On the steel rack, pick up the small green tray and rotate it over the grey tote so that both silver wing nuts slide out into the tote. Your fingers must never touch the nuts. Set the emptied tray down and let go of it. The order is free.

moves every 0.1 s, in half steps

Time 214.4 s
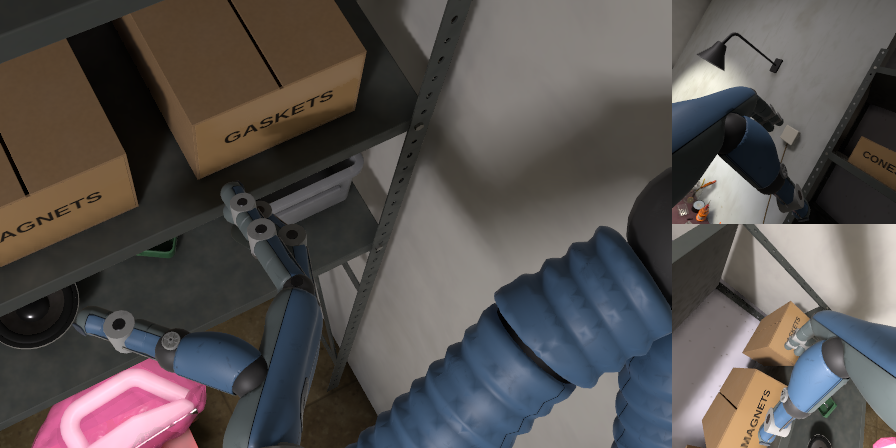C567 R480720335427523564567513573154t526483696i537667699m507668700r478668694e579649314 L389752205476525594590543511153t526517696i537333698m507332700r478331694e454678074

R502496496 L502496496
Ri499500500m500497500
Ri496500500m500469498r500484502
Ri493500499m501430477r500434490
Ri491500499m503413440r502406454
Rm503436432r504418416
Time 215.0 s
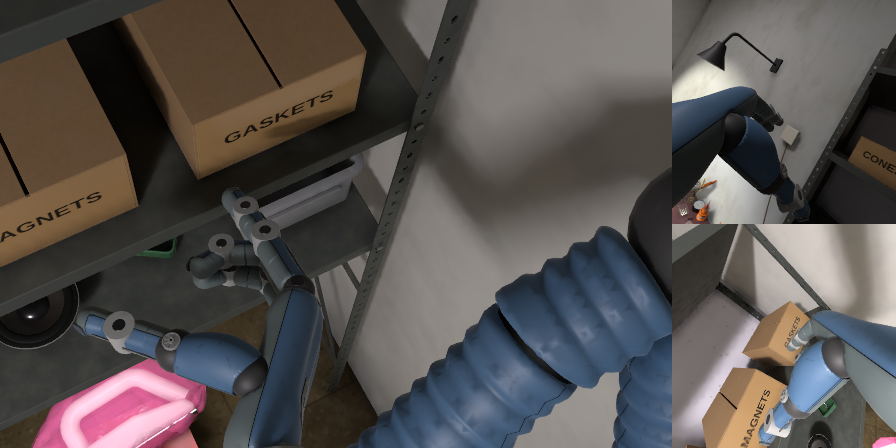C567 R480720335427523564567513573124t526483696i530667698m508598676r478603683e579649314 L389752205476525594590543511153t526517696i537333698m507332700r478331694e454678074

Rm503472450r504461425
hold
Rm501498490r500500488
Rm500500493r500500497
hold
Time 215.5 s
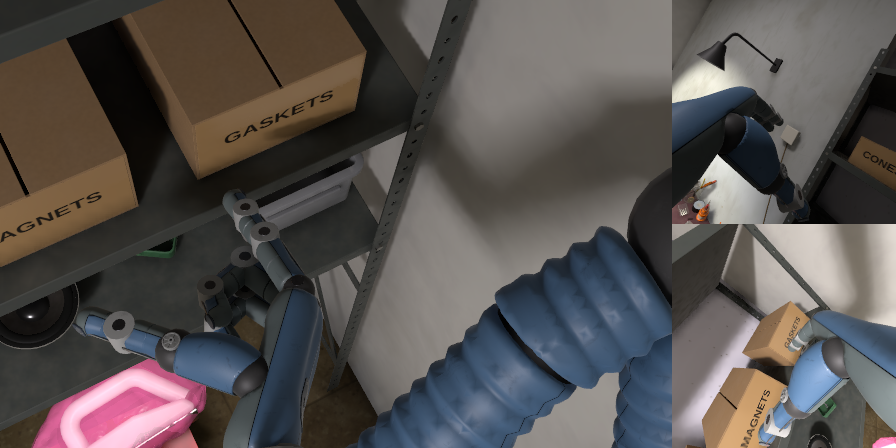C567 R480720335427523564568513573110t526482696i527667697m511570621r482564607e579649314 L389752205476525594590543511153t526517696i537333698m507332700r478331694e454678074

hold
hold
R503522498502504499500t500507502i500488502
R503550500502510496500t500511502
R502586503502518493500t500511501i500490501e373500468
R498608504503522490500i500495500e341486429
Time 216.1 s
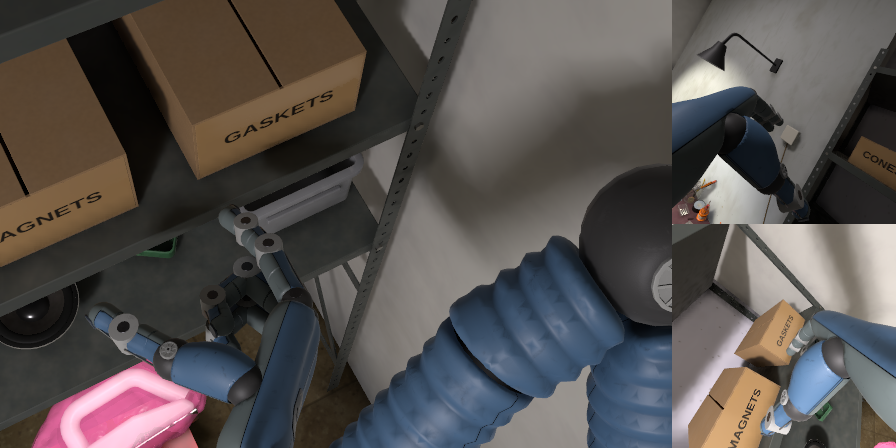C567 R481729336431524569572511568093t527494698i527654699m511570620r482564607e570649312 L389752205476525594590543511153t526517696i537333698m507332700r478331694e454678074

R498622507502524489500t499503499i499497500e322482394
R499622508502524489500t500501500i500497500e323500398 L502498496
R498622514500524487500t500503500i499500500e337532430
R495622524496524485500e351550442
R491622534495522486500i500501500e368566464
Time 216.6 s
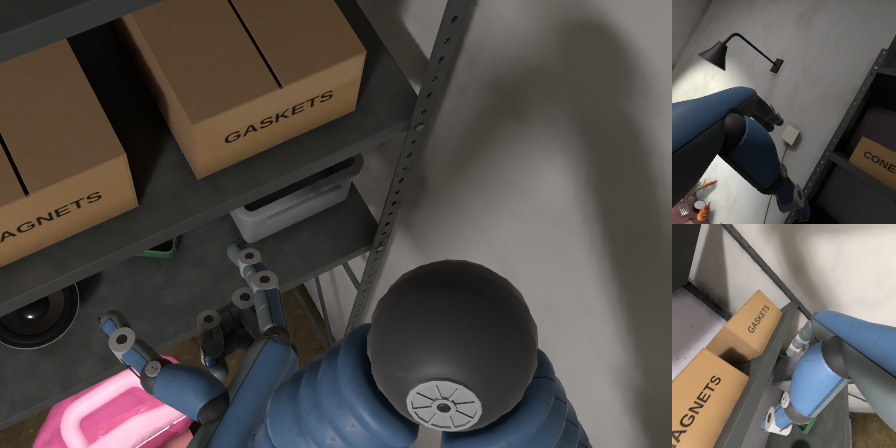C567 R480756340446527580584503555088t527497698i526652699m511570620r482564607e535651295 L389752205476525594590543512153t526517696i537333698m507332700r478331694e454678074

R486618541495522486500
R482616546493520488500
R477614550492520486500
R474612555490518487500
R473610558490516487500
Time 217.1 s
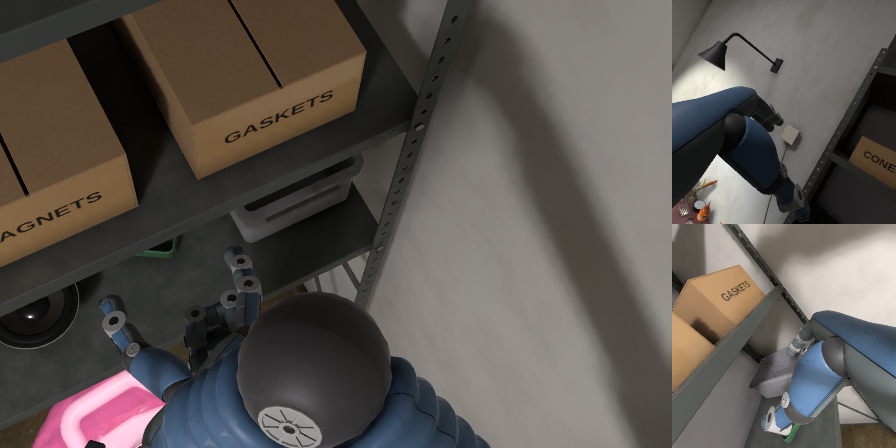C567 R476781351463533587591497541088t527498698i527652699m511570620r482564607e513669295 L389752205476525594590543512153t526517696i537333698m507332700r478331694e454678074

R471606562492516489500
R471604564490516490500
R467598570486516491500
R464594575481516492500
R463584583477514492500
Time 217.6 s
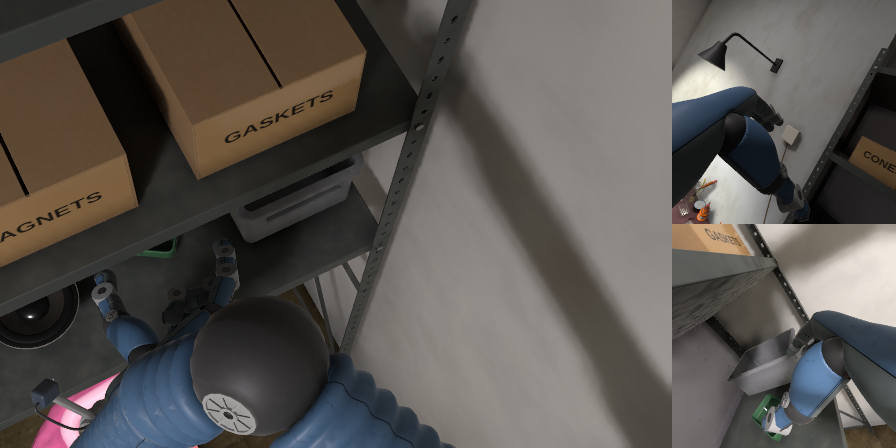C567 R470803365478543588596493528088t527498698i527652699m511570620r482564607e504689301 L389752205476525594590543511153t526517696i537333698m507332700r478331694e454677074

R457576590471514494500
R455564594466514498500
R451554592461512502500
R455542579461508505500
R461530562468504507500
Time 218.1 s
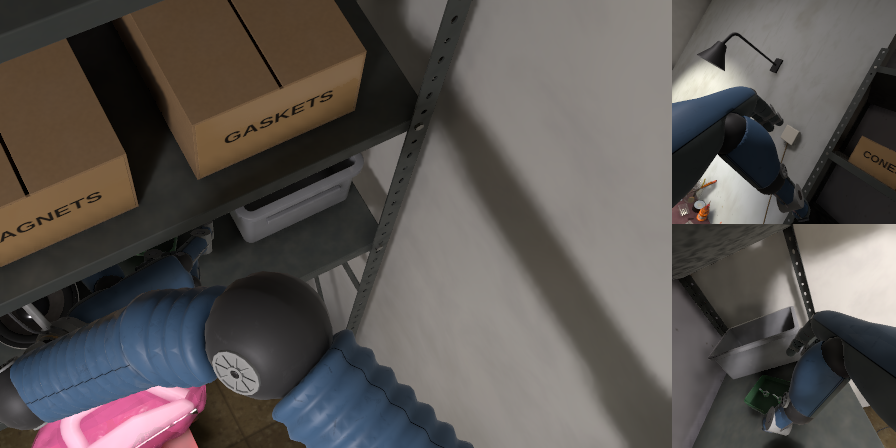C567 R461819383489563577599496517088t527498698i527652699m511570620r482564607e506703311 L389752205476525594590543511153t526517696i537333698m507332700r478331694e454677074

R474514535479500506500
R488502514
hold
R500492497500496503500
hold
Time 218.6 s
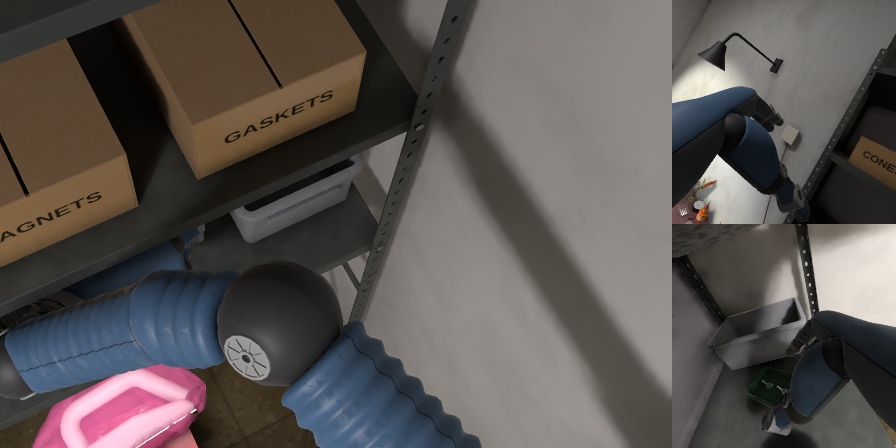C567 R458821386488568572599500517088t527498698i527652699m511570620r482564607e508705315 L389752205476525594590543511153t526517696i537333698m507332700r478331694e454678073

hold
R503518528498498501500t500506500i500494500
R507540552498496501500
R508558554t500506500i500494500
R508560534t500504501i500496501m500500499r500500499
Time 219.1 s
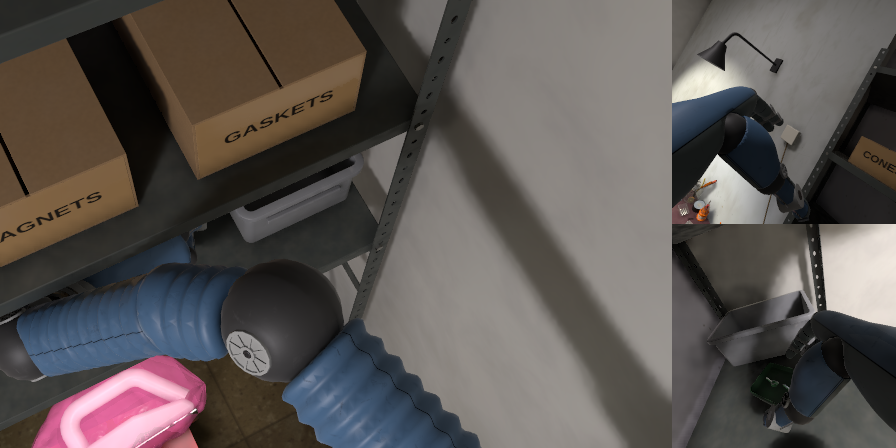C567 R459828394486569571598500518078t527504698i527646699m511570620r482564607e508709317 L389752205476525594590543511153t526517696i537333698m507332700r478331694e454678074

R504550512t500510501i500490501m500500496r500501496
R503536500t500501500i500499500m500499500r500501500
R502520496m500500501r500500501
hold
hold
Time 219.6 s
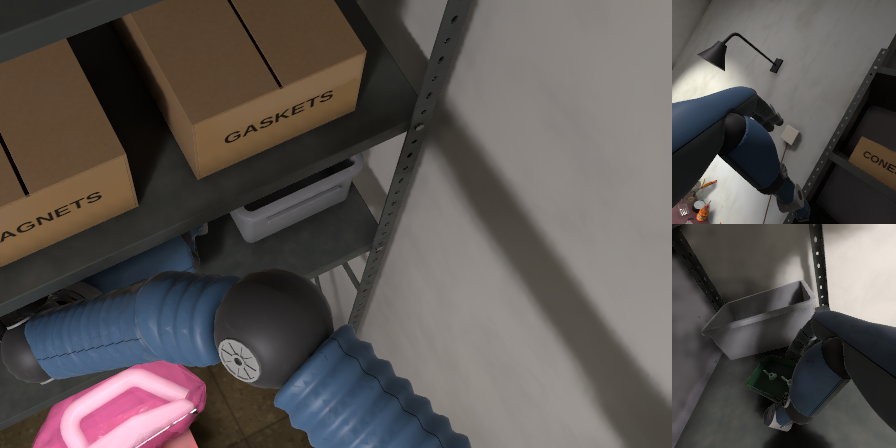C567 R459834395486568572598500519075t527506698i527644700m511570620r482565606e507716317 L389752205476525594590543511153t526517696i537333698m507332700r478331694e454678073

hold
hold
hold
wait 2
R502492496
R504490495
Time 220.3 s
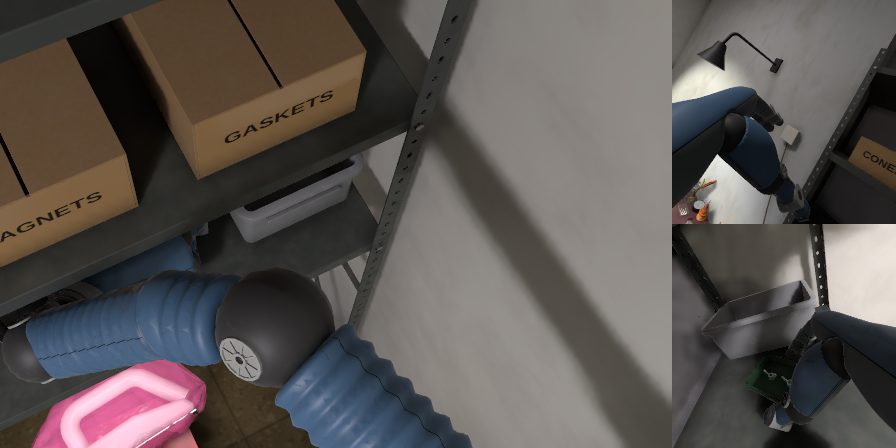C567 R459834394486568572598501519076t527506698i527644700m511570620r482565606e507716317 L389752205476525594590543511153t526517696i537333698m507332700r478331694e454678073

hold
hold
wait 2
R500490497t500505500i500495500
R502484496
Rt500505500i500495500
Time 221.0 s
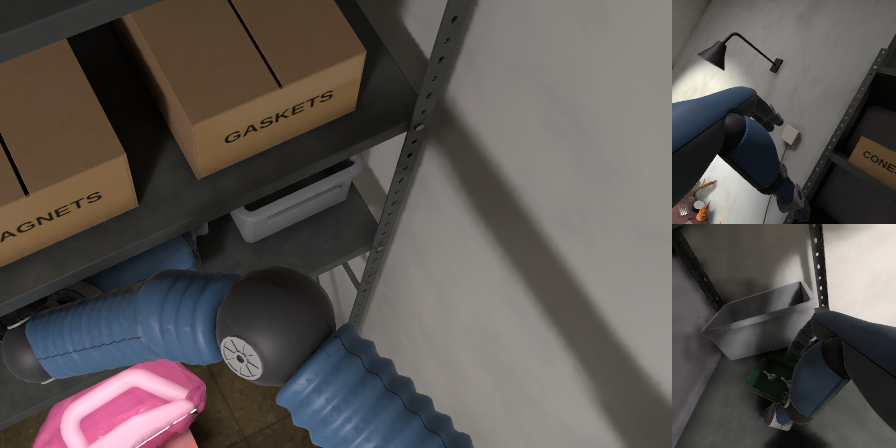C567 R459833394486568572598501519071t527509698i527640700m511570620r482565606e507714317 L389752205476525594590543511153t526517696i537333698m507332700r478331694e454678073

Rt500505500i500495500
Rt500505500i500495500
R502496499i500495500
Rt500504500i500495500
Rt500504500i500495500
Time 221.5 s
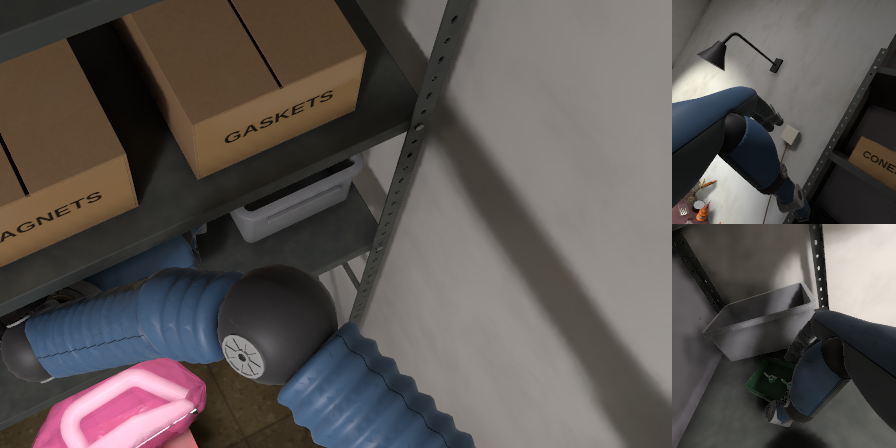C567 R459833394486568572598500519061t527515698i527633700m511570620r482565606e508714317 L389752205476525594590543511153t526517696i537333698m507332700r478331694e454678073

Rt500504500i499500500
Ri500496500
Rt500512500i501488500m500500496r500500496
Rt500519499i502479499m500499495r500500495
Rt501521498i502478498m500499495r500500495
Rt501523498i502477498m500500495r500500495
Rm500500495r500500495
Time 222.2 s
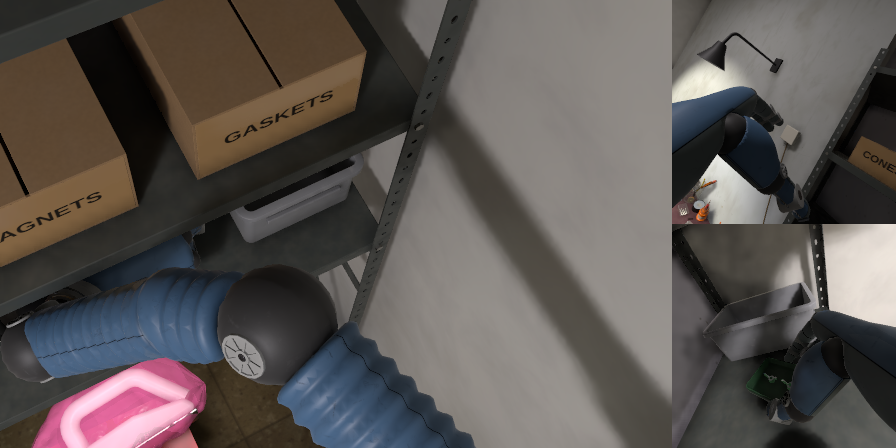C567 R459833394486568572598501519057t526518698i526631700m511570614r482565601e508714317 L389752205476525594590543511153t526517696i537333698m507332700r478331694e454678073

Rm500500495r500501495
Rm500500495r500501496
Rm500500495r500501496
Rm500500495r500501496
Rm501500495r500501496
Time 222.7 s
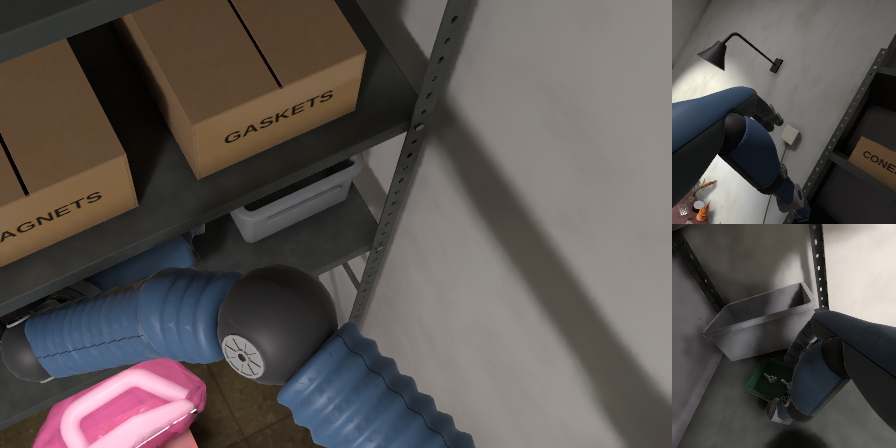C567 R459833394486568572598501519057t526518698i526631700m511570606r482566593e508714317 L389752205476525594590543511153t526517696i537333698m507332700r478331694e454678073

hold
R503494498m500502497r500502498
R503488498
R503478498
R502466496
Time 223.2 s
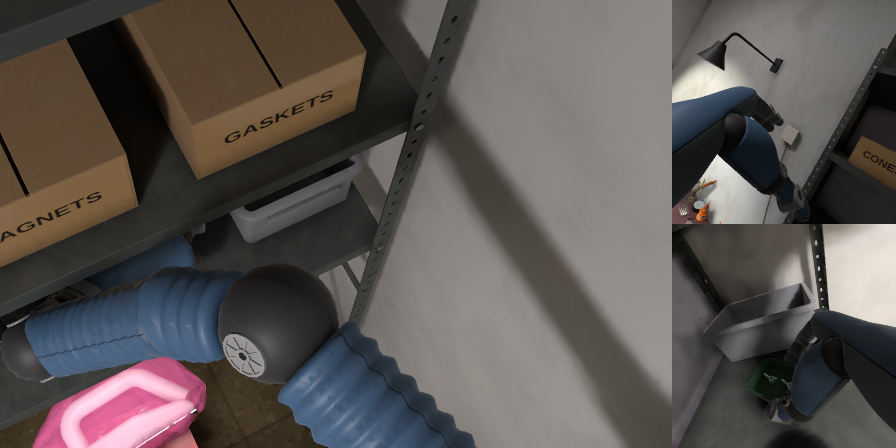C567 R459832394485568572598501519058t526518698i526631700m511572601r482568590e508713317 L389752205476525594590543511153t526517696i537333698m507332700r478331694e454678073

R502456496
R502448496
R502448499
R503462498
hold
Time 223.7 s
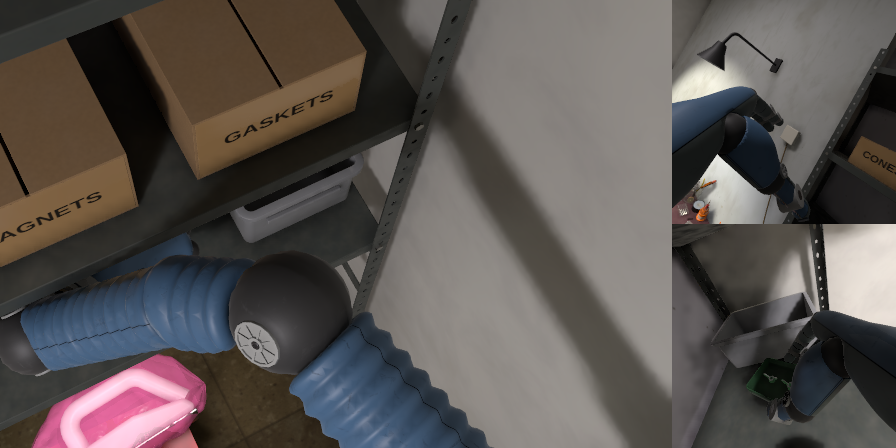C567 R459823394485568571598501520058t526518698i526631700m511572601r482568590e510707318 L389752205476525594590543511153t526517696i537333698m507332700r478331694e454678073

hold
hold
R502510499
R502524499
R503536498
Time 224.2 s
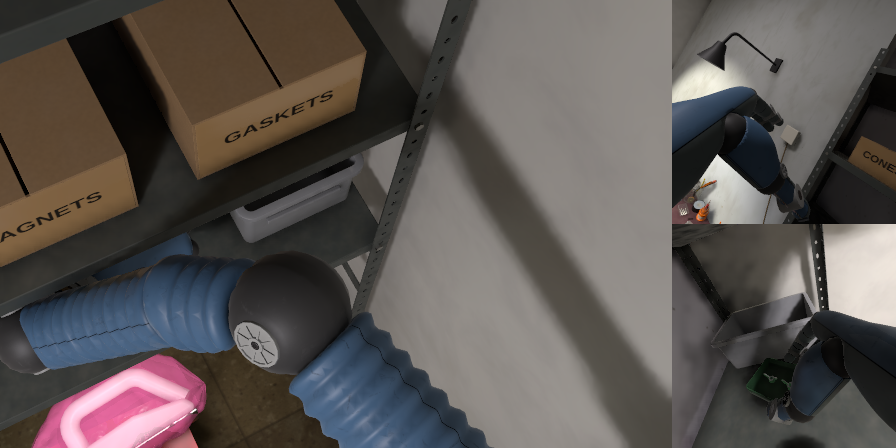C567 R459825394486569571598501519058t526518698i526631700m511572601r482568590e510708318 L389752205476525594590543511153t526517696i537333698m507332700r478331694e454678074

R502538496
R502530496
R502520496
R502510496
R502504496
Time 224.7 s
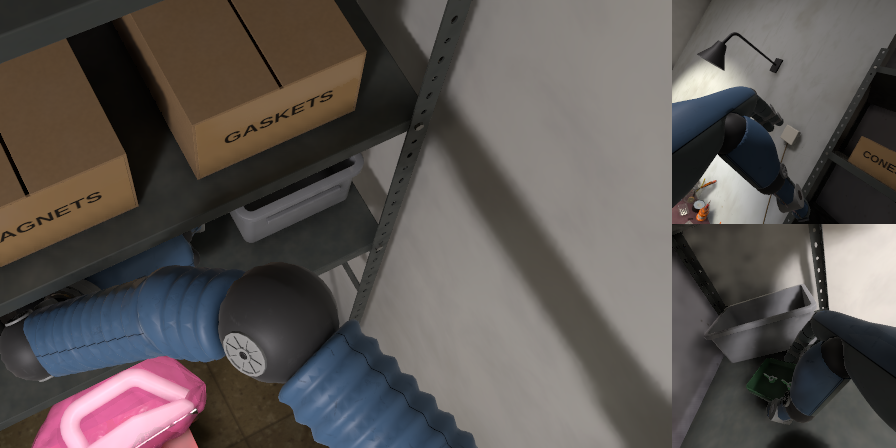C567 R459831394486568572598500519058t526518698i526631700m511572601r482568590e508713317 L389752205476525594590543511153t526517696i537333698m507332700r478331694e454678073

hold
hold
hold
R503496498
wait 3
Rt502517499i501483499
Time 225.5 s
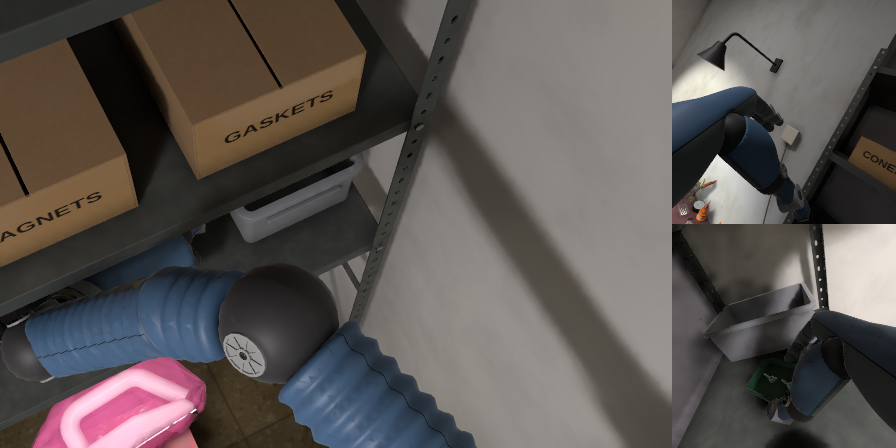C567 R459832394486568572598501519058t526518698i526631700m511572601r482568590e508714317 L389752205476525594590543511153t526517696i537333698m507332700r478331694e454678073

R502494496t501506500i501494500
Rt500499500i500501500
R502496496t500498500i500502500
R502500496t500497500i500503500
R503504498t500496500i500504500
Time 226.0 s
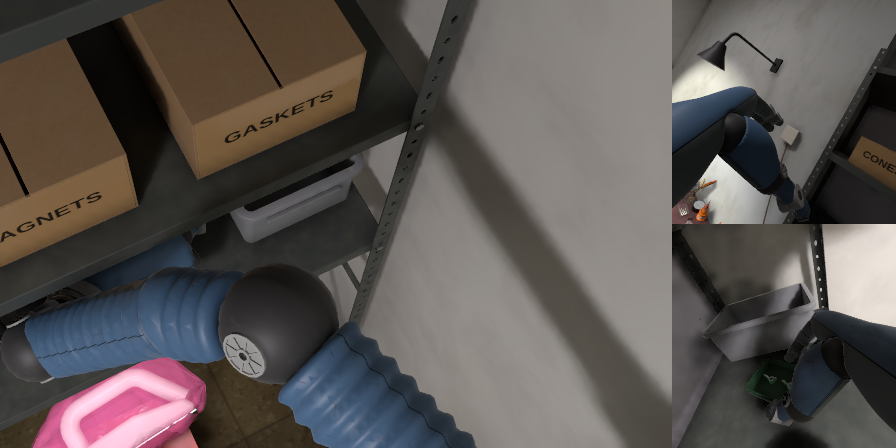C567 R459832394486568572598501519062t526515698i526634700m511572601r482568590e508714317 L389752205476525594590543511153t526517696i537333698m507332700r478331694e454678073

R503506498t500495500i500506500m500498508r500498507
R503506498i500504500m500499509r500496510
Rm500500509r500497512
Rm500500510r500499509
Rm500500509r500500506
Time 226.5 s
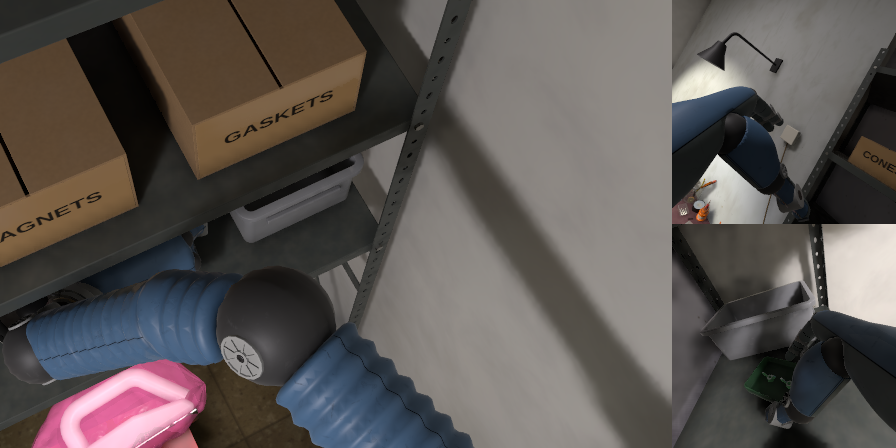C567 R459834394486568572598500519068t526511698i526638700m511570614r482565604e507715317 L389752205476525594590543511153t526517696i537333698m507332700r478331694e454678074

hold
Rm500500503r500500502
hold
Rt500505500i500496500m500500501
R500494500
Ri500496500
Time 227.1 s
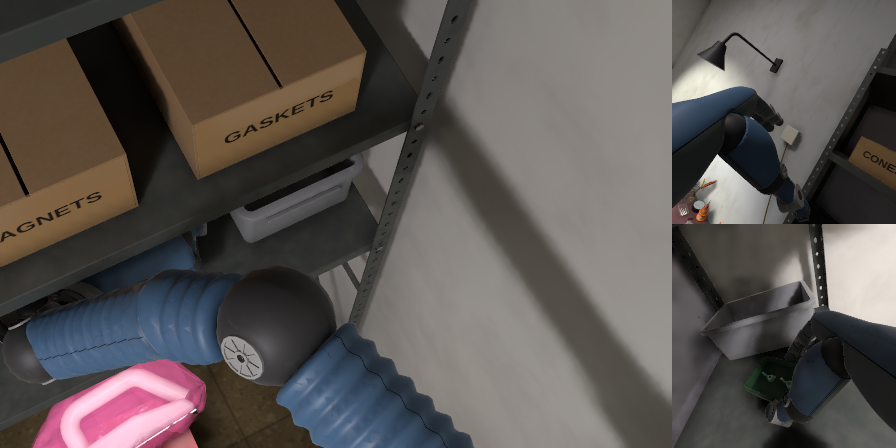C567 R459834394486568572598501519062t526514698i526635700m511570619r482565606e507715317 L389752205476525594590543511153t526517696i537333698m507332700r478331694e454678073

Rt500504500i500496500
Rt500504500i500496500
R503496498t500504500i500496500
Ri501497500
Rt501511500i502489500m500500496r500500496
Rt501519499i502481499m500499495r500500495
Rt501521498i502479498m500499495
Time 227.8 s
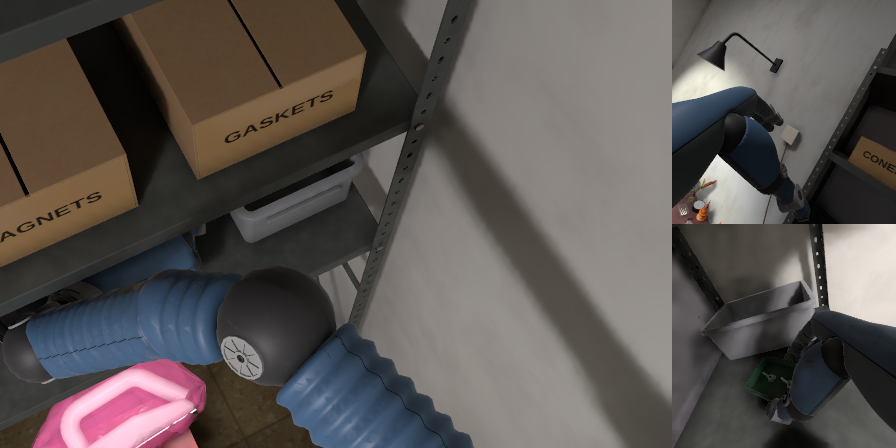C567 R459834394486568572598501519057t526518698i527631700m511570615r482565602e507715317 L389752205476525594590543511153t526517696i537333698m507332700r478331694e454678073

Rt501523498i502478498m500500495r500500495
Ri502478498m500500495r500500495
Rm500500495
Rm500500495r500501496
Rm500500495r500501496
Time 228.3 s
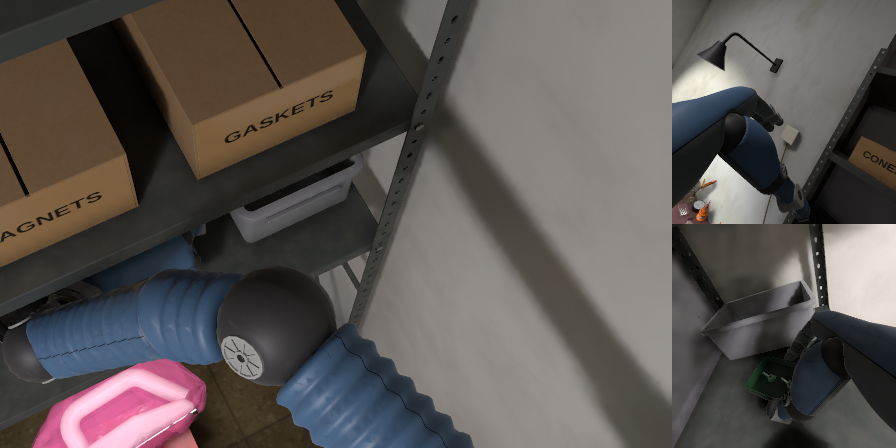C567 R459834394486568572598501519056t526518698i527631700m511570608r482566596e507715317 L389752205476525594590543511153t526517696i537333698m507332700r478331694e454678073

hold
Rm500500495r500501496
hold
R502490499m500501497r500502497
R502484499m500502498r500502498
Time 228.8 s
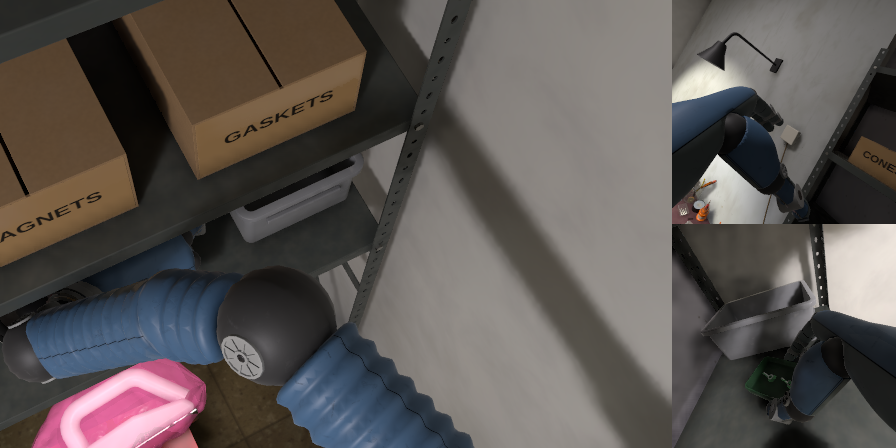C567 R459834394486568572598501519056t526518698i527631700m511571602r482568591e507715317 L389752205476525594590543511153t526517696i537333698m507332700r478331694e454678073

R503472498
R503460498
R502450496
R502448496
R500454497
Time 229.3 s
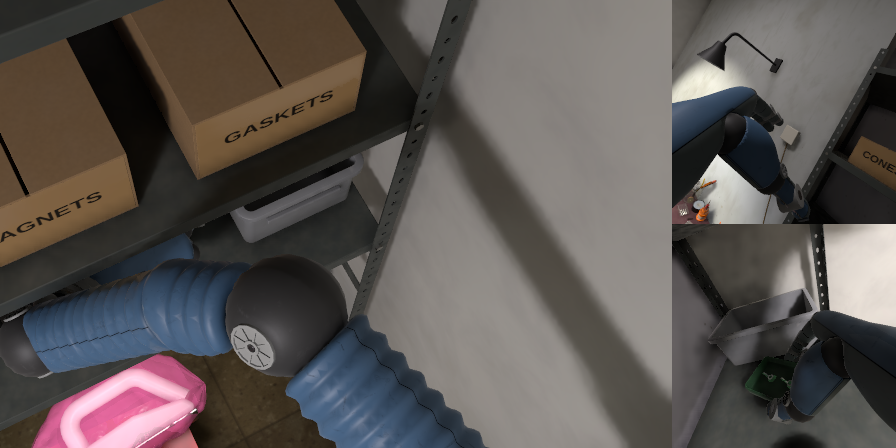C567 R459826394485568571598501520057t526518698i527631700m511572601r482569590e509710318 L389752205476525594590543511153t526517696i537333698m507332700r478331694e454678073

hold
hold
R503494498
hold
hold
hold
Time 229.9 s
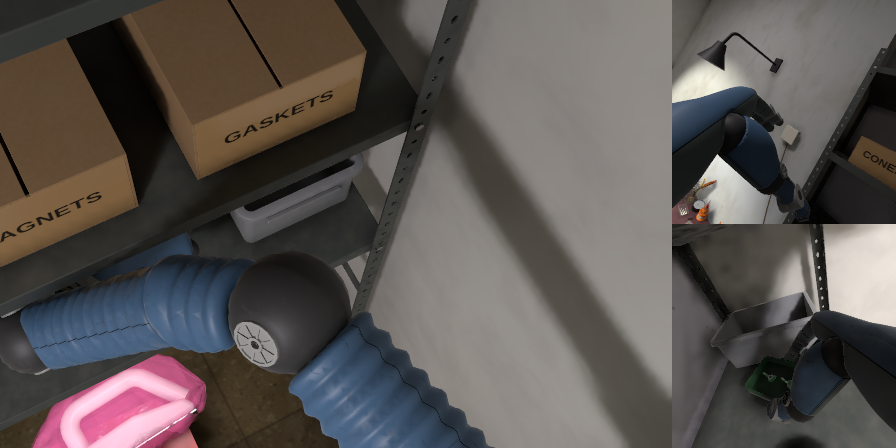C567 R459824394486568572598501519057t526518698i527631700m511572601r482569590e510708318 L389752205476525594590543511153t526517696i537333698m507332700r478331694e454678074

Rt503522498
R502488493502496496500
R505476486507490492500
R512460476510480487500
R519446468515472484500
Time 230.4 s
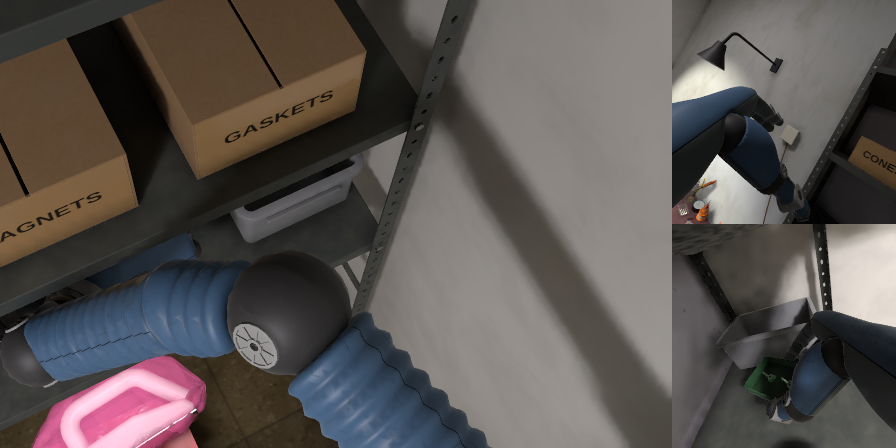C567 R460821392483566573596495526057t527519698i527631700m511572601r482569590e510705317 L389752205476525594590543511153t526517696i537333698m507332700r478331694e454678073

R529436466518468481500
R538432467522466479500
R548430474522466479500
R558428484520466477500
R572428499520466477500
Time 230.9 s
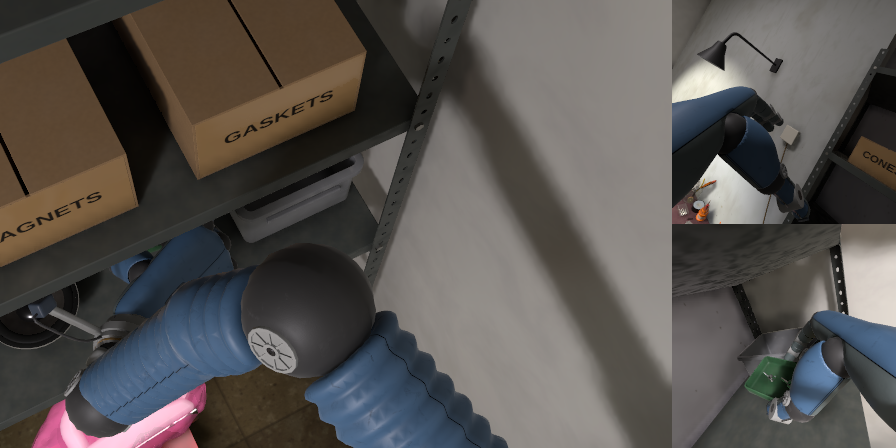C567 R468807387472559576584476549057t527518698i527631700m511572601r482569590e513690313 L389752205476525594590543511153t526517696i537333698m507332700r478331694e454678073

R588426517519466476500
R599430535516468475500
R607434552512470473500
R606444568508472471500
R602454579506474468500
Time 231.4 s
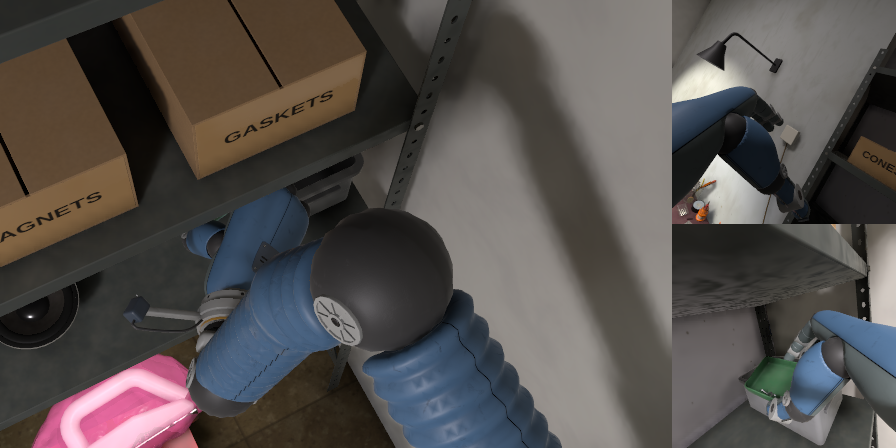C567 R487794397464559572562458566057t527519698i527631700m511572601r482569590e526674314 L389752205476525594590543511153t526517696i537333698m507332700r478331694e454678074

R593466583504476465500
R577478582501480462500
R558488577500482460500
R539498571500484457500
R525506564499484456500
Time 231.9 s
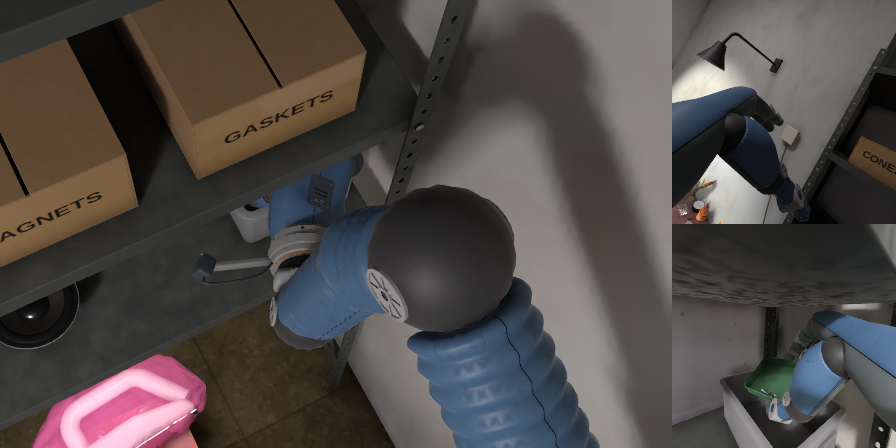C567 R501793413470569565536445575057t527519698i527631700m511572601r482569590e536667316 L389752205476525594590543511153t526517696i537333698m507332700r478331694e454678073

R512512556499484456500
R503514550497484457500
R498518544497484457500
R493518538497482457500
R491520532499482456500
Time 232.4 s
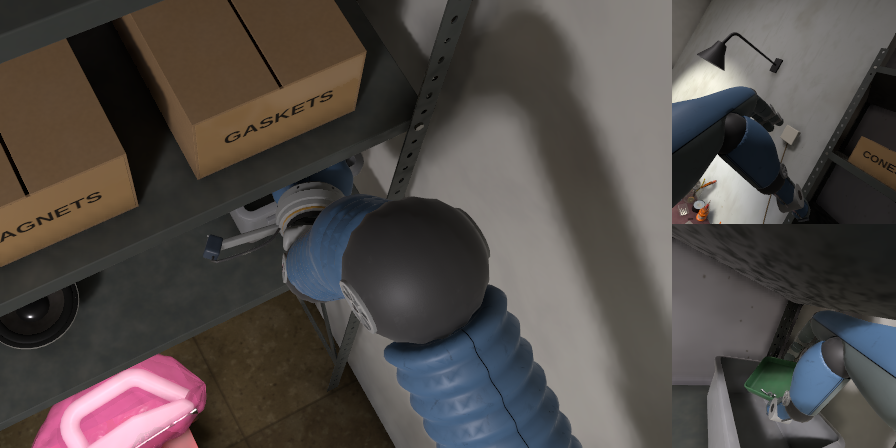C567 R503798423485579560507440580057t527518698i527631700m511572601r482569590e532669314 L389752205476525594590543511153t526517696i537333698m507332700r478331694e454678073

R488520527499480456500
R488520521500480457500
R486520518499480458500
R488518514500480460500
R487518510501478459500
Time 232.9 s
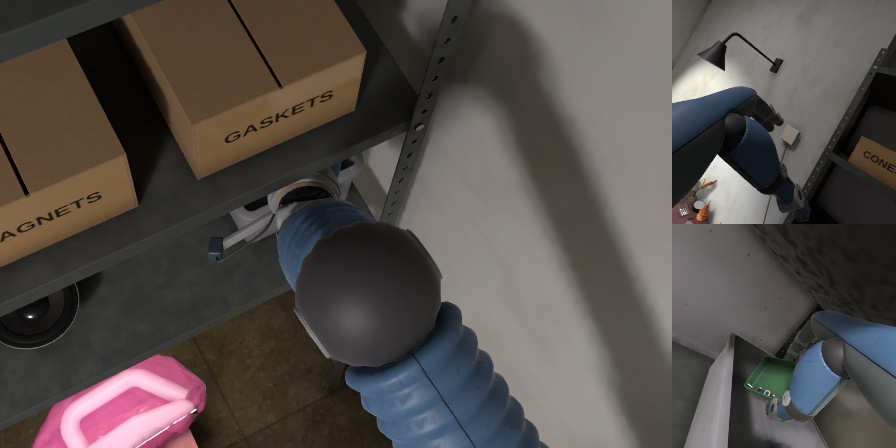C567 R502804427502582557477445580057t527518698i527631700m511572601r482569590e523673310 L389752205476525594590543511153t526517696i537333698m507332700r478331694e454678073

R489516506501476459500
R490514503503476460500
R492512499503476460500
R492510496505476461500
R494508495507476460500
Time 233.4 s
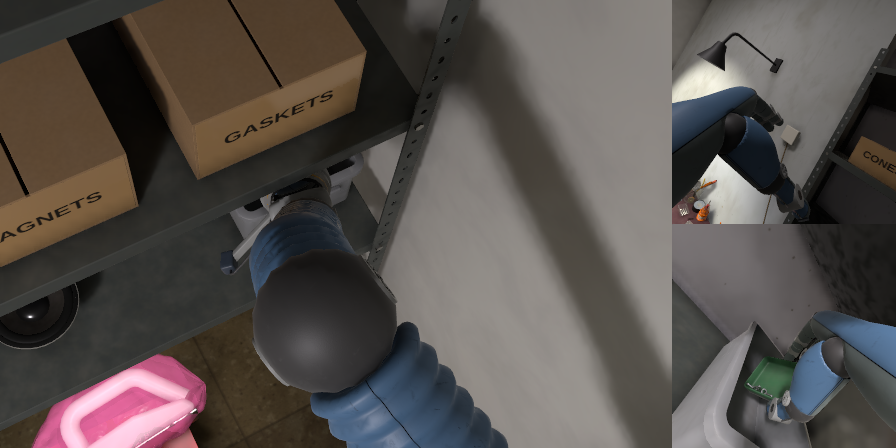C567 R501807428516578560448455573057t527518698i527631700m511572601r482569590e516677306 L389752205476525594590543511153t526517696i537333698m507332700r478331694e454678073

R492506493508474461500
R494504492508474461500
R494502492511476462500
R494498489512476463500
R492496489515476464500
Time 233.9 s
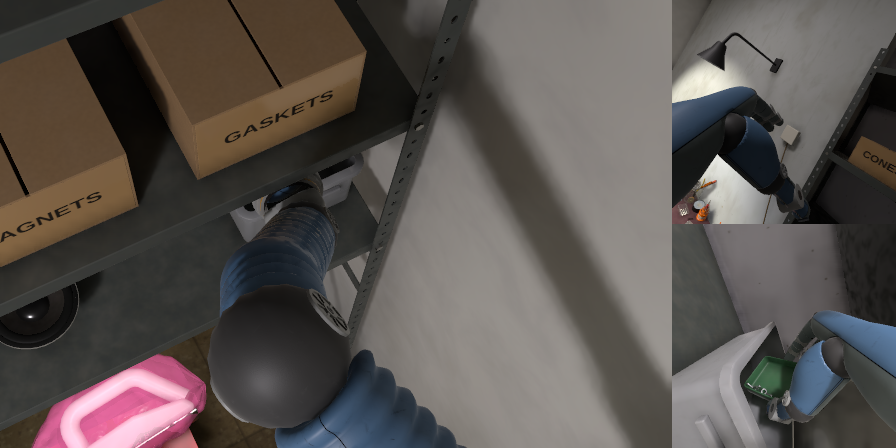C567 R499808428525568569425469558057t527518698i527631700m511572601r482569590e507683301 L389752205476525594590543511153t526517696i537333698m507332700r478331694e454678073

R494492489517478462500
R493488490518478464500
R492486489521480464500
R491482492524480465500
R491480492526482465500
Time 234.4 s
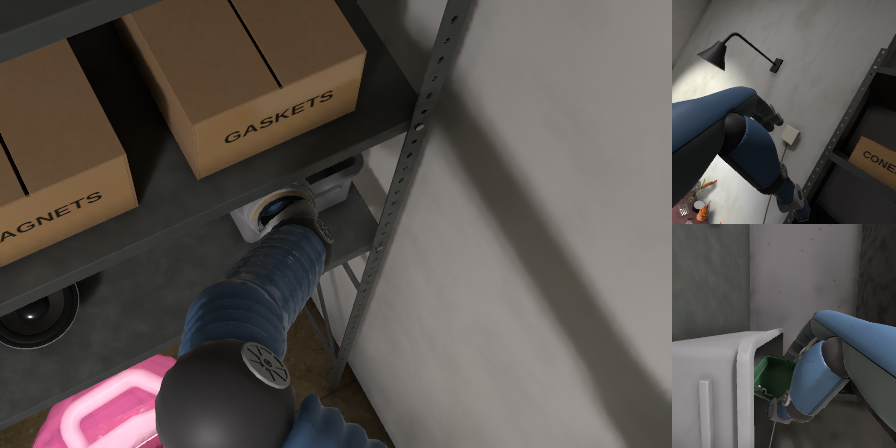C567 R498806427529551581411484542057t527518698i527631700m511572601r482569590e497691292 L389752205476525594590543511153t526517696i537333698m507332700r478331694e454678073

R491478492529482466500
R491476492530484467500
R491476492533486468500
R490474493534488469500
R488474491536488468500
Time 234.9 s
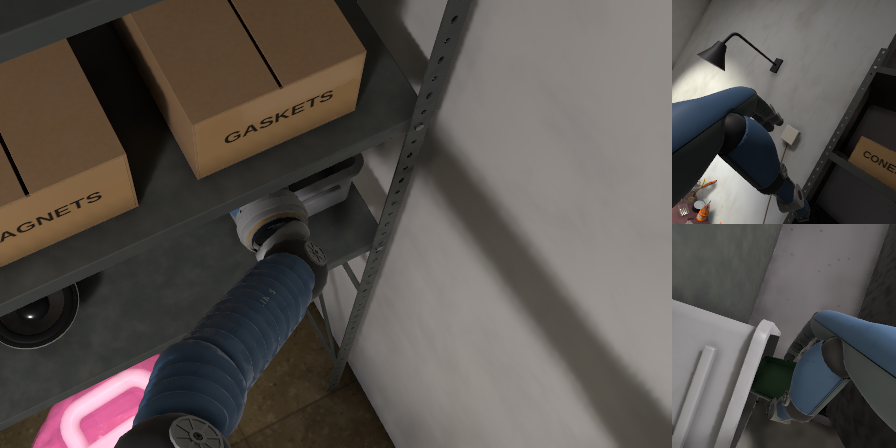C567 R495800427528525593404499529057t527519698i527631700m511572601r482569590e486706281 L389752205476525594590543511153t526517696i537333698m507332700r478331694e454678074

R488474491536490468500e462598446
R491476492536492471500
R494480492532494476500
R495486494524496482500
hold
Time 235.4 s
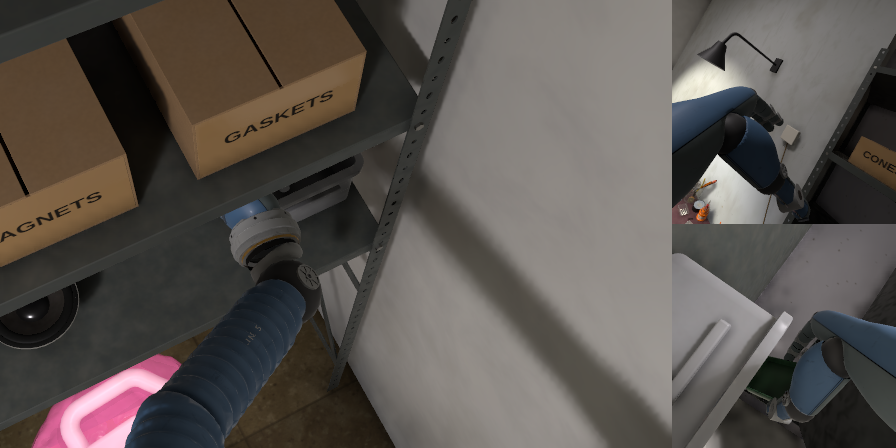C567 R493795426525500597404511525057t527519698i527631700m511572601r482569590e480722271 L389752205476525594590543511153t526517696i537333698m507332700r478331694e454678074

hold
hold
hold
hold
R503494498500498500500
R504496499
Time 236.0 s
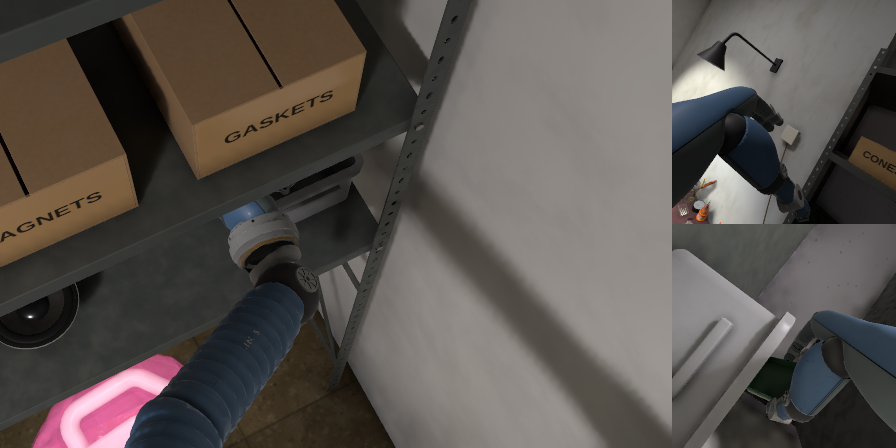C567 R493795426525498597404511525057t527519698i527631700m511572601r482569590e480725270 L389752205476525594590543511153t526517696i537333698m507332700r478331694e454678073

hold
hold
hold
hold
R503494498499502508500
R506492498495504516500
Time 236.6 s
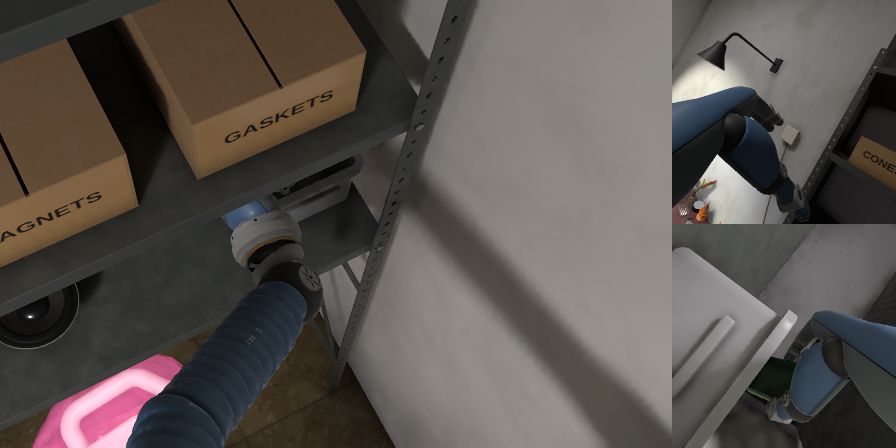C567 R493795426524499597404511524057t527519698i527631700m511572601r482569590e480725271 L389752205476525594590543511153t526517696i537333698m507332700r478331694e454678073

R510490500490506530500
R513488500488508537500
R516488501484508542500
R518490501484508542500
R518488501485508544500t500522498
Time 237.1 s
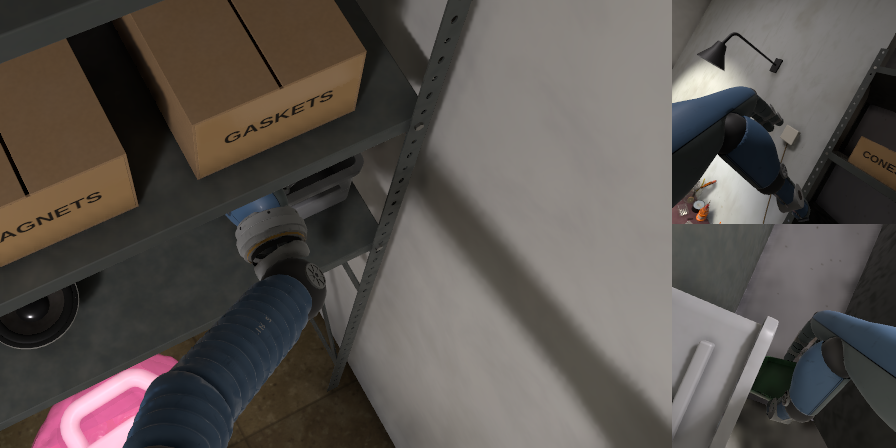C567 R496795427528514595405488529057t527519698i527631700m511572601r482569590e483715277 L389752205476525594590543511153t526517696i537333698m507332700r478331694e454678073

R518488501485508544500
R517488502487508545500
R517490502487508545500
R517490502488508544500
R518490501488508544500
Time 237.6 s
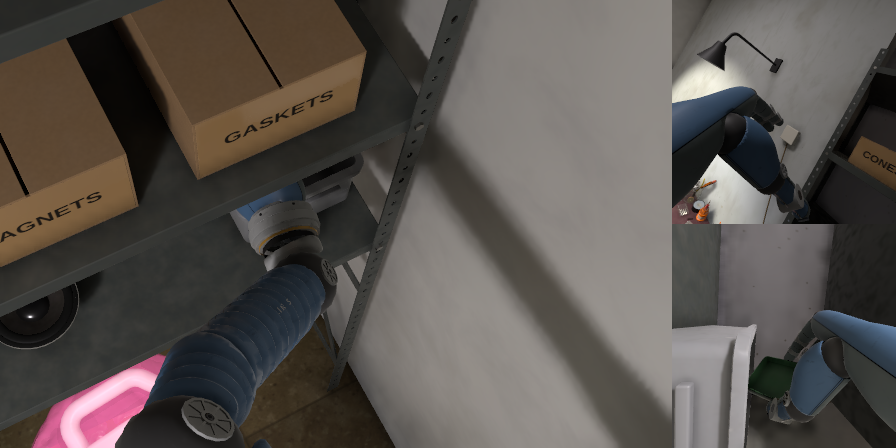C567 R499795427526531591415462537057t526519698i527631700m511572601r482569590e489704285 L389752205476525594590543511153t526517696i537333698m507332700r478331694e454678073

R518490501488508544500
R520490503488508544500
R520492503488508544500
R518492501488508544500
R520492500488508544500
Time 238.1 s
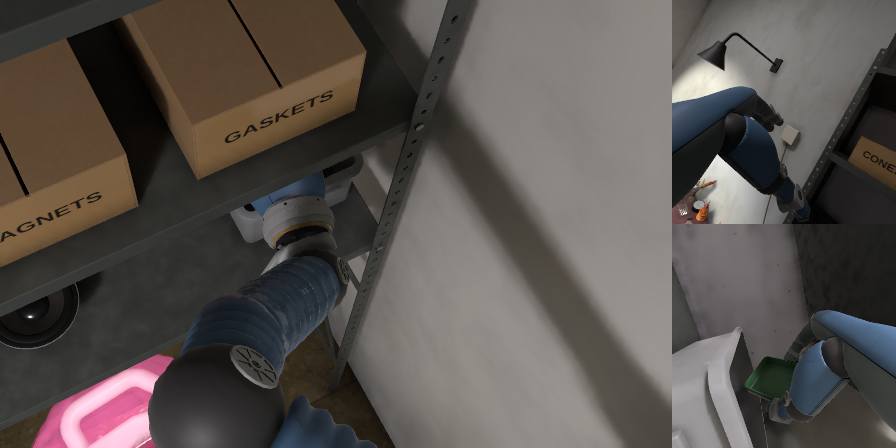C567 R502795428519546587434441546057t526519698i527631700m511572601r482569590e496696294 L389752205476525594590543511153t526517696i537333698m507332700r478331694e454678073

R519492498491508544500
R517492500491508544500
R517492500491510544500
R513492498491510544500
R512492496491508544500
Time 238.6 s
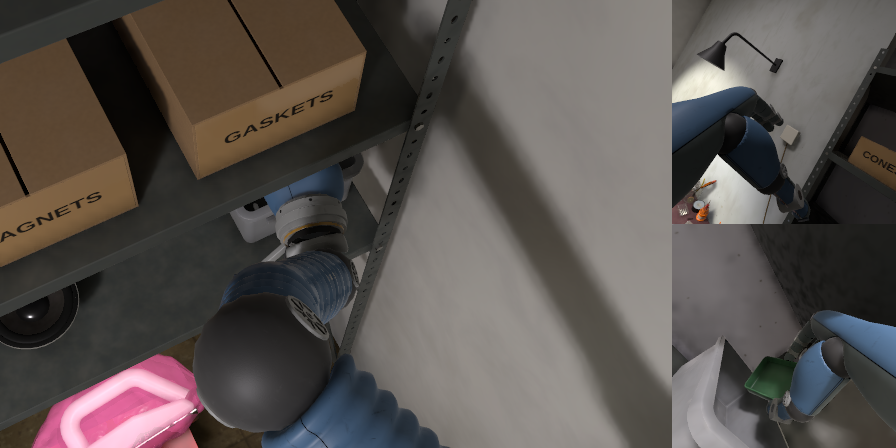C567 R504795428507556582459426554057t526519698i527631700m511572601r482569590e505689302 L389752205476525594590543511153t526517696i537333698m507332700r478331694e454678073

R508490494491508544500
R507488492491510544500
R503486490492510546500
R500486487494510545500
R494486485493510543500
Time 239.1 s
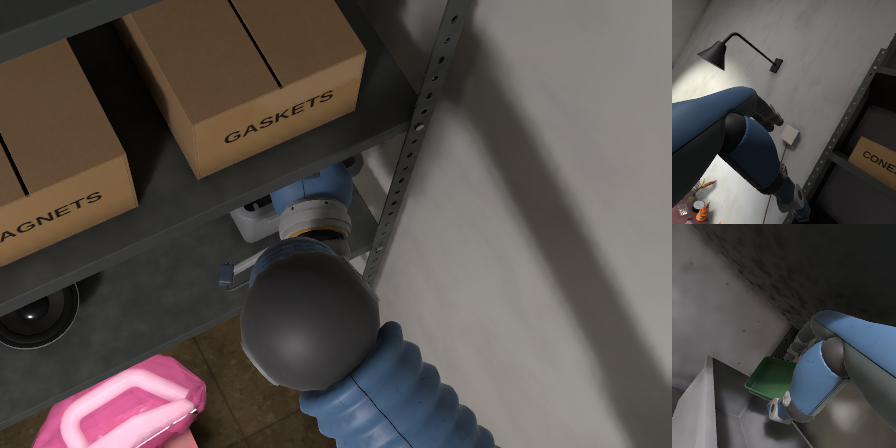C567 R504793426493561579489421560057t526519698i527631700m511572601r482569590e514683309 L389752205476525594590543511153t526517696i537333698m507332700r478331694e454678073

R490484483493512543500t503522498
R480482477493512543500
R478482474493514543500
R469484468493516543500
R462486466493516543500
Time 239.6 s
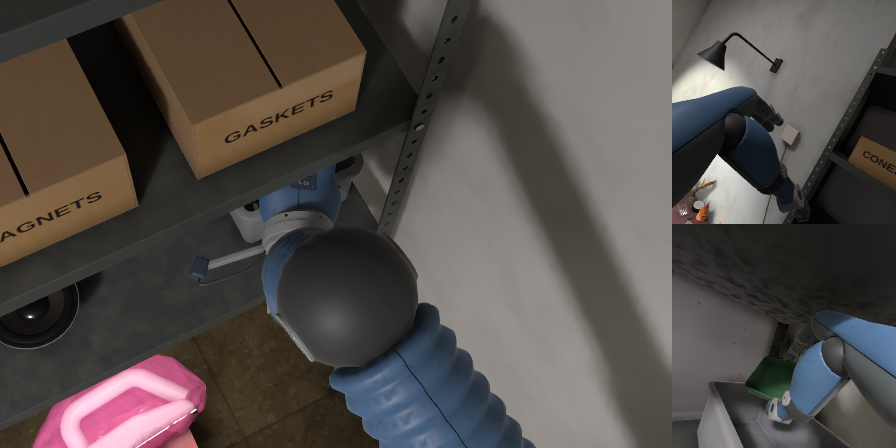C567 R500791422481560578520425563057t527519698i527631700m511572601r482569590e520678312 L389752205476525594590543511153t526517696i537333698m507332700r478331694e454678073

R451490462491518542500
R445494457491520542500
R431502449490520540500
R422510443490522537500
R413520438489524536500
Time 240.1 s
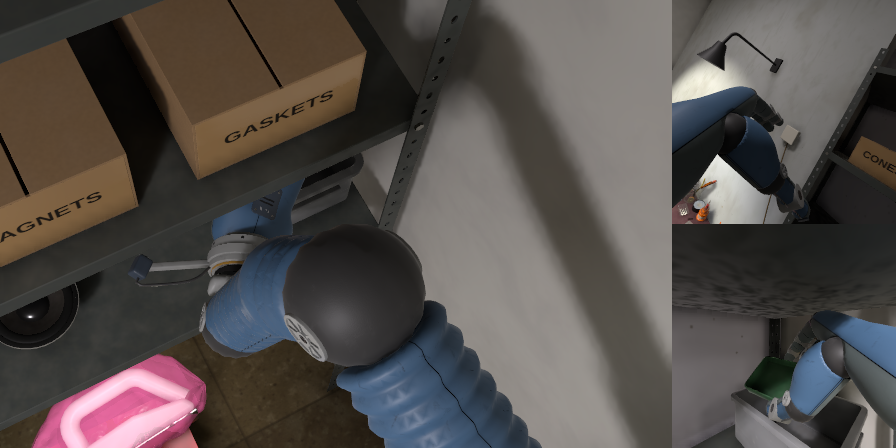C567 R487791413475558578550439561057t527519698i527631700m511572601r482569590e521678311 L389752205476525594590543511153t526517696i537333698m507332700r478331694e454678073

R406530435488526534500
R406542435485528534500
R411550439484528532500
R421558445483530530500
R431562452482530529500
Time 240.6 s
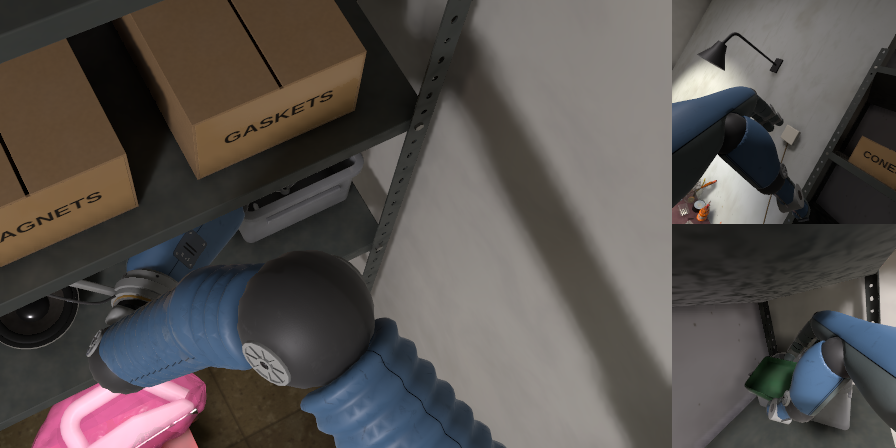C567 R468800401479559578576460552057t527519698i527631700m511572601r482569590e512688310 L389752205476525594590543511153t526517696i537333698m507332700r478331694e454678074

R445566461482530529500 L503496498
R459568469482528529500
R473570478482528529500
R482572483482528529500
R494576489483530528500
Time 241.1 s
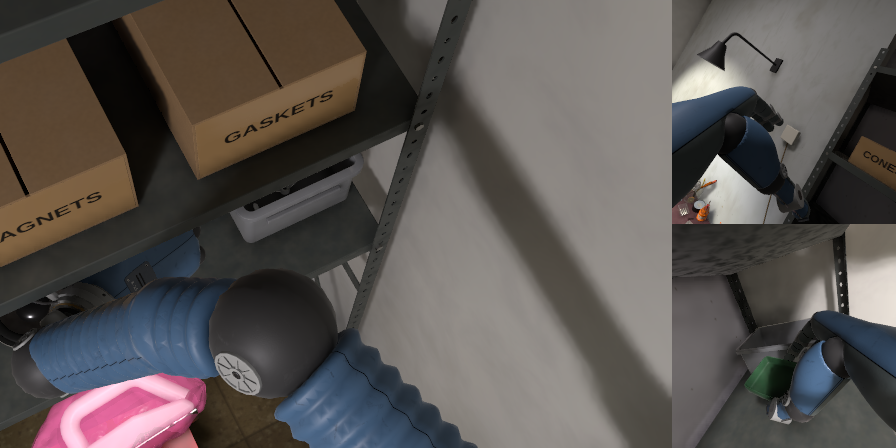C567 R459816395484564575592482535057t527519698i527631700m511572601r482569590e506701311 L389752205476525594590543511153t526517696i537333698m507332700r478331694e454678074

R501578494485530526500
R505572496488524524500
R506562498490516517500
R506548498496508511500
R506536498
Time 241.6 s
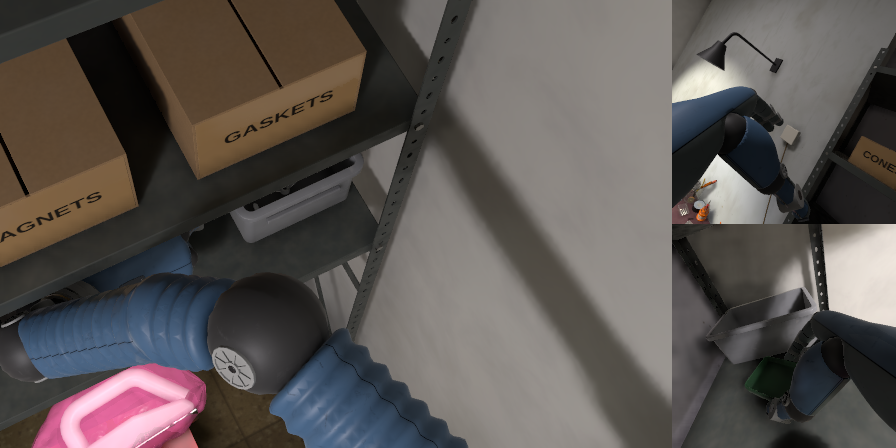C567 R459831395488568572598499518057t527519698i527631700m511572601r482569590e505713315 L389752205476525594590543511153t526517696i537333698m507332700r478331694e454678074

R503520498
hold
hold
hold
Rt500522498
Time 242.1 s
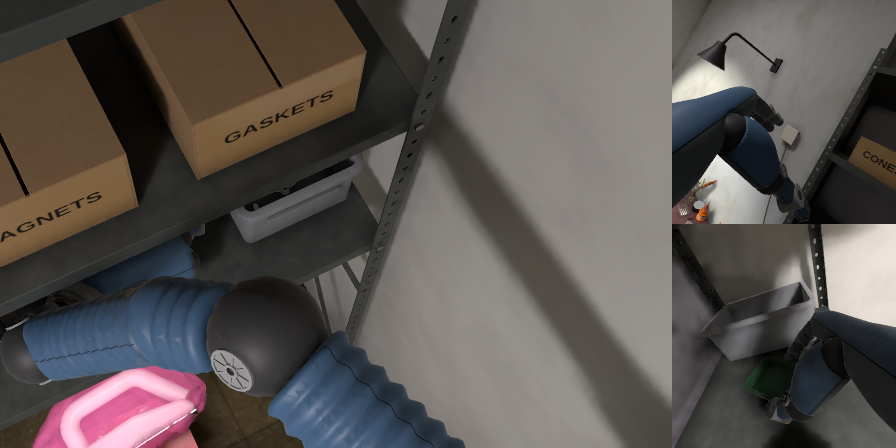C567 R459834395487568572598500519057t528519698i527631700m511572601r482569590e505715315 L389752205476525594590543511153t526517696i537333698m507332700r478331694e454678073

hold
Rt500511499i501489499
Rt501500500i500499500
R502494496500500500500t500498500i500501500
Rt500497500i500503500
Rt500497500i500504500
R502496499t500492500i500508500m500499505r500498504
Rt499485500i500515500m500499509r500497509
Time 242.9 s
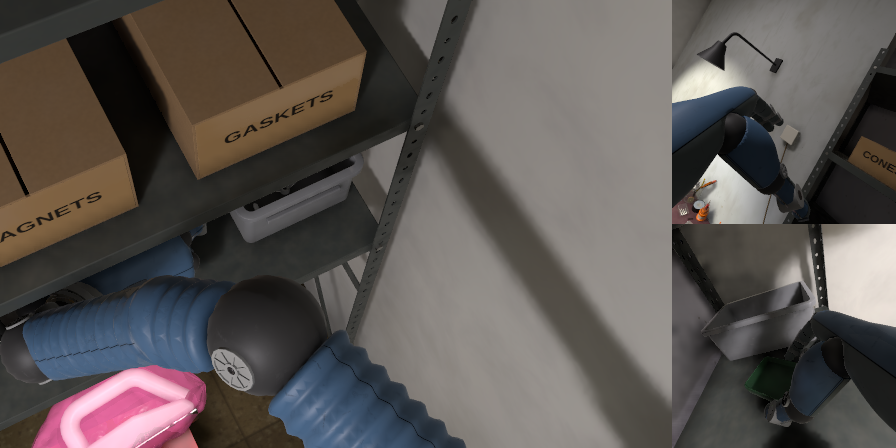C567 R459834395487568572598500519068t528511698i527639700m511571603r482567592e505715315 L389752205476525594590543511153t526517696i537333698m507332700r478331694e454678074

Rt499484500i500515500m500501511r500497512
Rm500500510r500498510
Rm500499508r500499507
Rm500498507r500500505
Rr500500503
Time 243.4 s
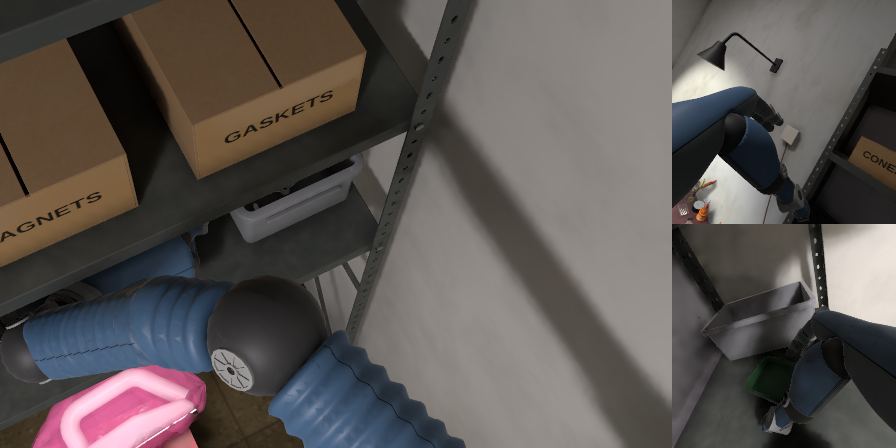C567 R459834395487568572598500519088t527497698i527652700m511570618r482565605e505715315 L389752205476525594590543511153t526517696i537333698m507332700r478331694e454678073

hold
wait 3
R502484496
R502468493
R500444480
R500426460503504498500
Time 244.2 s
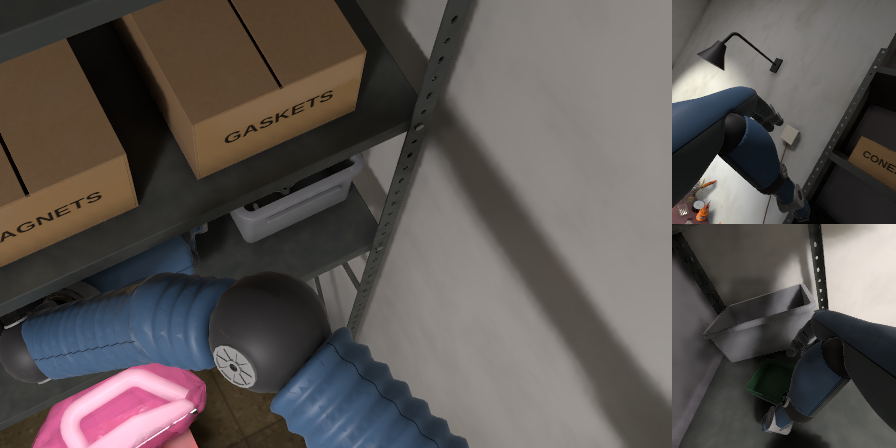C567 R459831394486568572598500519087t527497698i527652700m511570619r482565606e506712315 L389752205476525594590543511153t526517696i537333698m507332700r478331694e454678073

R506420435506506498500
R521426414508506497500
R543444405509504496500
R568464404
R585480406505502496500
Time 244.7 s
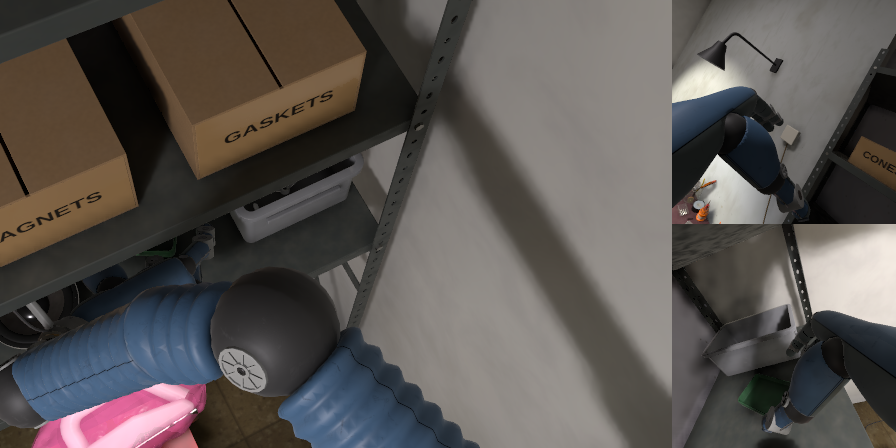C567 R464818378488565575598498517087t527497698i527652700m511570619r482565606e507698311 L389752205476525594590543511153t526517696i537333698m507332700r478331694e454678073

R597484412502500496500
R601478419498500497500
R603466425494500499500
R597458432491502502500
R583458445490502503500
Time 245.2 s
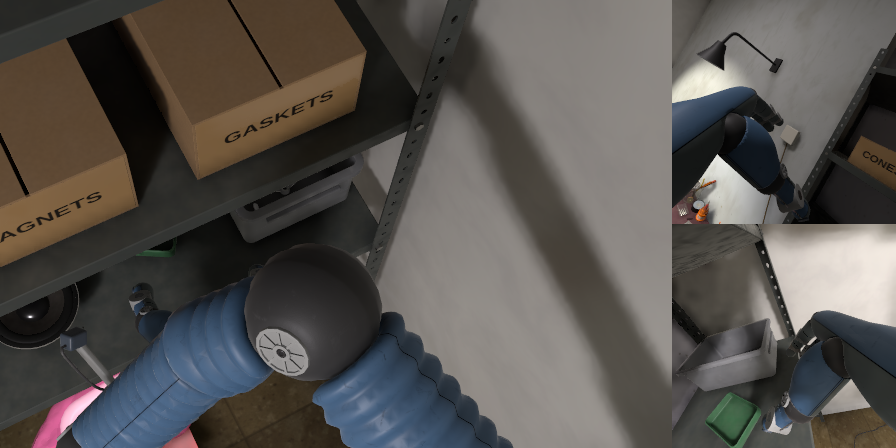C567 R483813361486565574598499520087t527497698i527652700m511570619r482565606e516685312 L389752205476525594590543511153t526517696i537333698m507332700r478331694e454678074

R563466460
hold
R516490491
hold
hold
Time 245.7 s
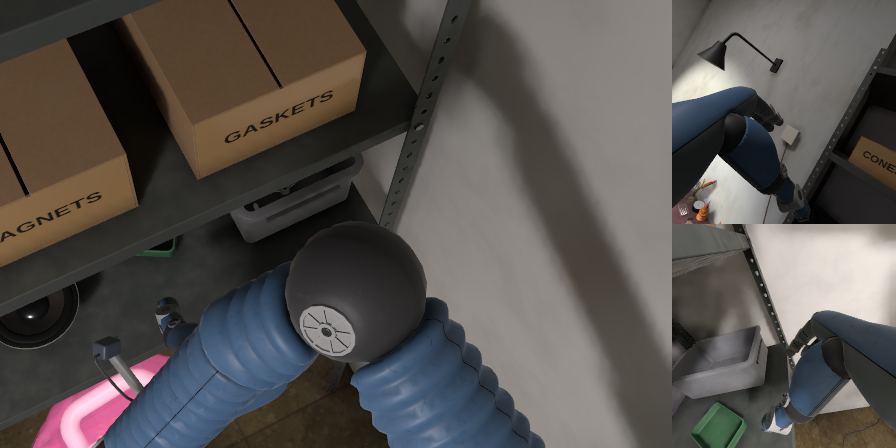C567 R491809356486568572598500519087t527497698i527652700m511570619r482565606e522679313 L389752205476525594590543511153t526517696i537333698m507332700r478331694e454678074

hold
hold
hold
hold
hold
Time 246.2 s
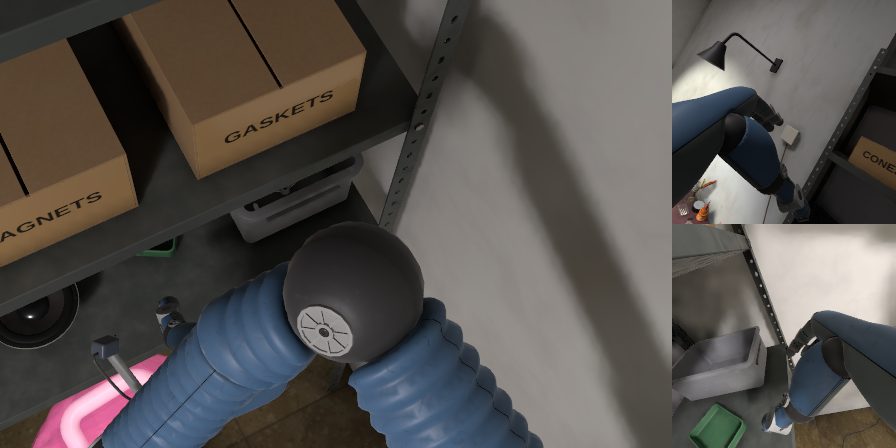C567 R491809356486568572598500519087t527497698i527652700m511570619r482565606e521679313 L389752205476525594590543511153t526517696i537333698m507332700r478331694e454678074

hold
hold
hold
hold
hold
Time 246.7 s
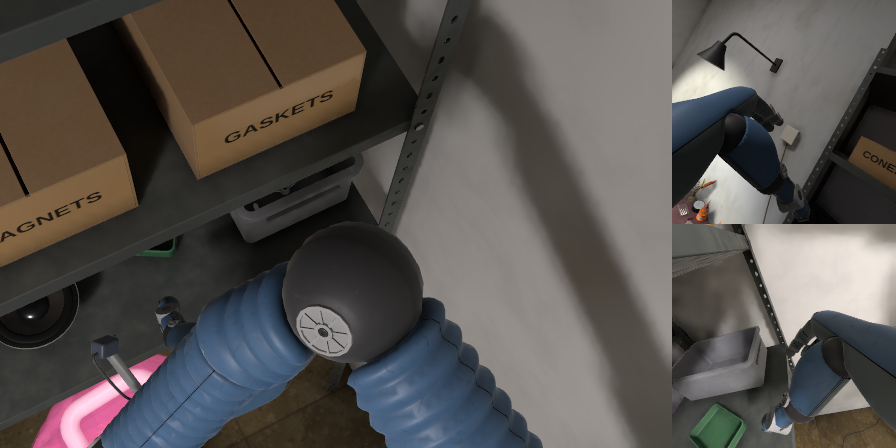C567 R491809356487568572598500519087t527497698i527652700m511570619r482565606e521679313 L389752205476525594590543511153t526517696i537333698m507332700r478331694e454678074

done
